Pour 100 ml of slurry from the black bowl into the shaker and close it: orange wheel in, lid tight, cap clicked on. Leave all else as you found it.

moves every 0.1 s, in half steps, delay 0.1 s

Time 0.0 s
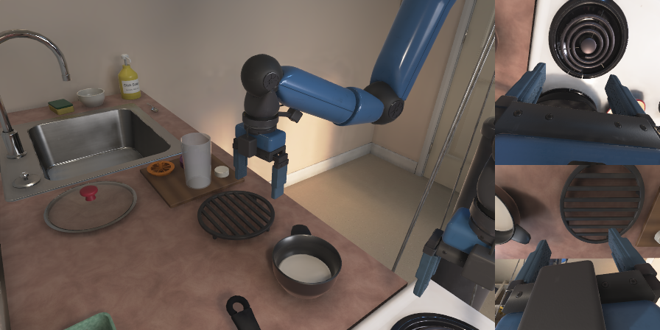C530 R507599404500600500428500570094e576564436 L570593322500600500572500430094e639557355

hold
R500494500499500502500 L500492500498500504500
R498484499498500505500 L498478499497500507500
R498464499494500513500 L496458498493500515500
R496446498491500520500 L495438498489500524500
R496434498489500524500 L496440498489500524500
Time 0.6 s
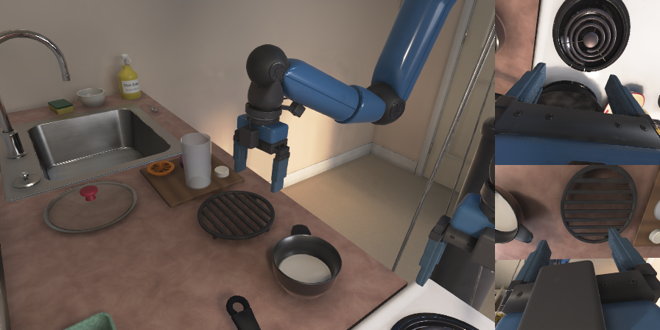C530 R506593403493600497428497570094e578564437 L569586322491600496572503430094e641558355

R495432498488500523500 L498456499493500516500
R496444498489500519500 L498474499496500509500
R496464498494500513500
R496482498497500507500
hold
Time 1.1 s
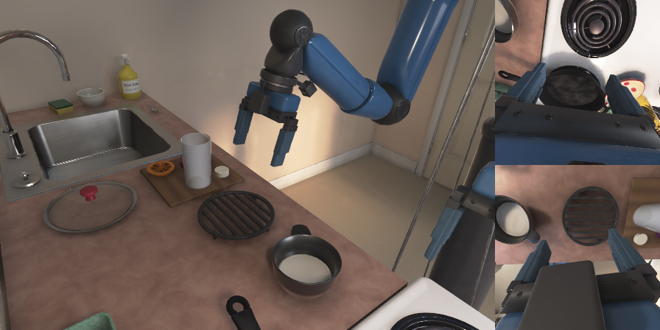C530 R506579403475596488429490570094e581565439 L569578321480598491571508430094e643559357

hold
hold
hold
hold
hold
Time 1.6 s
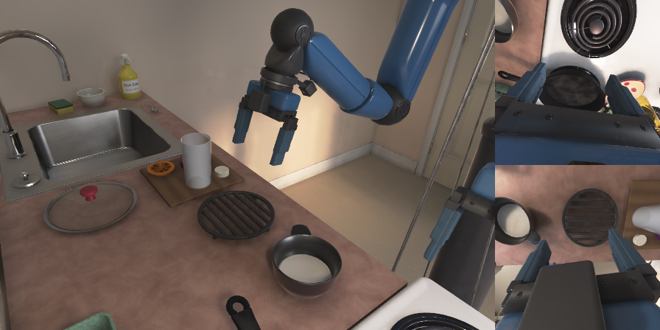C530 R505578403475596488429490570094e581565439 L569578321480598491571508430094e643559356

B500497499
B499492498
B499486497
B498481496
R496500505 B498477495
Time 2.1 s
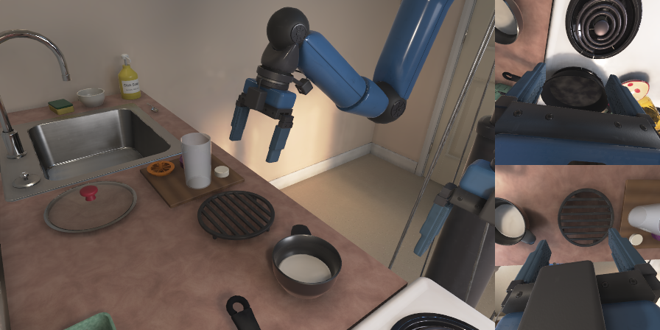C530 R503578406475596488430490571094e579565442 L566578325480598492570508429094e641559359

B498472494
B497467494
B496463493
B496460491
B497457490
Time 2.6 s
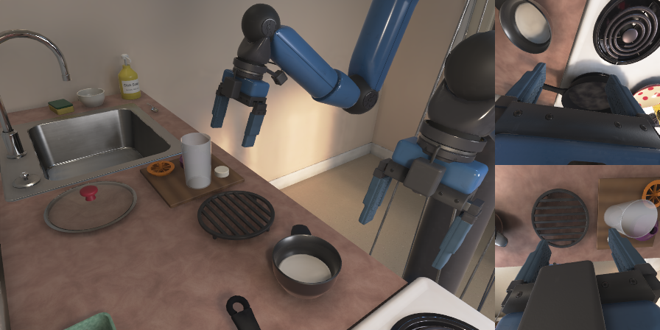C530 R491578424474596489432490572094e569565456 L551578341480598492569508428094e629559372

B496453490
B495450490
B495448489
B495447489
B495446489
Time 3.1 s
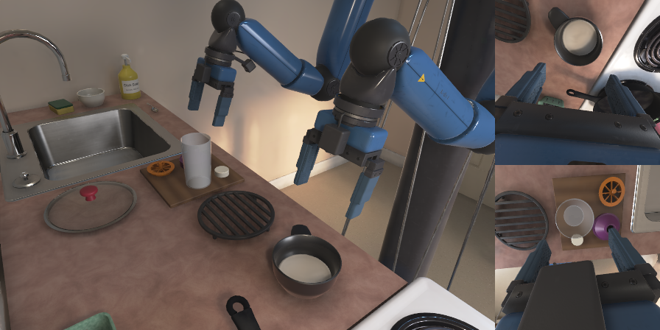C530 R473578452474596490435490575094e553565480 L530578366480598493566508425094e609559393

B495445489
B495445488
B495445488
B495446488
B495447489
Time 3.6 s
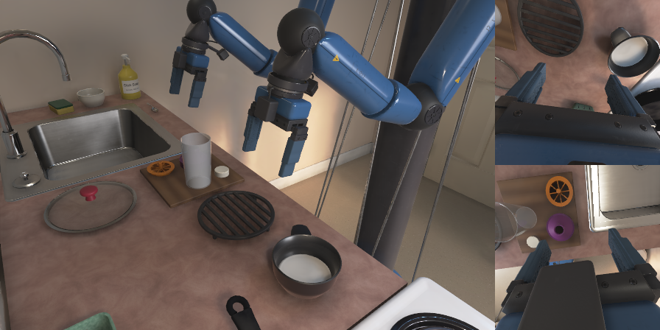C530 R455578484474596491438490578094e536565508 L508578395480598494562508422094e588559419

B496449489
B496452490
B496455491
B496458491
B496461492
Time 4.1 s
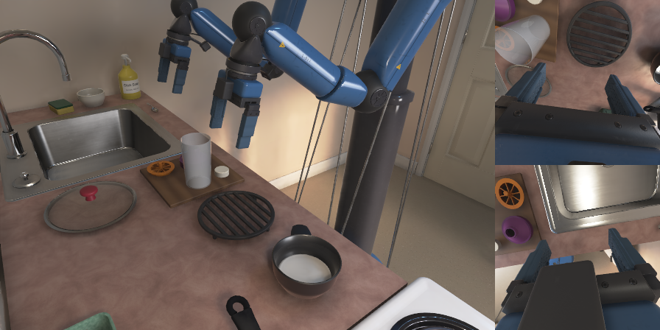C530 R439579512473596492441491580094e521565534 L489578422479598494559508420094e570559443

B497465493
B498469493
B498474494
B498479496
B498484497
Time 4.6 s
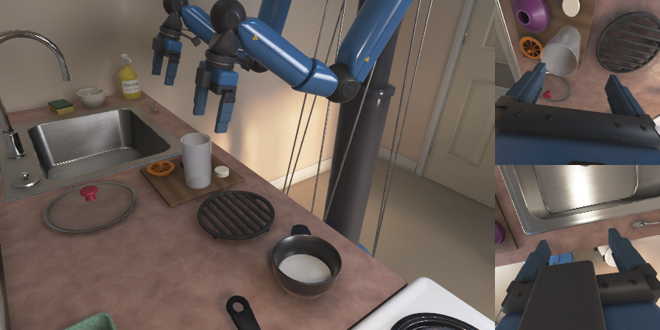C530 R430579531473596492443491582094e512565552 L478578440479598495557508418094e559559459

B499489497
B500494498
hold
hold
hold
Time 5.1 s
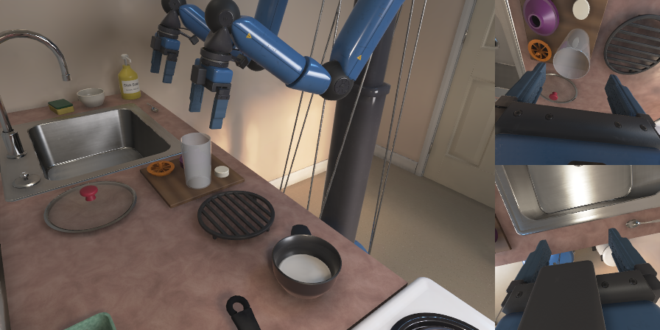C530 R428578536473596493444491582094e510565557 L475578444479598495556508418094e555559464

hold
hold
hold
R503498488500500500460 L508498492500498502460
R505500470500498500460 L520496476497496503460
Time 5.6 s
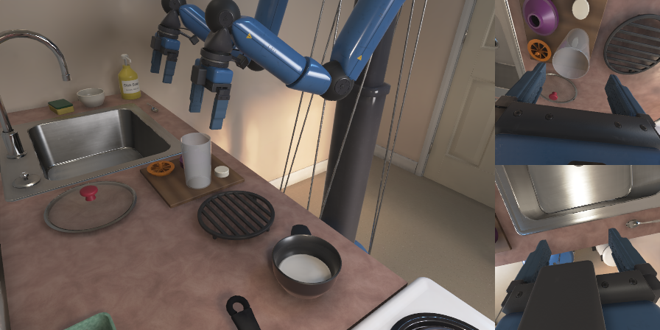C530 R429578535473596493444490582094e510565557 L476578444479598495556508418094e555559464

R507508442501494496460 L536502459497484503460
R512518421503490495460 L549510448496474501500
R515526411504488491469 L555516441494468501500
R515530409505488487500 L555516439493466503468
R515532409506486483500 L555518439493466503500
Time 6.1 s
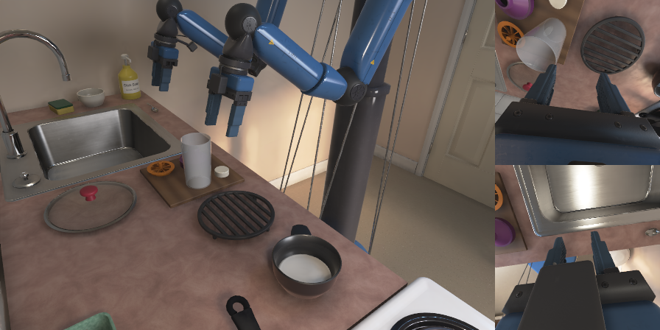C530 R431583516479598494437492577040e508564552 L487580431478597486572506431057e564562463

R517534411506486483500 L555518441491466502500
R517534411506488483500 L555520441491466502500
R517534410504488484500 L555520441493466503500
R515534411503488486500 L555520441493466503500
R515536411505488489500 L557520439491466504500
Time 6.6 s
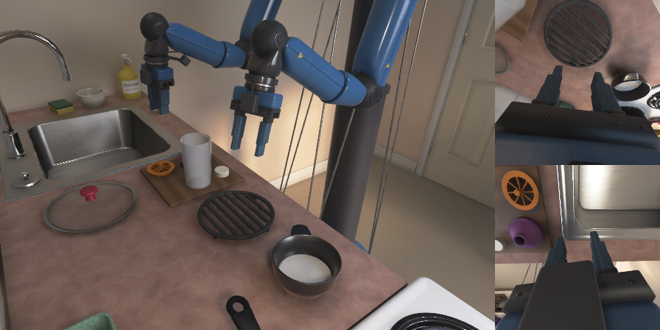C530 R436593491496600498427498569040e500559540 L503586414483595474591505458046e574565464

R513536411502492492500 L555520441491466504500
R512536412 L555520441493466503500
R510538414 L557522441493468503500
R508536422 L556522443491468502500
R507528442 L554522443491466502500
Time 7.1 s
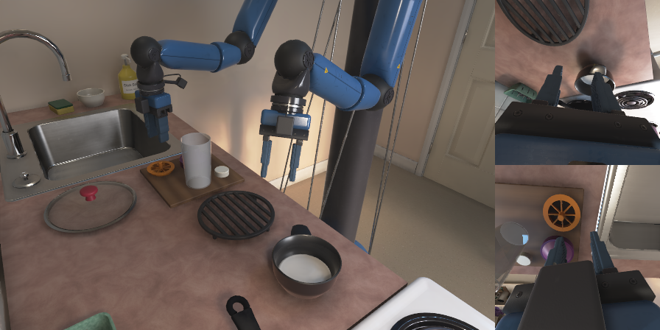C530 R439604467501600501424500565040e494552526 L518592397490592463599506488046e582567466

R504518466 L555522441491466504500
R501508486 L556522443493466504500
L556522445493466503500
L554522445491468502500
L549520448491470502500
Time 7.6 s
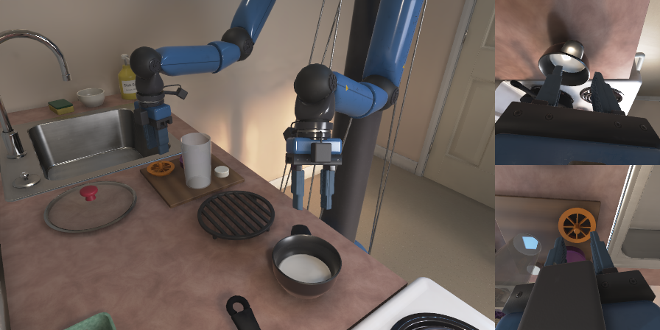C530 R440607460500600500424500565040e493548520 L534598381501589455597510521046e585567466

R500500500 L536516461495480503500
L523512472498490501500
L511508486
hold
hold
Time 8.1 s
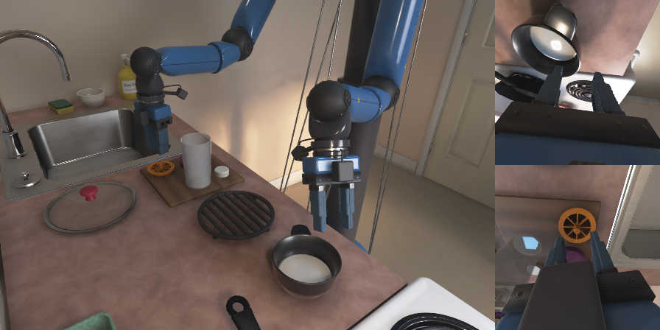C530 R440607460500600500424500565040e493548520 L541602373505588452594512533046e585567464

hold
hold
R500512500 L501512494
R500526498 L503526486
R502534499 L505536481
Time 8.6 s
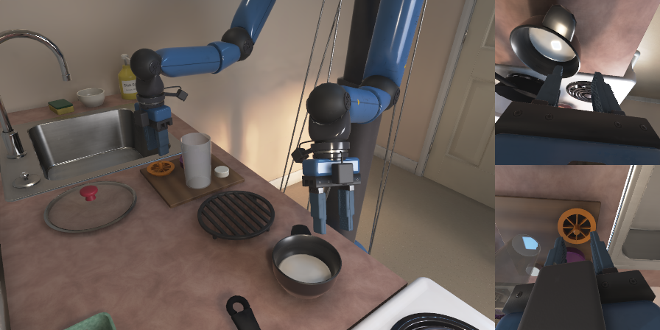C530 R440609460500600500424500565040e493548520 L541604372505588452594512533046e585567464

R502538500 L505540477
R502536500 L503538478
R500528500 L502530484
R500520500 L502520490
R500514500 L502514492
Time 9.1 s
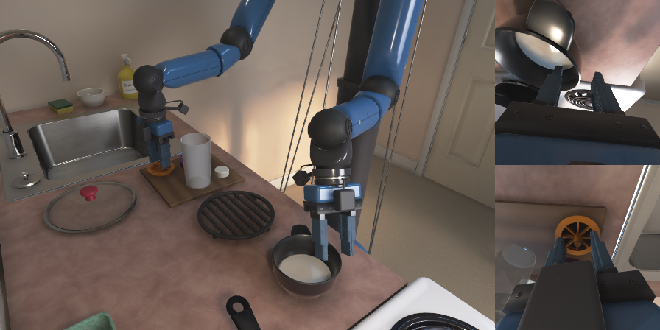C530 R441618460500600500424500565040e493548520 L542614367506588452594512533046e584566461

hold
R500500500
R500498500500500500460 L500500502500500500460
L500500502500500500460
L502500500500500500460
hold
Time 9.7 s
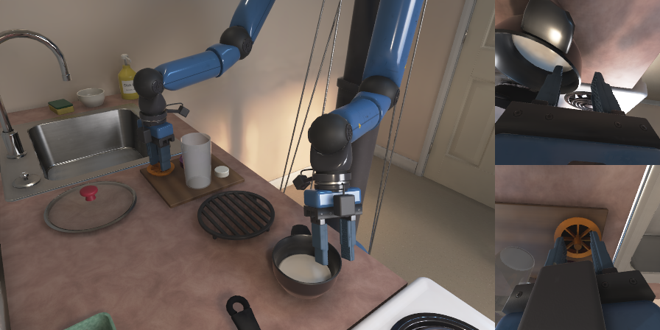C530 R441620460500600500424500565033e492547519 L542615366505588452594512533046e583566461

L500500500500500500462
hold
hold
hold
hold
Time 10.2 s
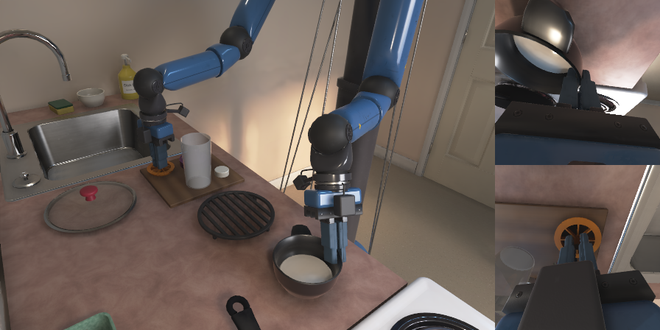C530 R441620460500600500424500565011e492547519 L542615366505588452594512533008e583566461

hold
hold
hold
R500484500500498500500 L500482502
R500466500498492501500 L497464505
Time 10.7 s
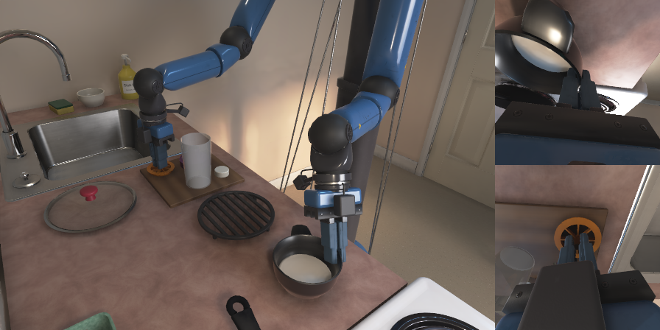C530 R440620460500600500424500565011e492547519 L542615366505588452594512533008e583566461

R500448500494482501500 L482440516497510497500
R500438500492472500500 L467422535493522494500
R498436500492468500500 L455418551492526492500
R496440499490466500500 L447426559492528492500
R492442498490464500500 L440434562494528492500
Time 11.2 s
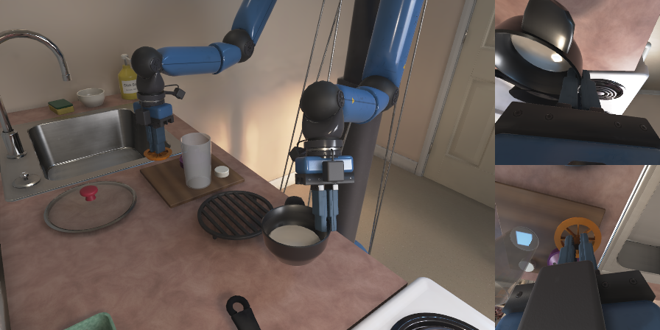C530 R440606459500600494413503549011e494550522 L536600373503586449598508520008e583567463

R493444496490464500500 L437442565494528490500
R491442494489466502500 L435446567494528490500
R487442493489466502500 L435448569494530492500
R483444494490466500500 L434452571494530492500
R481444493490466500500 L433456575494528492500
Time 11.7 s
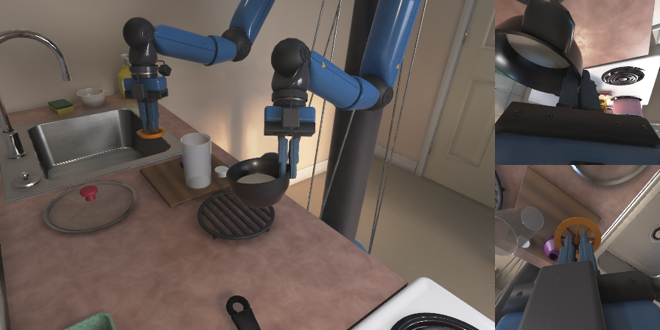C530 R438590458503599484402506517011e491549523 L519584391497583444600499492008e581567466

R473450492489466502500 L431460576494528492500
R465456490489464502500 L429464576494530492500
R458468488490466500500 L429472574494530490500
R452478485490466500500 L434478571494526492500
R448494484489466502500 L450486554497518495500
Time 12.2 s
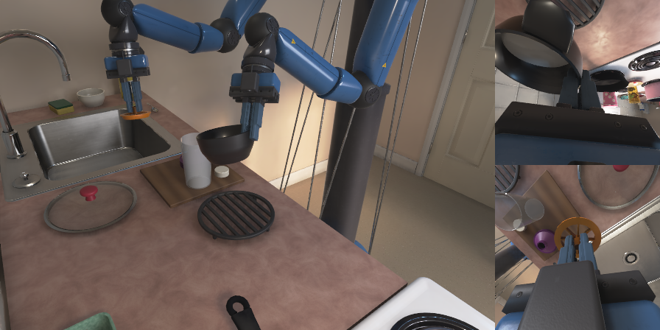C530 R429577455509597477402505483011e482541520 L500574412489580441593488465008e574565468

R448508486489466502500 L467494535499510498500
R454520487489466502500 L486498517
R460526488489470502500 L497496505
R471526491493478503500
R482520496495488503500
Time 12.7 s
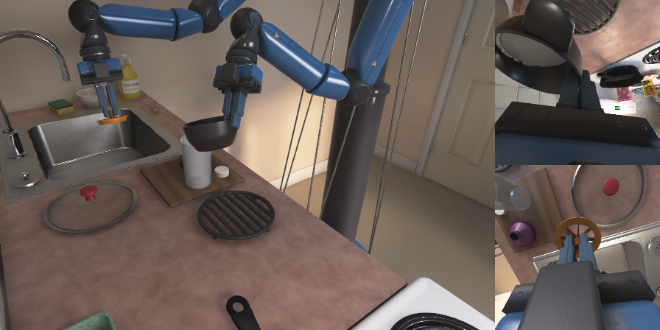C530 R416580451518594472413502452011e469526516 L492573420486579440589484458008e569565469

R492510498 L502498500501500502500
hold
R502500500
hold
hold
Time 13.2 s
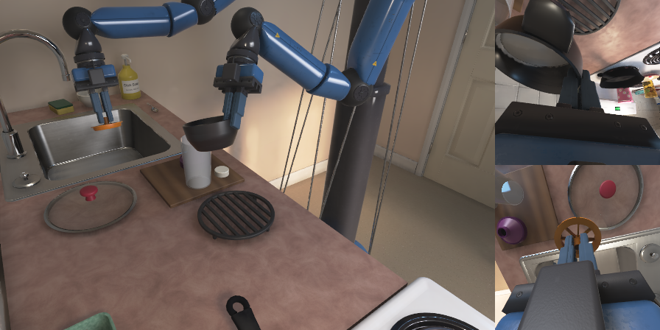C530 R413583450518594471415500447011e467522515 L492573420485579441589485458008e570565469

R500498500500498500500
hold
hold
hold
hold
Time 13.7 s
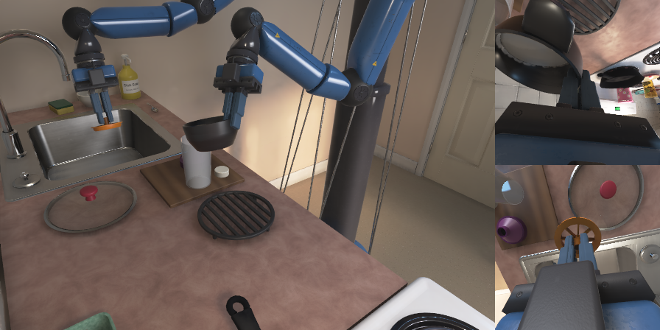C530 R413583450519594471416500446011e466521515 L492573420485579441589485458008e570565469

hold
hold
hold
hold
L494500509493500496500
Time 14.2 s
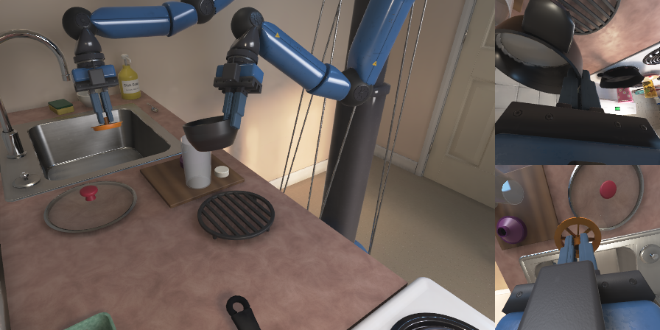C530 R413583450519594471416500446011e466521515 L492573420485579441589485458008e570565469

L488500518485500492500
L484488525482500490500
L485476527480500487500
L486474523480500487500
L487480520478500487500
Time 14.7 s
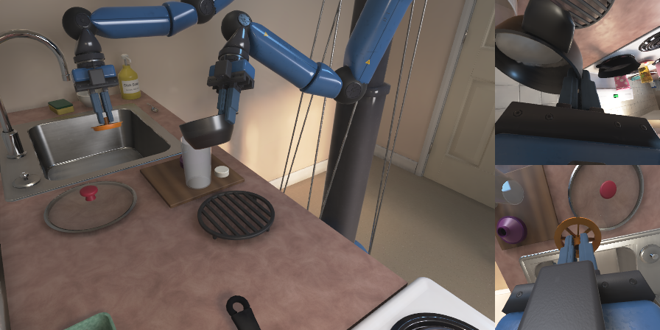C530 R413583450519594471416500446011e466521515 L489571425492571430587471461008e565564471

L490484516480500487500
L492486515482500488500
L493488513482502488500
L493490511482502490500
L496492509482500490500
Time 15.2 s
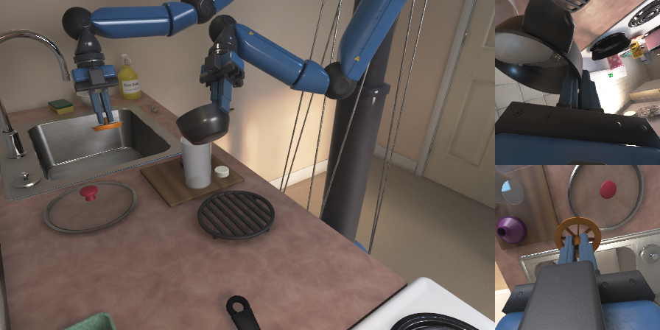C530 R413583450519594471416500446011e466521515 L486567429500557418582453468008e560562475

L495492511482500488500
L496492509480500487500
L494490509480500489500
L493490511480500487500
L493492513479500485500
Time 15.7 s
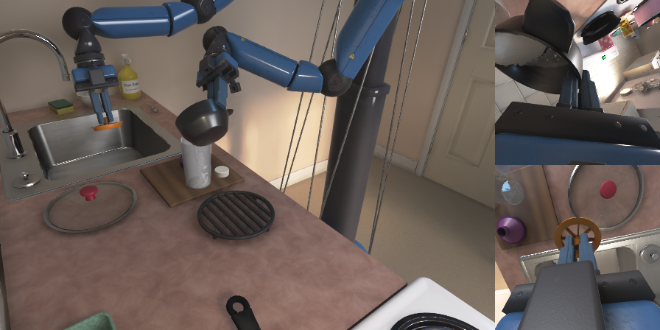C530 R413583450519594471416500446011e466521515 L484565431506541409576438478008e558561477

L492492517477500484500
L489490520475500484500
L487490522473500483500
L486490523472500481500
L484490525470502481500
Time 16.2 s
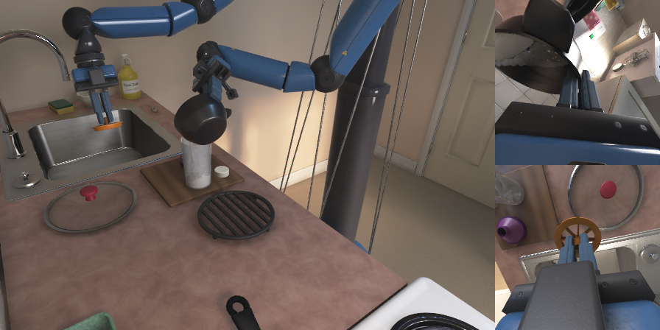C530 R413583450519594471416500446011e466521515 L482563436512517402564424494008e553559480

L484490525470502481500
L484490525472500481500
L484492523475500482500
L491494514486500491500
L500496502498500500500
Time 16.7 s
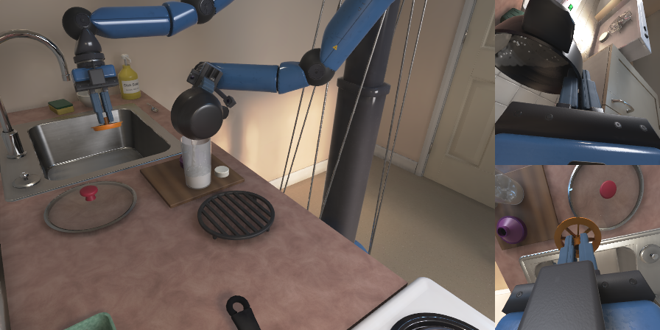C530 R413583450519594471416500446011e466521515 L477560442511488401549414516008e547555483

L511498488512500509500
L520500476525500516500
L521502472530500521500
L519506472530500521500
L518508475530500521500
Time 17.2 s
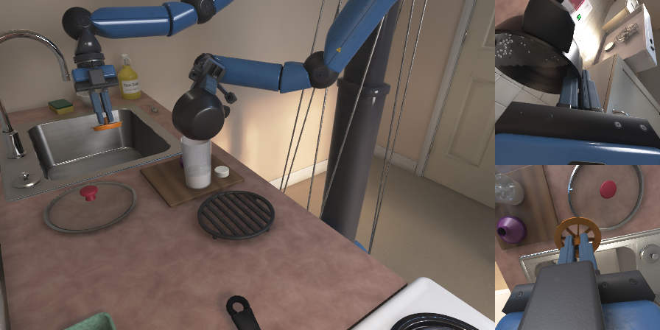C530 R413583450519594471416500446011e466521515 L479561439512504401557418504008e551557482

R502498500 L518506477530500521500
R515492499502498500500 L515506481530500521500
R530484497503494503500 L518502477528498521500
R557478495507486506500 L534482459520492519500
R582476491510480509500 L550462438514486518500
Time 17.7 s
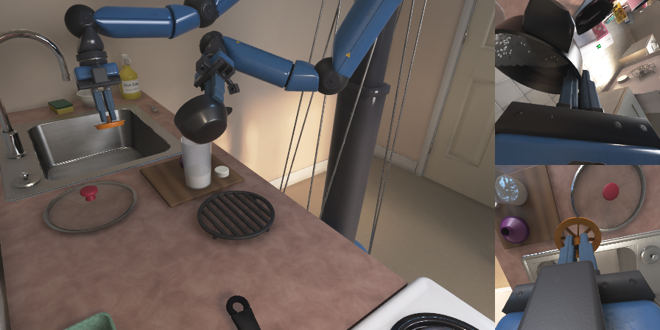C530 R416581450518594473417500444011e469525515 L484563432508534406573434482008e557560478

R599482488512476511500 L563468424513482522500
R604486487514474511500 L568486419513480524500
R604490487514476511500 L568508421515478524500
R599494488511478513500 L565524425514478526500
R599500488507478516500 L564538429515480524500
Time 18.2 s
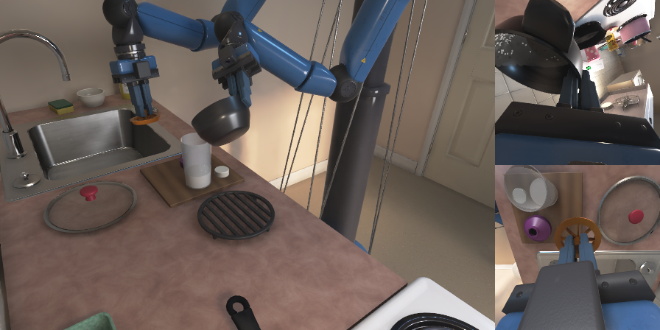C530 R442577447512598486431498428011e486539513 L500558412514551415587453487008e564563470

R600504486504480517500 L563546433515480524500
R595514487505482515500 L562552437514478526500
R585522489507486512500 L560558438516478526500
R557526493509490506500 L557564439517480524500
R528526496508494500500 L555566441515480524500
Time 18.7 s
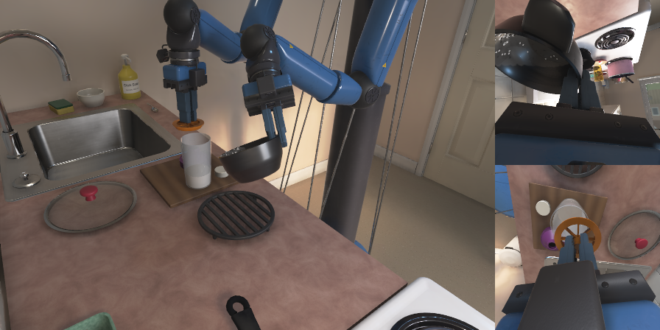C530 R468579443499600493445493417011e504549513 L518572393516567427597477501008e574565466

R508518500 L550570444515480524500
R500506500502500499500 L548572445517480524500
R500500502 L549574448517480524500
L549576450514480526500
L548576454515480524500
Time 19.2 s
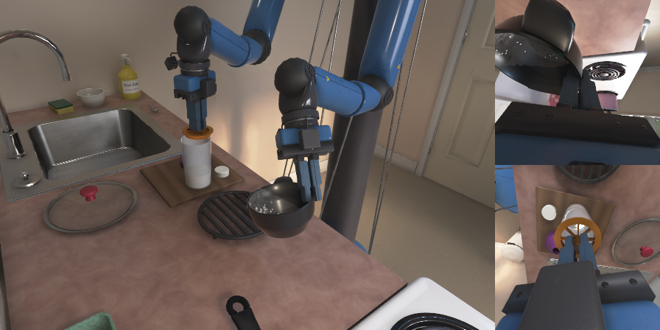C530 R471583443499600498447498415011e506549513 L532592376512581442598498518008e581566463

L543574459513480522500
L528556470508488516500
L517536481504494509500
L506516493
L502504500500500500500
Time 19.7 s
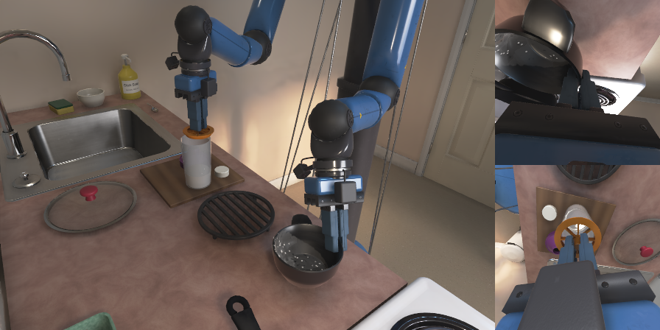C530 R472583443499600498447497415011e506549513 L542610366505588452594512533008e583566461

L500498502
hold
hold
hold
R490502506502500499500 L500502500
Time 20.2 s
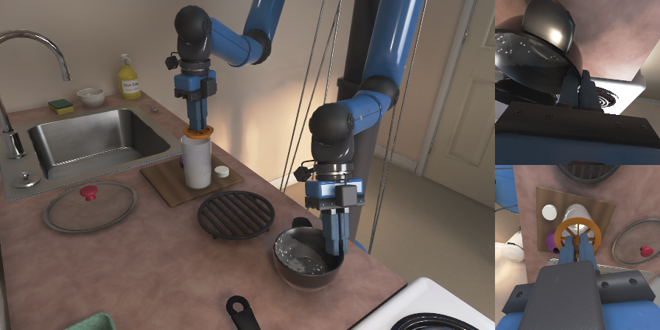C530 R471583443499600498447497415011e506549513 L542610366506588452594512533008e583566460

R485506513505500497500 L500508502
R489510510 L500512502
R495516503 L500512502
R500518502 L502512500
R501518502 L502510500
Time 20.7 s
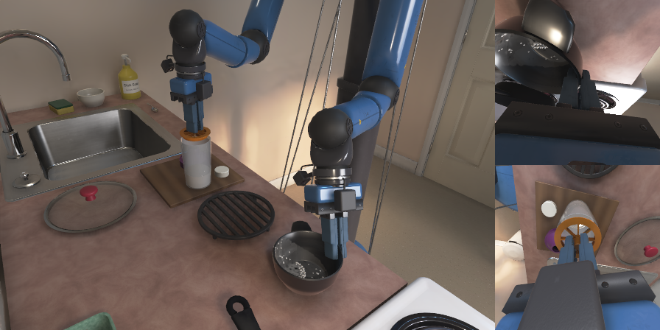C530 R469586444500600500447500415011e505549513 L542613366506588452594512533008e583566461

R500516500 L500506500
R500510500500500500530 L500504502500500500538
R500504502 L500502502
hold
R500500500
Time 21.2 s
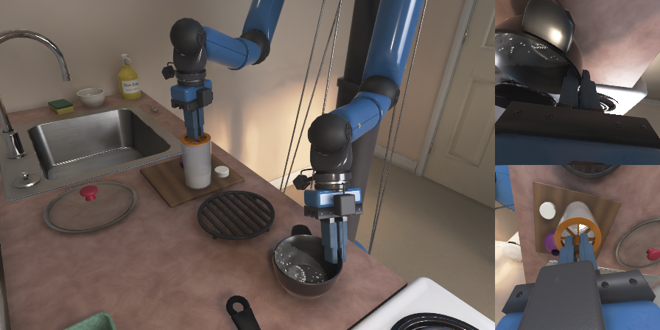C530 R469589445500600500447500415011e505549514 L542615366506588452594512533012e583566461

hold
hold
hold
hold
hold
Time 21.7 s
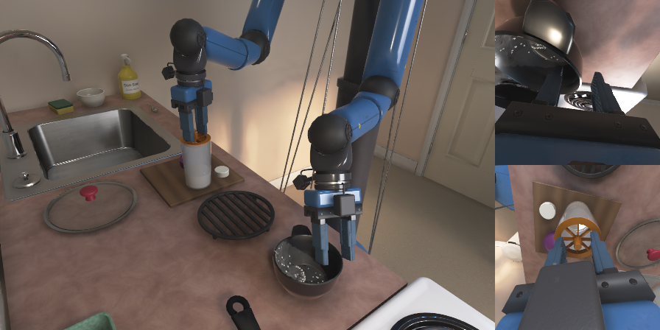C530 R469589444500600500447500415041e505549514 L542615366506588452594512533046e583566461

R500486500 L499486506
R500472502500500502540 L498470516502500500540
R497462512493502504540 L497450530503498505540
R492462525484504508540 L494432542506496510540
R486474550479506511540 L489430547513494515540
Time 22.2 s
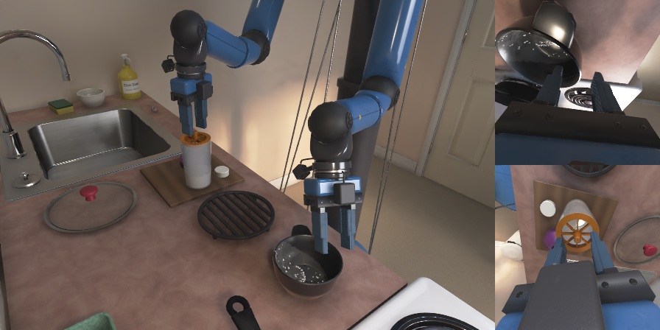C530 R469584445499600497447497416041e505550514 L542609370505588453593513534046e584566463

R481492572481510512540 L487440548520490521540
R479520581493514504500 L483450545523488524529
R482546578505514497500 L482456543523488524500
R488562561517512490500 L480462541523488524500
R494570544522510485500 L476464542523488526500
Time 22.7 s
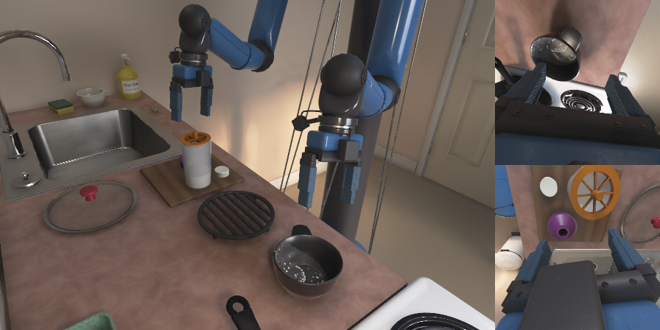C530 R464586464492599487439485422093e510560532 L538593383490594468586524545094e585567463

R497576530517506488500 L473468545523490526500
R500578518510502494500 L472472549523490526500
R500560510 L469476552523488526500
R501536506 L467480554521488523500
R501518504 L465484553521490523500
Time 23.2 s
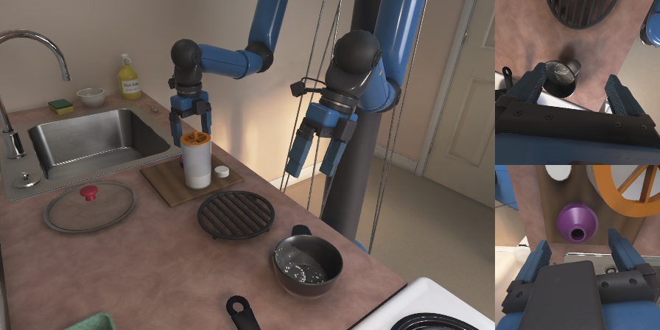C530 R463605471500600500435500424093e510561534 L531585395470594486573532560094e586567464

L463490551523490526500
L460496548523488526500
L460500548521488525500
L460502546521490525500
L463504543519492523500
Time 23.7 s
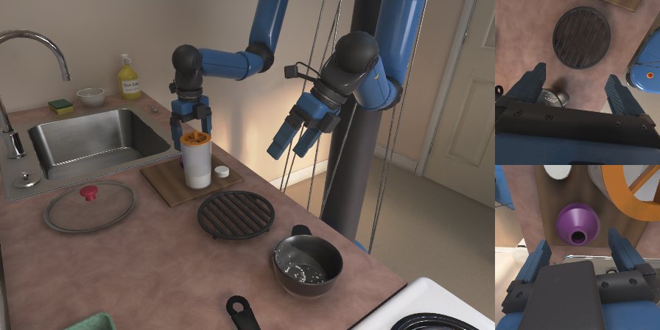C530 R463608471500600500435500424093e510561535 L520582409449586500558534574094e589567469

L474504531515494516500
L485502519510496511500
L493502511
L498500501501498502500
hold
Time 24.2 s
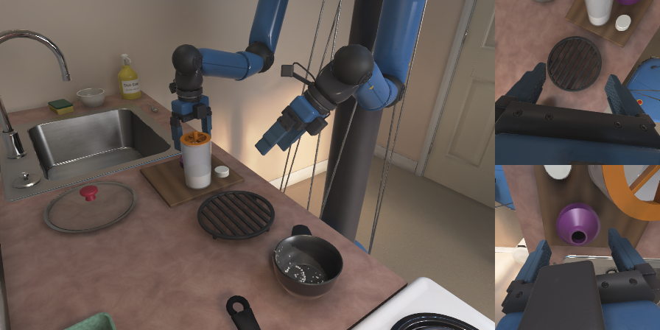C530 R463608472500600500435500424093e510561535 L514583417438578507549532581094e592567474

hold
R500510500 L494502507501500504500
R500524500 L486504515506496508500
R499534498 L475510527513492515500
R499536498 L465514537518492521500
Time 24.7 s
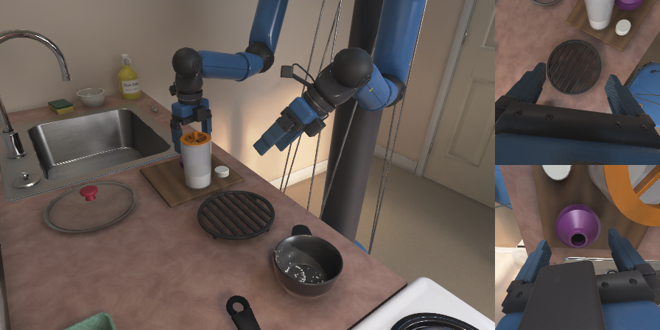C530 R463610471500600500435500424093e510561535 L512584418435576507547532583094e593567475

R500534498 L460516540521490523500
R500532500 L460518540521488525500
R500526500 L460520538521488525500
R500522500 L460522538523488526500
R500518500 L460524538522488528500
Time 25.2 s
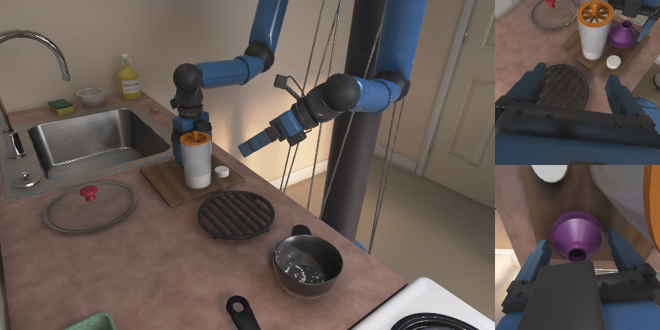C530 R463620471500600500435500424093e510561535 L501589429420558513532524592094e599567482

R500512500500500500460 L461524536520490527500
R500506500500500500460 L463526534521490525500
R500502500500500500460 L462526530521488525500
R500500500500500500460 L463528528521488525500
R500500500500500500490 L467528527519490523500
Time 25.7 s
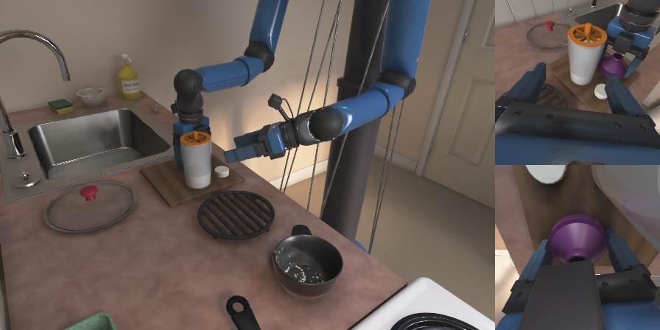C530 R463623471500600500435500424085e510561535 L490596438407534513517510598094e603566484

R500500500500500500490 L472526522514492518500
R500500502500500500490 L478522515510494511500
L488512507
hold
hold
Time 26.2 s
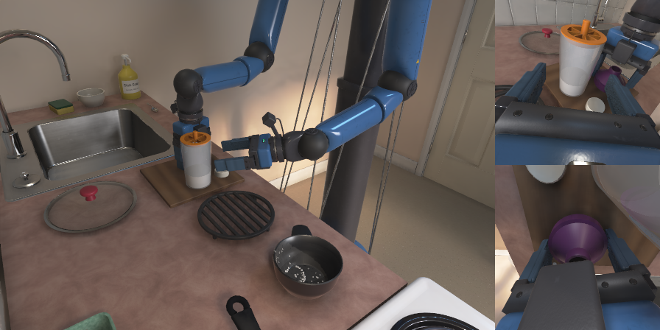C530 R463623471500600500435500424085e510561535 L483602443402519510510500600094e603566481

hold
hold
R500484500 L485508503
R500466500500496500500 L469518503
R500444500498486500500 L458524504
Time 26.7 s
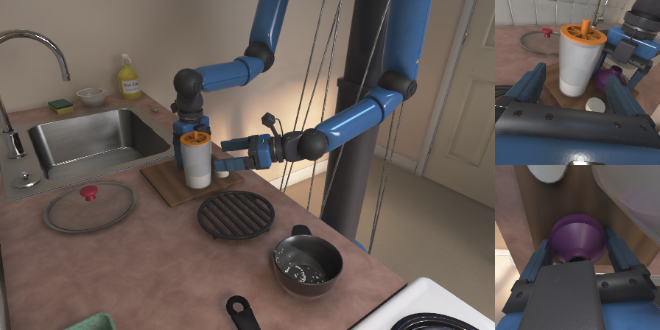C530 R463621471500600500435500424085e510561535 L482603444402519510510500600094e602567481

R500428502498476500500 L454526506
R497420503500470502500 L454520506
R497420505500468502500 L458512504
R498424508497468503500 L466508504
R496430509492468506500 L472506504
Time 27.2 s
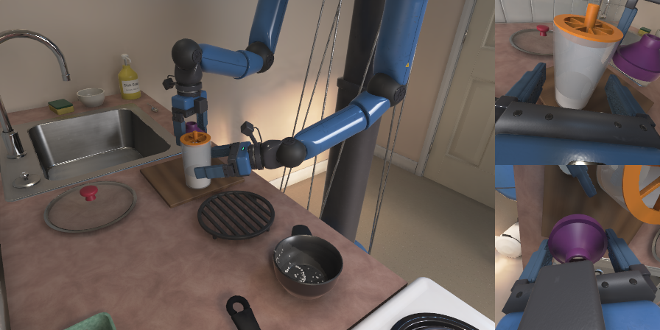C530 R462602472499600499453498412085e510561535 L470608445402519510510500600094e593567474

R494440507487472511500 L477504503
R496448501484476517500 L483502502500500500460
R498452489483478519500 L491500502500500500460
R504458474486476515500 L498500501500500500460
R513472452496472507500
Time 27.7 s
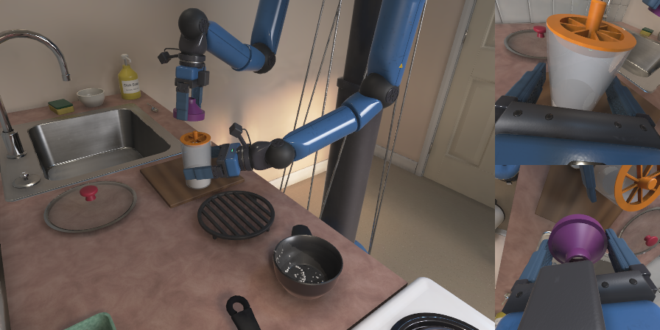C530 R461586472488598485479483404085e512562538 L464610445402519510510500600094e588567472

R521490435506468499500 L500500498
R525500430514468495500 L501500496500500500460
R524502432514468493500 L500502498500500500490
R521500435514470493500 L500502500500500500490
R522500441514472495500 L500502500500500500490
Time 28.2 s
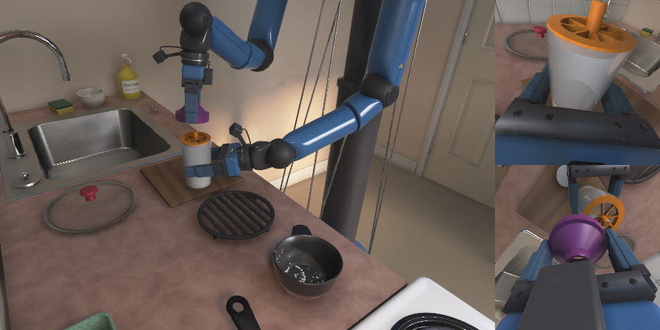C530 R466583456493599488508488401085e508557526 L464610445402519510510500600073e588567472

R517500455511480496500
R512500468507488497500
R506498483502494499500
hold
hold
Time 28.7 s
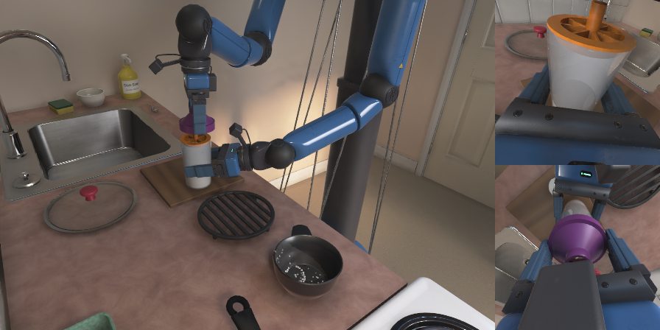C530 R471583445497600496524497403085e506550515 L464610445402519510510500600073e588567472

hold
hold
hold
R494504499505500497500
R488510499510500494500
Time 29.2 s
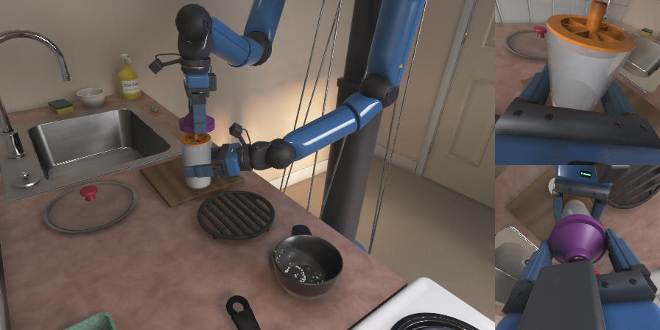C530 R471583445497600496524497403085e506550515 L464610445402519510510500600073e588567472

R490516500
R496520499
R500520500500494500500
R500518500500486500500
R500516500500478500500
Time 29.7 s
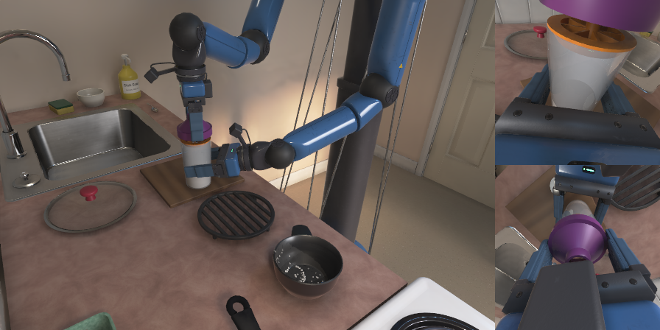C530 R469587445500600500526500404085e505549513 L464610445402519510510500600073e588567472

R500512500500470500500
R500508500500466500500
R500506500500466500500
R500506500500468500500
R498506500500468500500
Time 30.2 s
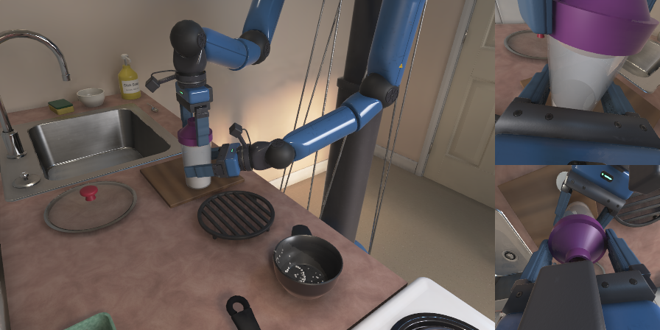C530 R469590445500600500552500415085e505549514 L464610445402519510510500600073e588567472

R498508500500472500500
R500508500498480500500
R500506502500488500500
R500506502500496500500
hold
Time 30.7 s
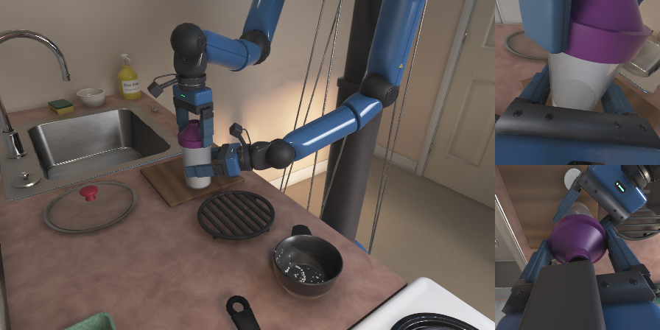C530 R469592445500600500570500428085e505549514 L464610445402519510510500600073e588567472

hold
R498504500500544500500
R498506500500590500500
R498506500500606500500
R498504501500608500500
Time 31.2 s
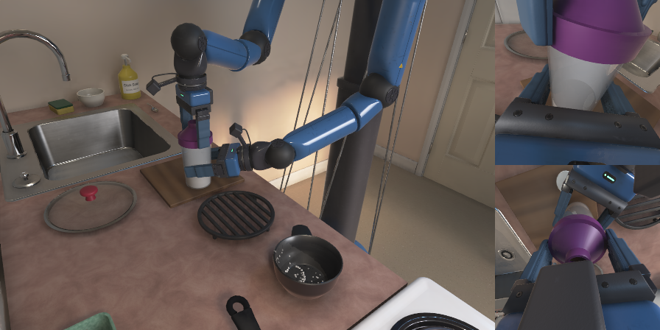C530 R469592445500600500543500410085e505549514 L464610445402519510510500600073e588567472

R498504501500610500500
R498504501500610500500
R498504501500610500500 L500500500500500500500
R498504501500610500500
R498504501500608500500
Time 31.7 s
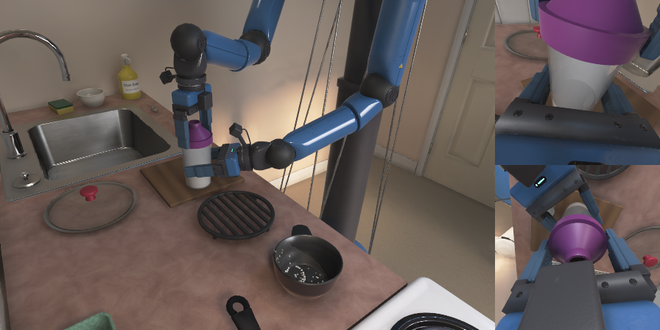C530 R469592445500600500445500416085e505550514 L464610445402519510510500599073e588567472

R500504502500608500500
R500504502500610500500
R500504502500608500500
R498504501500608500500
R500504502500610500500
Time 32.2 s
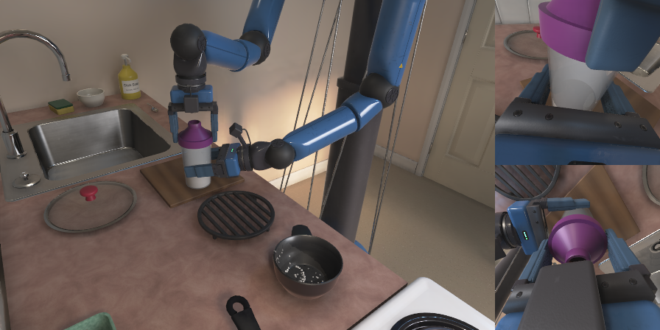C530 R469592445500600500400500502085e505550514 L464610445402519510510500599073e588567472

R500504502500610500500
R500504502502608500500
R500502502502608500500
R500502502500610500500
R500502502500608500500
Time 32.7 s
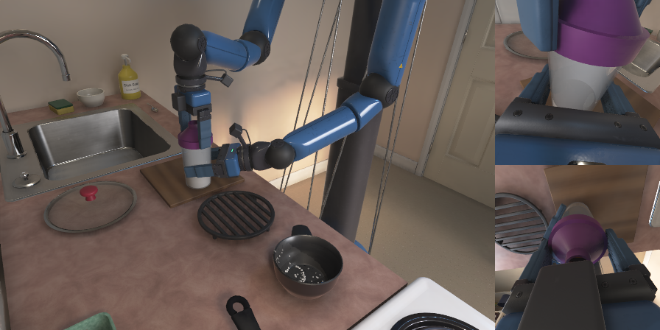C530 R469592445500600500450500587085e505550514 L464610445402519510510500599073e588567472

R500502502500606500500
R500502500500606500500
R500502500502608500500
R500502500500606500500
R500502502500606500500
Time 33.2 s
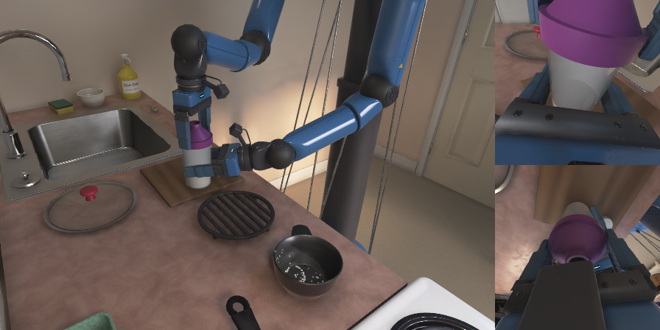C530 R469592445500600500549500587085e505550514 L464610445402519510510500599073e588567472

R500502502500608500500
R500502500500608500500
R500502500500606500500
R498502500500598500510
R498500500500560500500
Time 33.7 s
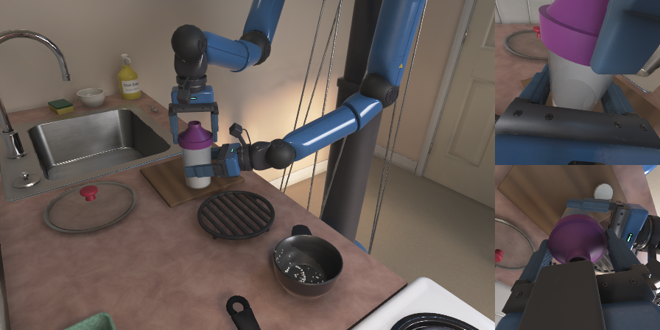C530 R469592445499600500600501504085e505550514 L464610445402519510510500599073e588567472

R498500500500522500500
R500500500
R500500500500492500500
R500500500500454500500
R500498500500414500500
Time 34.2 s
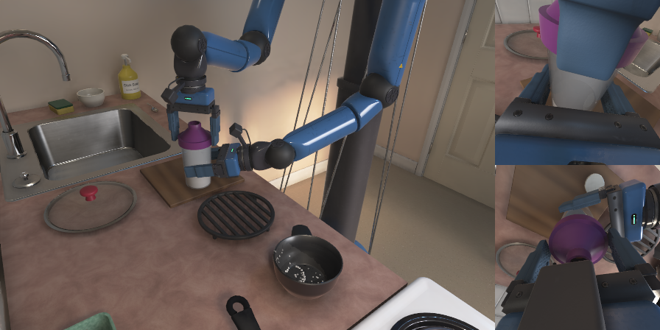C530 R469593445500600500598500479094e505550514 L464610445402519510510500599073e588567472

R500498500500396500500
R500500500500394500500
R500500500500394500500
R500500500500394500500
R500500500500394500500
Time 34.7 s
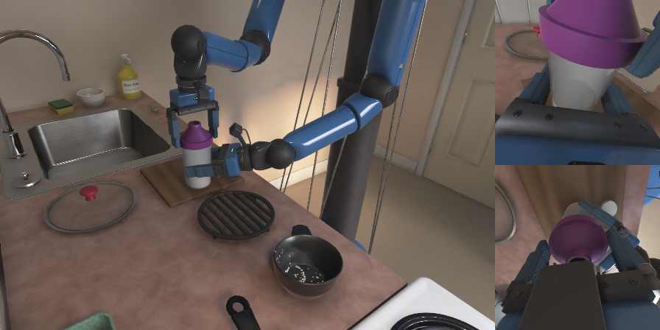C530 R469593445499600500575500566094e505550514 L464610445402519510510500599073e588567472

R500500500500394498500
R500500500500394498500
R500500500500394500500
R500500500500394500500
R502498500500394500500
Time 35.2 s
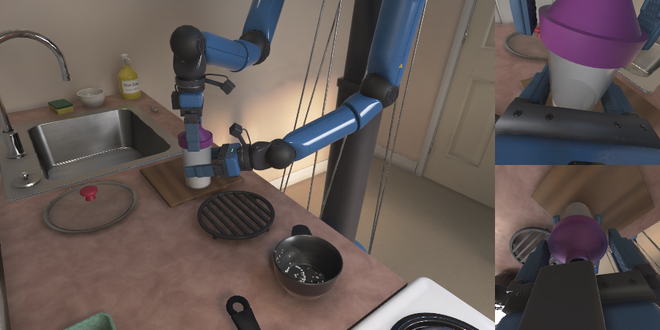C530 R469593445500600500483500599094e505550514 L464610445402519510510500599073e588567472

R500498500500394500500
R500500500500394500500
R500500500500394500500
R500500502500394500500
R500500502500394500500
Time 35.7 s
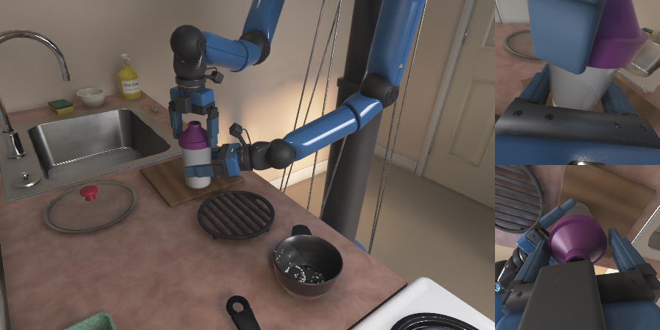C530 R469593445500600500407500537094e505550514 L464610445402519510510500599073e588567472

R500500500500394500500
R500500500500394500500
R500500500500394500500
R500500500500396500500
R500498500500394500500
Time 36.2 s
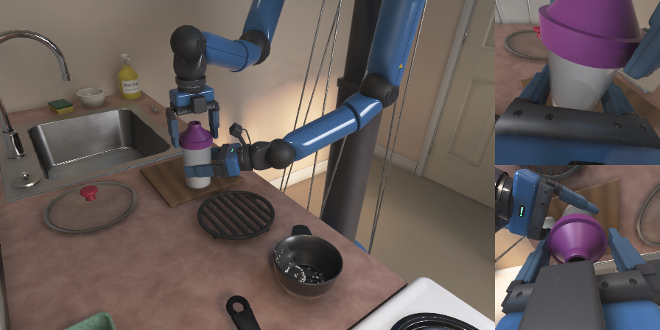C530 R469593445500600500420500440094e505550514 L464610445402519510510500599073e588567472

R500498500500394500500
R500500500500394500500
R500500500500394500500
R500500500500394500500
R500500500500394500500
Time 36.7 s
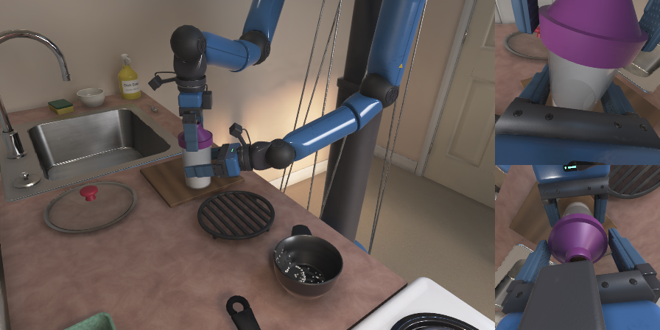C530 R469593445500600500510500400094e505550514 L464610445402519510510500599073e588567472

R500500500500402500500
R500500500500440500500
hold
hold
hold
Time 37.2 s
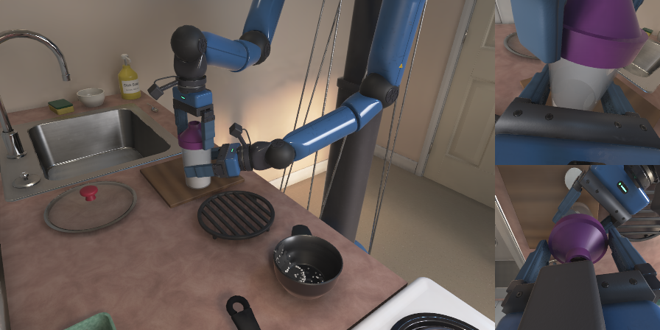C530 R469593445500600500570501429094e505550514 L464610445402519510510500599073e588567472

R500500500500500500460
R500500500500500500460
R500498500500500500460
hold
R500500502500500500460
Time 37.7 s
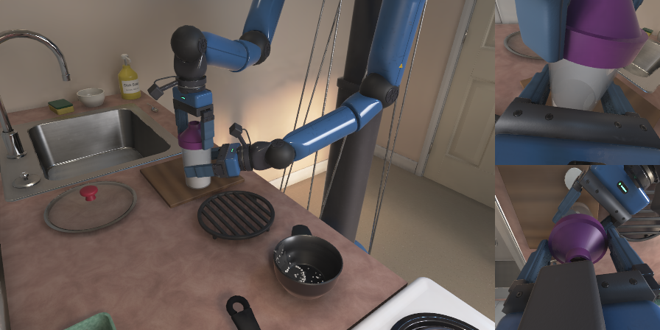C530 R469593445500600500570501429084e505550514 L464610445402519510510500599073e588567472

R500500502500500500490
R500500502500524500490
R500500500500568500490
R500500500500598500500
R500500500500606500500
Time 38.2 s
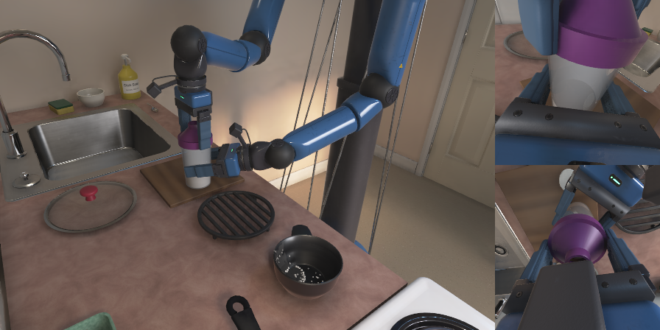C530 R469593445500600500551500414084e505550514 L464610445402519510510500599073e588567472

R500500500500606500500
R500500500500606500500
R500500500500608500500
R500500500500608500500
R500500500500606500500
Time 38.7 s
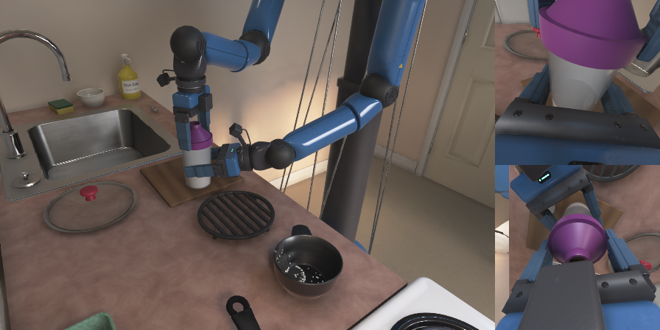C530 R469593445500600501453501412084e505550514 L464610445402519510510500599073e588567472

R500500500500606502500
R500500500500608502500
R500500500500606500500
R498500500500606500500
R500500500500608500500
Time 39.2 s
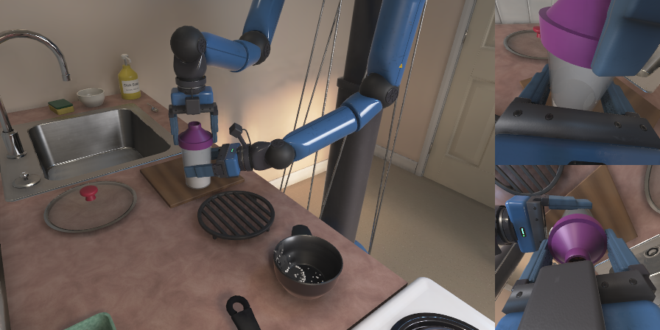C530 R469593445501600500400501494084e505550514 L464610445402519510510500599073e588567472

R500500500500606502500
R500500500502606500500
R498502500502592500500
R498506501500564500500
R500510502500544500500
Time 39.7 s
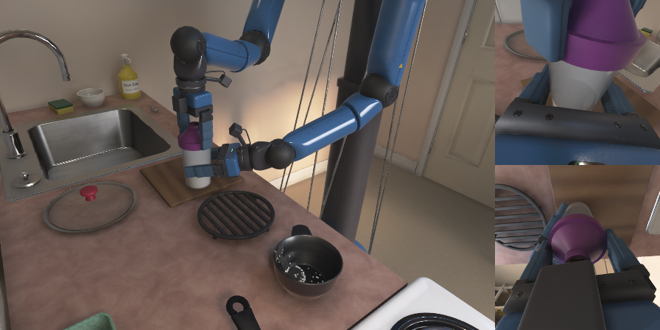C530 R469593445500600500439501580084e505550514 L464610445402519510510500599073e588567472

R498516501502538500500
R498516500502538500500
R498518501502540500500
R498518501502542500500
R498518501502544500500
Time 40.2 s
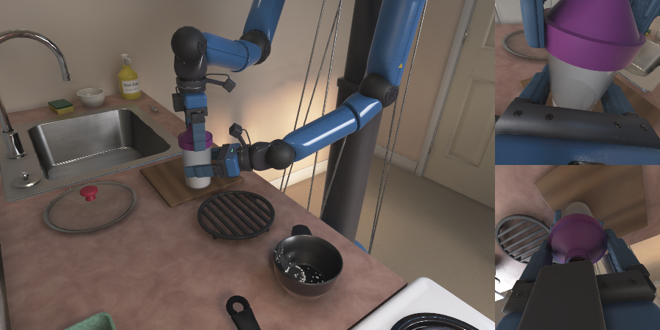C530 R469593445500600499471501596084e505550514 L464610445402519511512500599073e587567471

R498518501502544500500
R498516501502544500500
R498516501502536500500
R498516501500522500500
R500516500
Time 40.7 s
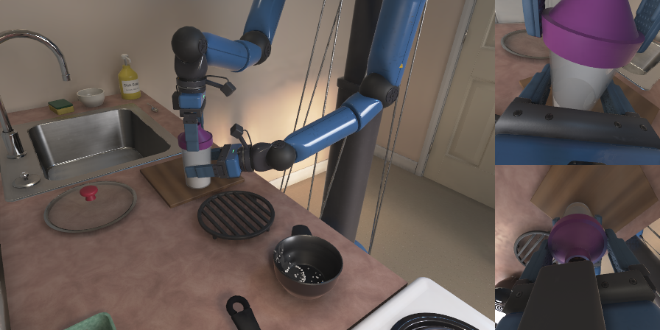C530 R469593445499600499503501600084e505550515 L465610445403519513513499599072e587567471

L492500500498498500490
R502516500502502499500 L492500500498498500490
L492500500498498500490
hold
hold
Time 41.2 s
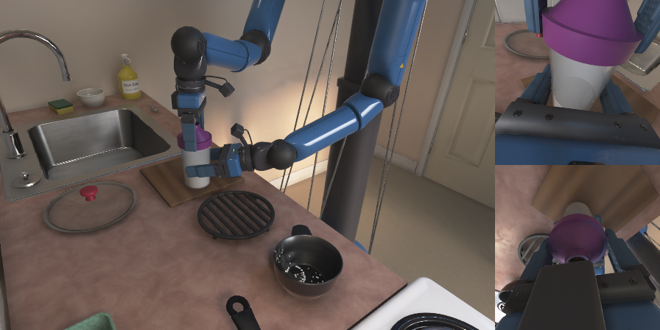C530 R469593445499600499508501600084e505550514 L465610445402519511511499599070e588567472

hold
R498508500500498498500
R494500499500496498510
hold
hold
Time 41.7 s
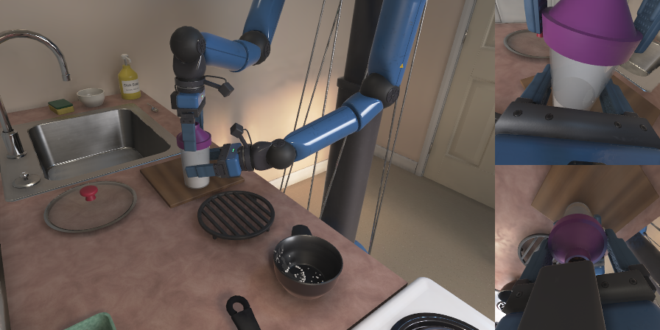C530 R468593445500600499506501600084e505550514 L465610445402519510510500599070e588567472

hold
R502500500502498500500
hold
R500496500 L500500500500500500524
R500484500
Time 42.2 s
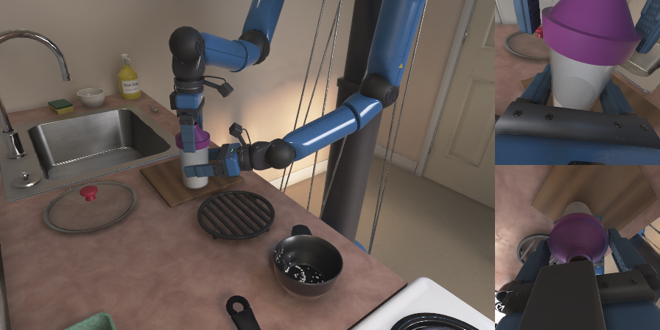C530 R468593444500600500505500600094e505549514 L464610445402519510510500599070e588567472

R500468500498500500466 L502500500
R500450500496500501500 L517496498
R500436500492496506500 L536490496
R500434498487492513500 L565482495
R504438501481488520500 L591474490
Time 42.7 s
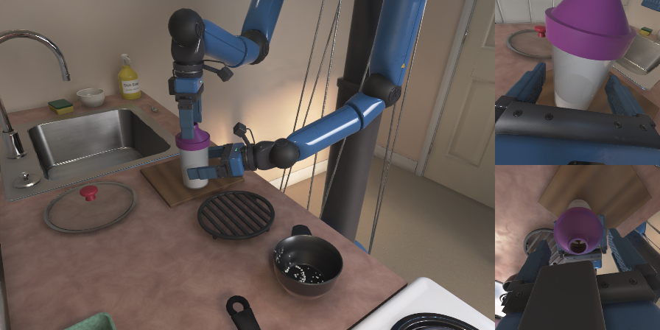C530 R467583444498600496504504600090e505549514 L468609445402519510510500599094e591567473

R509444506480486524500 L603472491
R518452510480486524500 L605472492
R535476525484484523500 L603472491
R551504539495480521500 L601472489
R554532541511480515500 L594474491
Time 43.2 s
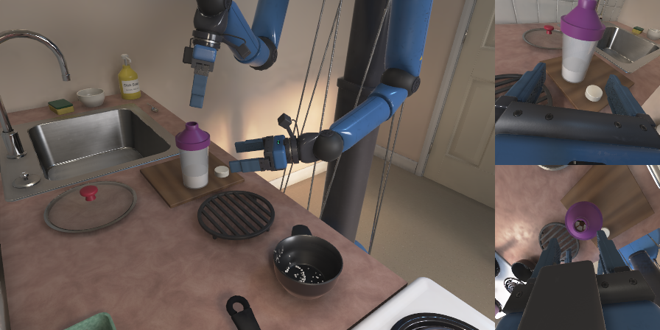C530 R472569447479595477488521597060e512556522 L495602442402519510510500599094e608565488

R547548538521482507500 L559484495
R526536520516488502500 L519496496
hold
R499502498502500499500
hold
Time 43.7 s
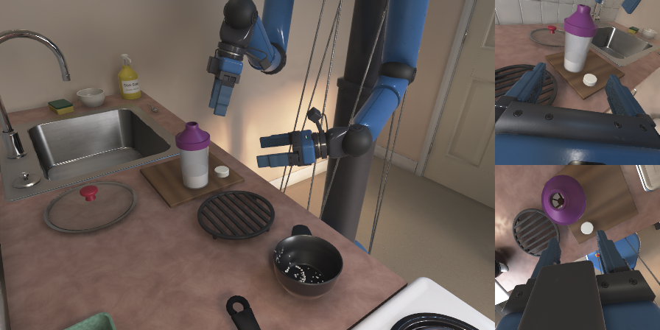C530 R482577455474595483474510596060e519561530 L509598441402519510510500599094e608562498

R501500502
R508506508499496504500 L501498502
R516516512500490508500
R526532519499482514500
R537544525500476518500
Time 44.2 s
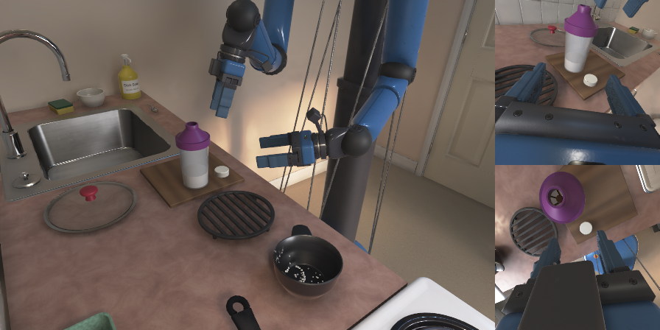C530 R483579456472595483470508595060e521562532 L508598441402519510510500599094e608563498

R540548530499474520500
R540548530499472522500
R531548524500476518500
R519546515499482514500
R502546500
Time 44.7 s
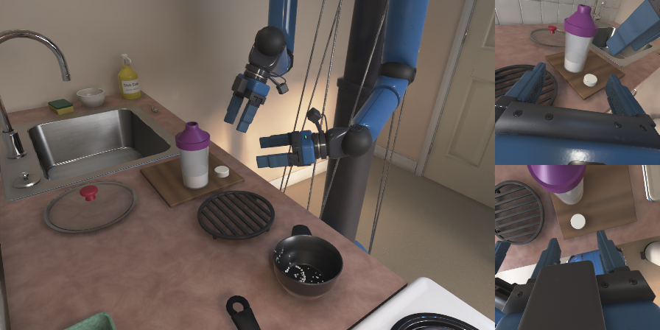C530 R493592463460588474448501585060e529567552 L509598441402519510510500599094e608563498

R486546489
R479546485500500500500
R479544485
R478544487
R480544487
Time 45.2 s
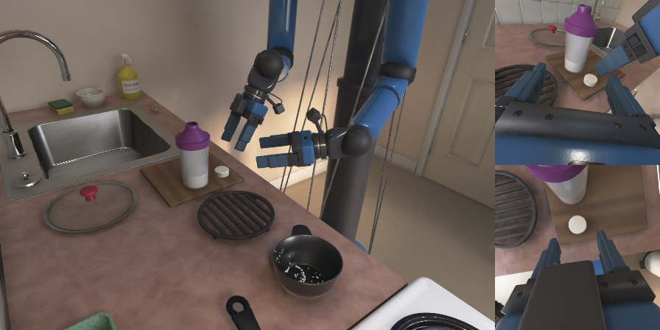C530 R490605461458587473444499583060e529567554 L508598441402519510510500599094e608563498

R480542487
R478542487
R481540485
R482534488
R488526491
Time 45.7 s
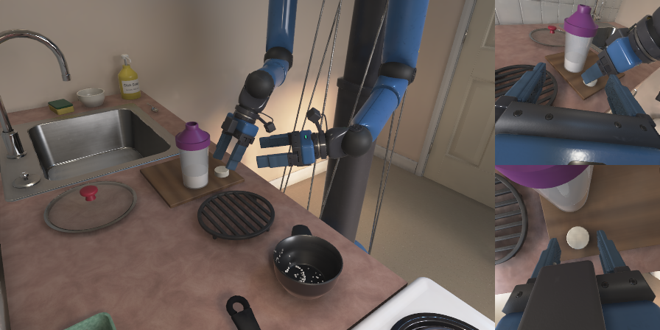C530 R484617457458587473444499583060e527567551 L508598441402519510510500599094e608563498

R491518494
R496510499
R500502500
hold
R500498500500500500460
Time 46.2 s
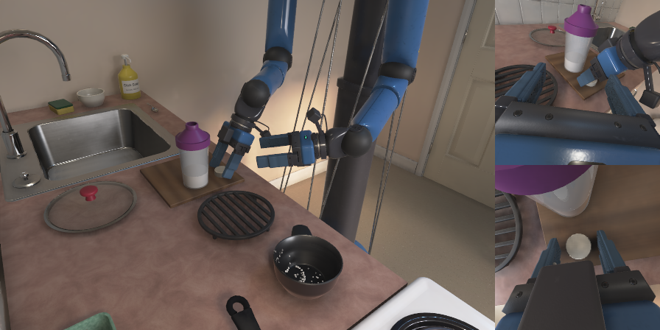C530 R482621455458587472444500583060e527566549 L508598441402519510510500599094e608563498

R500500500500500500460
R500500500500500500460
hold
R500500500500500500460
R500500500500500500490
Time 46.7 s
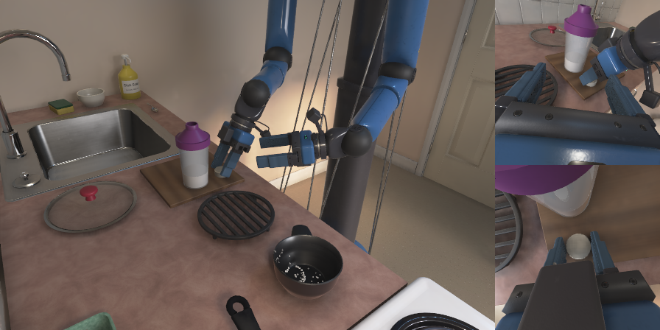C530 R482621455458587472444500583039e527566549 L508598441402519510510500599094e608563498

R500500500500500500490
R500500500500500500490
hold
hold
hold
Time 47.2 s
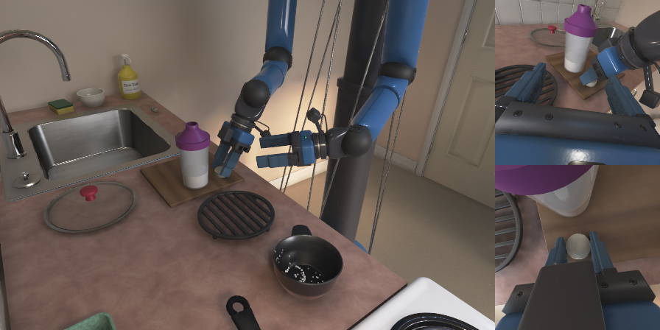C530 R482621455458587472444500583039e527566549 L508598441402519510510500599094e608563498

hold
R500484500
R500466500
R502440500
R503418503 L496500501
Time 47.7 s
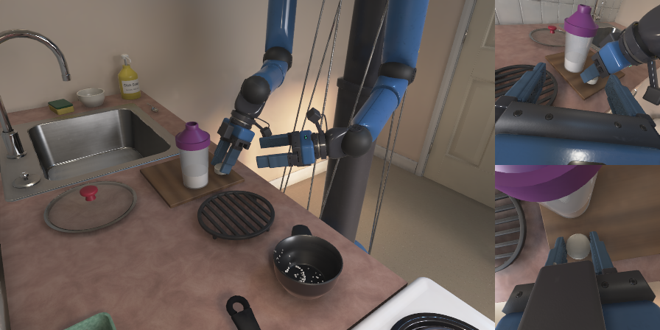C530 R482618455458587472444500583039e527566549 L508598441402519510510500599094e608563498

R509406504 L475506502
R513404505 L450514505
R517402508 L429520506
R517404508 L419526506
R504408501 L416526507
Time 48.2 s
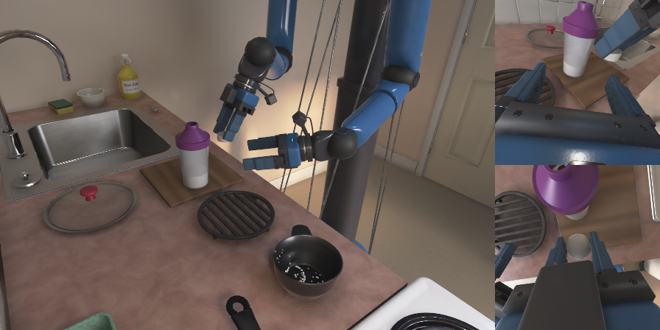C530 R485592457458587472444500583039e527566547 L498601442402519510510500599094e608564490

R483416492 L420522508
R453444474 L429518506
R425472460 L435514505
R416490456 L439512504
R419496458 L445510506
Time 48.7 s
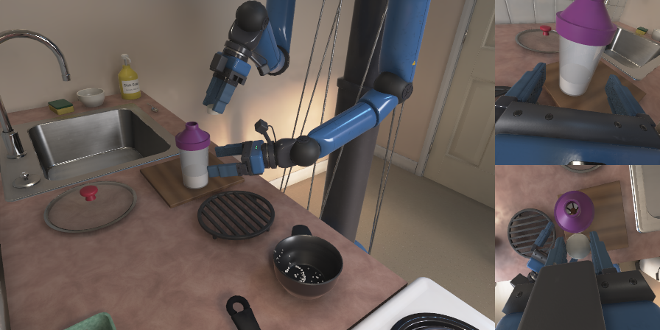C530 R477574452459587473444500583039e522563535 L477607444402519510510500599094e598567477

R442498468 L454508506
R463498481 L460506505502498500500
R483498492 L466504504
L474504504
L485502503
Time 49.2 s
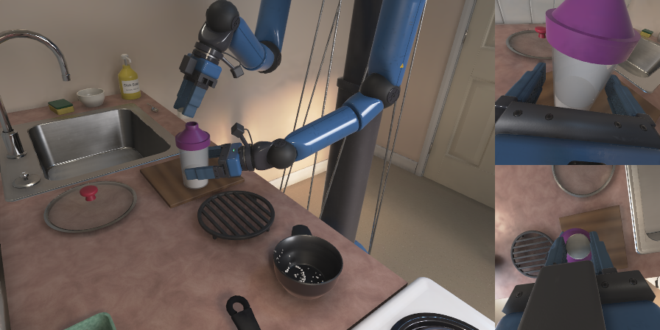C530 R462574445459587473444500583039e515559527 L464609445402518509509499600094e588567472

hold
hold
L502500500500500498460
L502500500500500500460
L500500500500500500460
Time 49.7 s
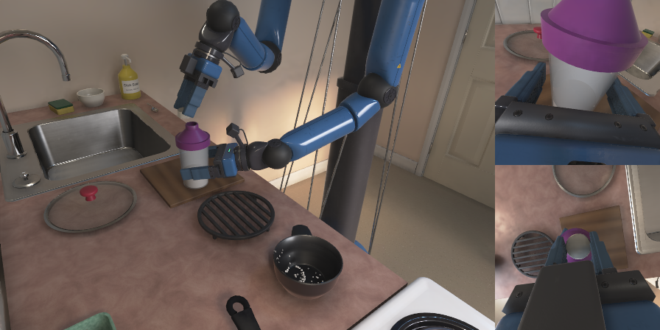C530 R463574445458587473444500583039e515559527 L462610445402519509509499600094e586567471

L500500500500500500460
L500498500500500500460
L500498500500500500490
L500498500500500500490
L500498500500500500490
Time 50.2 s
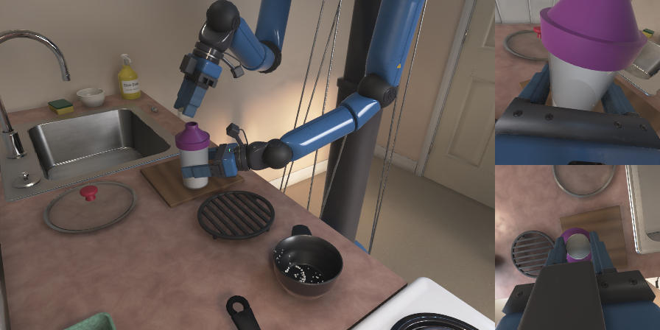C530 R463574445458587473444500583039e515559527 L462610445402519509509499600074e586567471

hold
hold
hold
hold
hold
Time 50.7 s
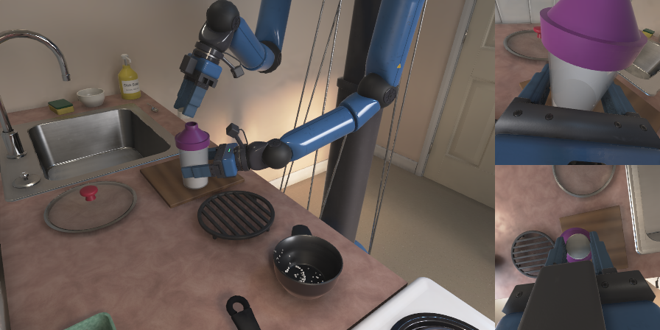C530 R463574445458587472444500583039e515559527 L462610445402519509509499600074e586567471

hold
hold
L502498500
hold
hold
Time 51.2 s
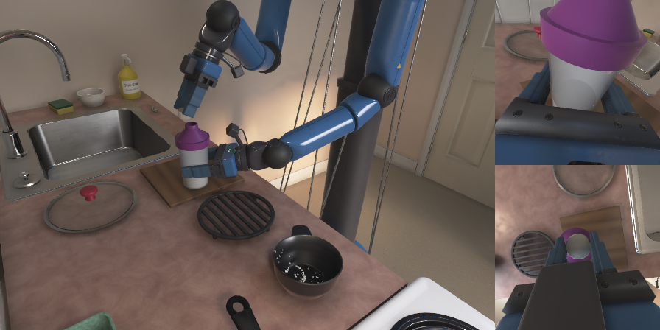C530 R463574445458587473444500583039e515559527 L462610445402519509509499600074e586567471

hold
R506498499
R509500496
R511506496
R513512497
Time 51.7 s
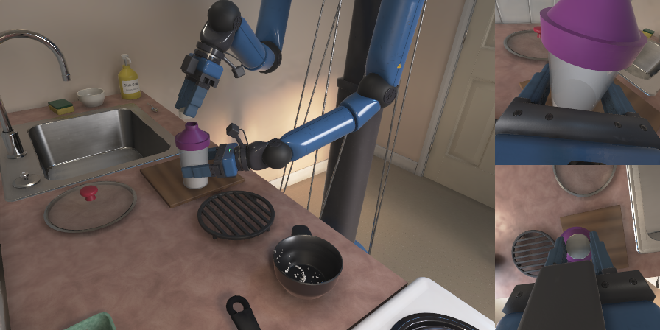C530 R464574444458587473444500583039e515559527 L462610445402519509509499600074e586567471

R511514496
R507514497500498500500
R504512499500496500500
R502510500500492500500
R502508500500486500500
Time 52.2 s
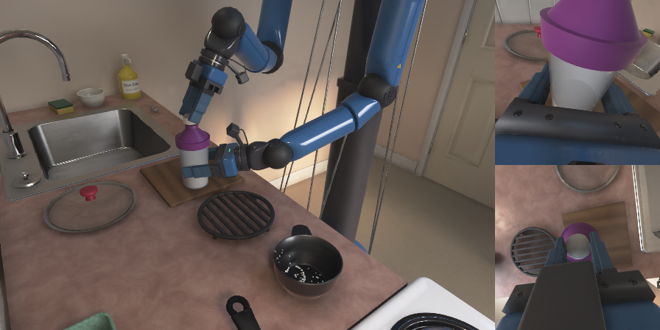C530 R466577443459587472443499582039e517560528 L462610445402519509509499600074e586567471

R502506500500480500500
R500504500500478500500
R500504500498478500500
R502504500498486500500
R502500500500496500500
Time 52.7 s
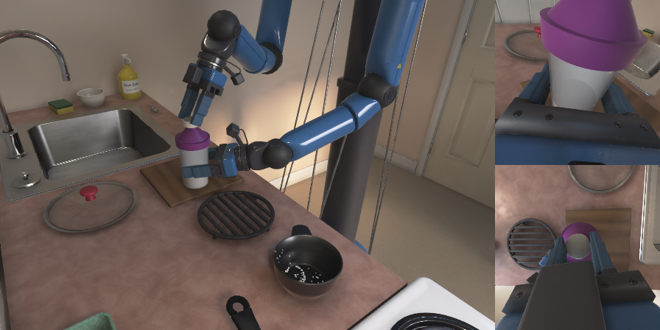C530 R466579443465587465429500571039e516561531 L462610445402519509509499600074e586567471

hold
hold
R500508500
R500514500
R500514500
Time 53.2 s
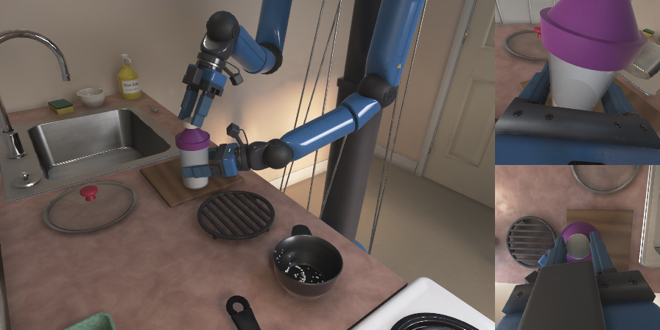C530 R466580443465587464428500569039e516561531 L462610445402519509509499600074e586567471

R500512500
R500516500
R498518500
hold
R498516500
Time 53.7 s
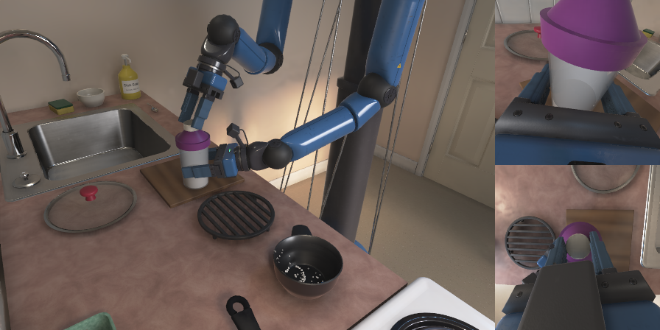C530 R466581443465586464428500569039e517561532 L462610445402519509509499600074e586567471

R500510500
R501502502
R501498502
R503494503
R503492503
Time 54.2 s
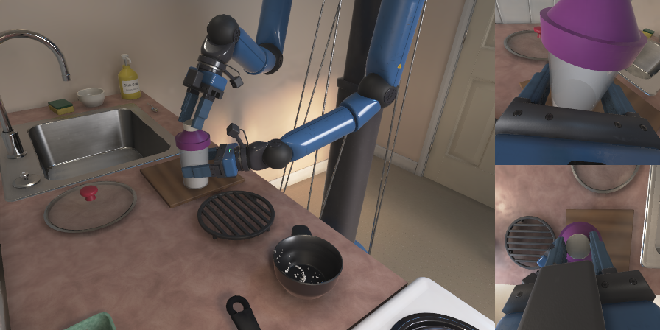C530 R466581443465586464428500569039e517561532 L462610445402519509509499600074e587567471

hold
L500500500
hold
hold
R500500500
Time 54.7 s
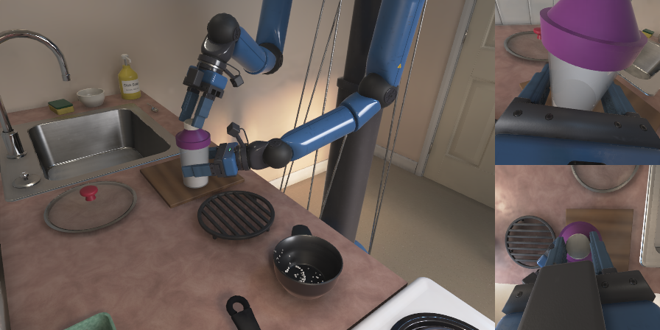C530 R466581443465587464428500569039e517561532 L462609445402519509509500600074e587567471

R500502500500500498521 L500502500500500500520
L500500500
R502500500500500500500
hold
hold
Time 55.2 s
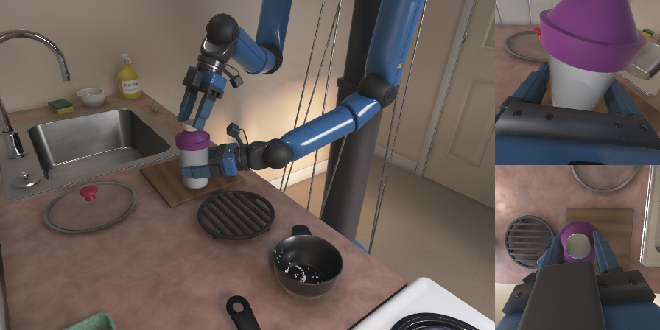C530 R466581443465587464428500569056e517561532 L462609445402519509509500600091e586567471

hold
R500498500 L502500500
R500488500 L515496499
R500472502500500500534 L533492498
R504454511 L561484494
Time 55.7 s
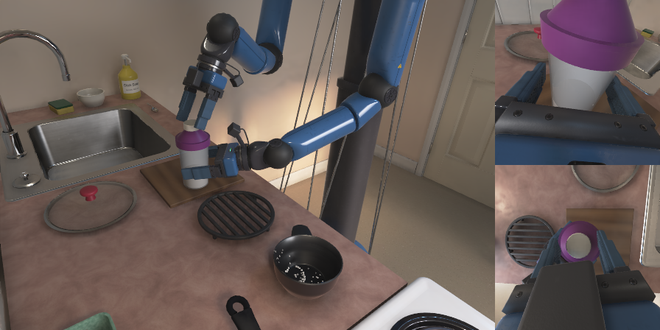C530 R466580443465587464428500569060e517561531 L464609445402519509510500600094e588567472

R508442527 L582476493
R514458555 L588466492
R519484576 L582462493
R522496583 L561468496500500500500
R519500578 L535478498
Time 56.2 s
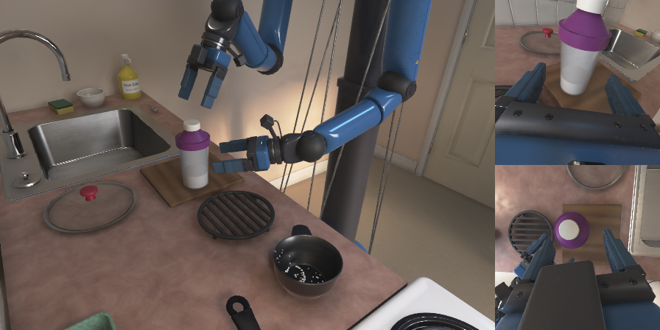C530 R469570454465587464428500569086e518563536 L484602443402519509509500600094e603566482

R511502556 L515488499
R507502532
R503502513
R501502502 L500502498
hold
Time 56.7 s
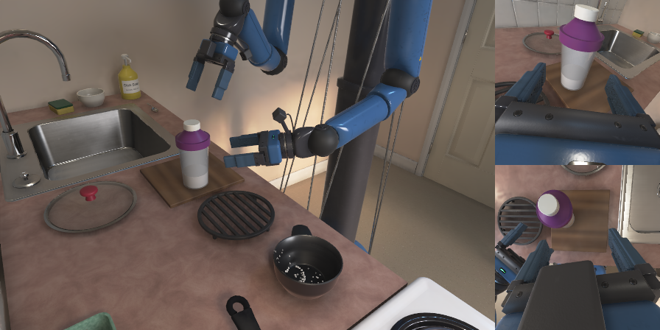C530 R472570467465587464428500569094e522566546 L489599443402519509509500600094e606566485

hold
hold
hold
hold
hold
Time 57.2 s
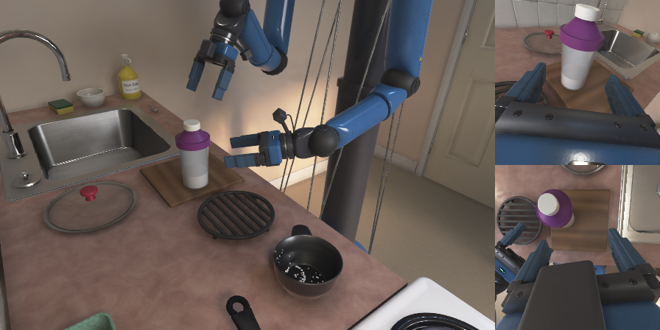C530 R472570468465587464428500569094e522566546 L489599443402519509509500600094e606566485

hold
hold
hold
hold
hold
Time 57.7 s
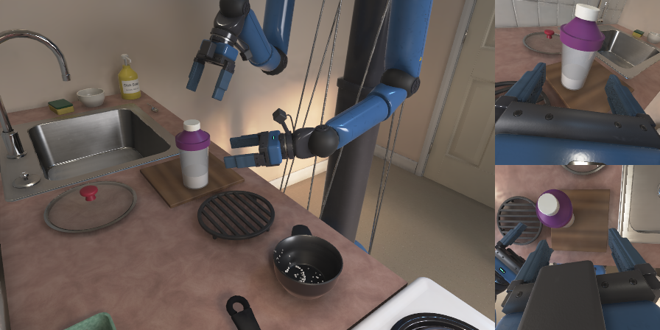C530 R472570467465587464428500569094e522566546 L489599442402519509509500600094e606566485

hold
hold
hold
hold
hold
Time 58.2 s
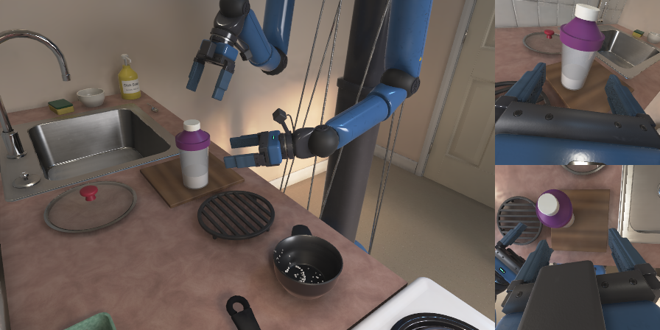C530 R472570467465587464428500569094e522566546 L489599442402519509509500600094e606566485

done
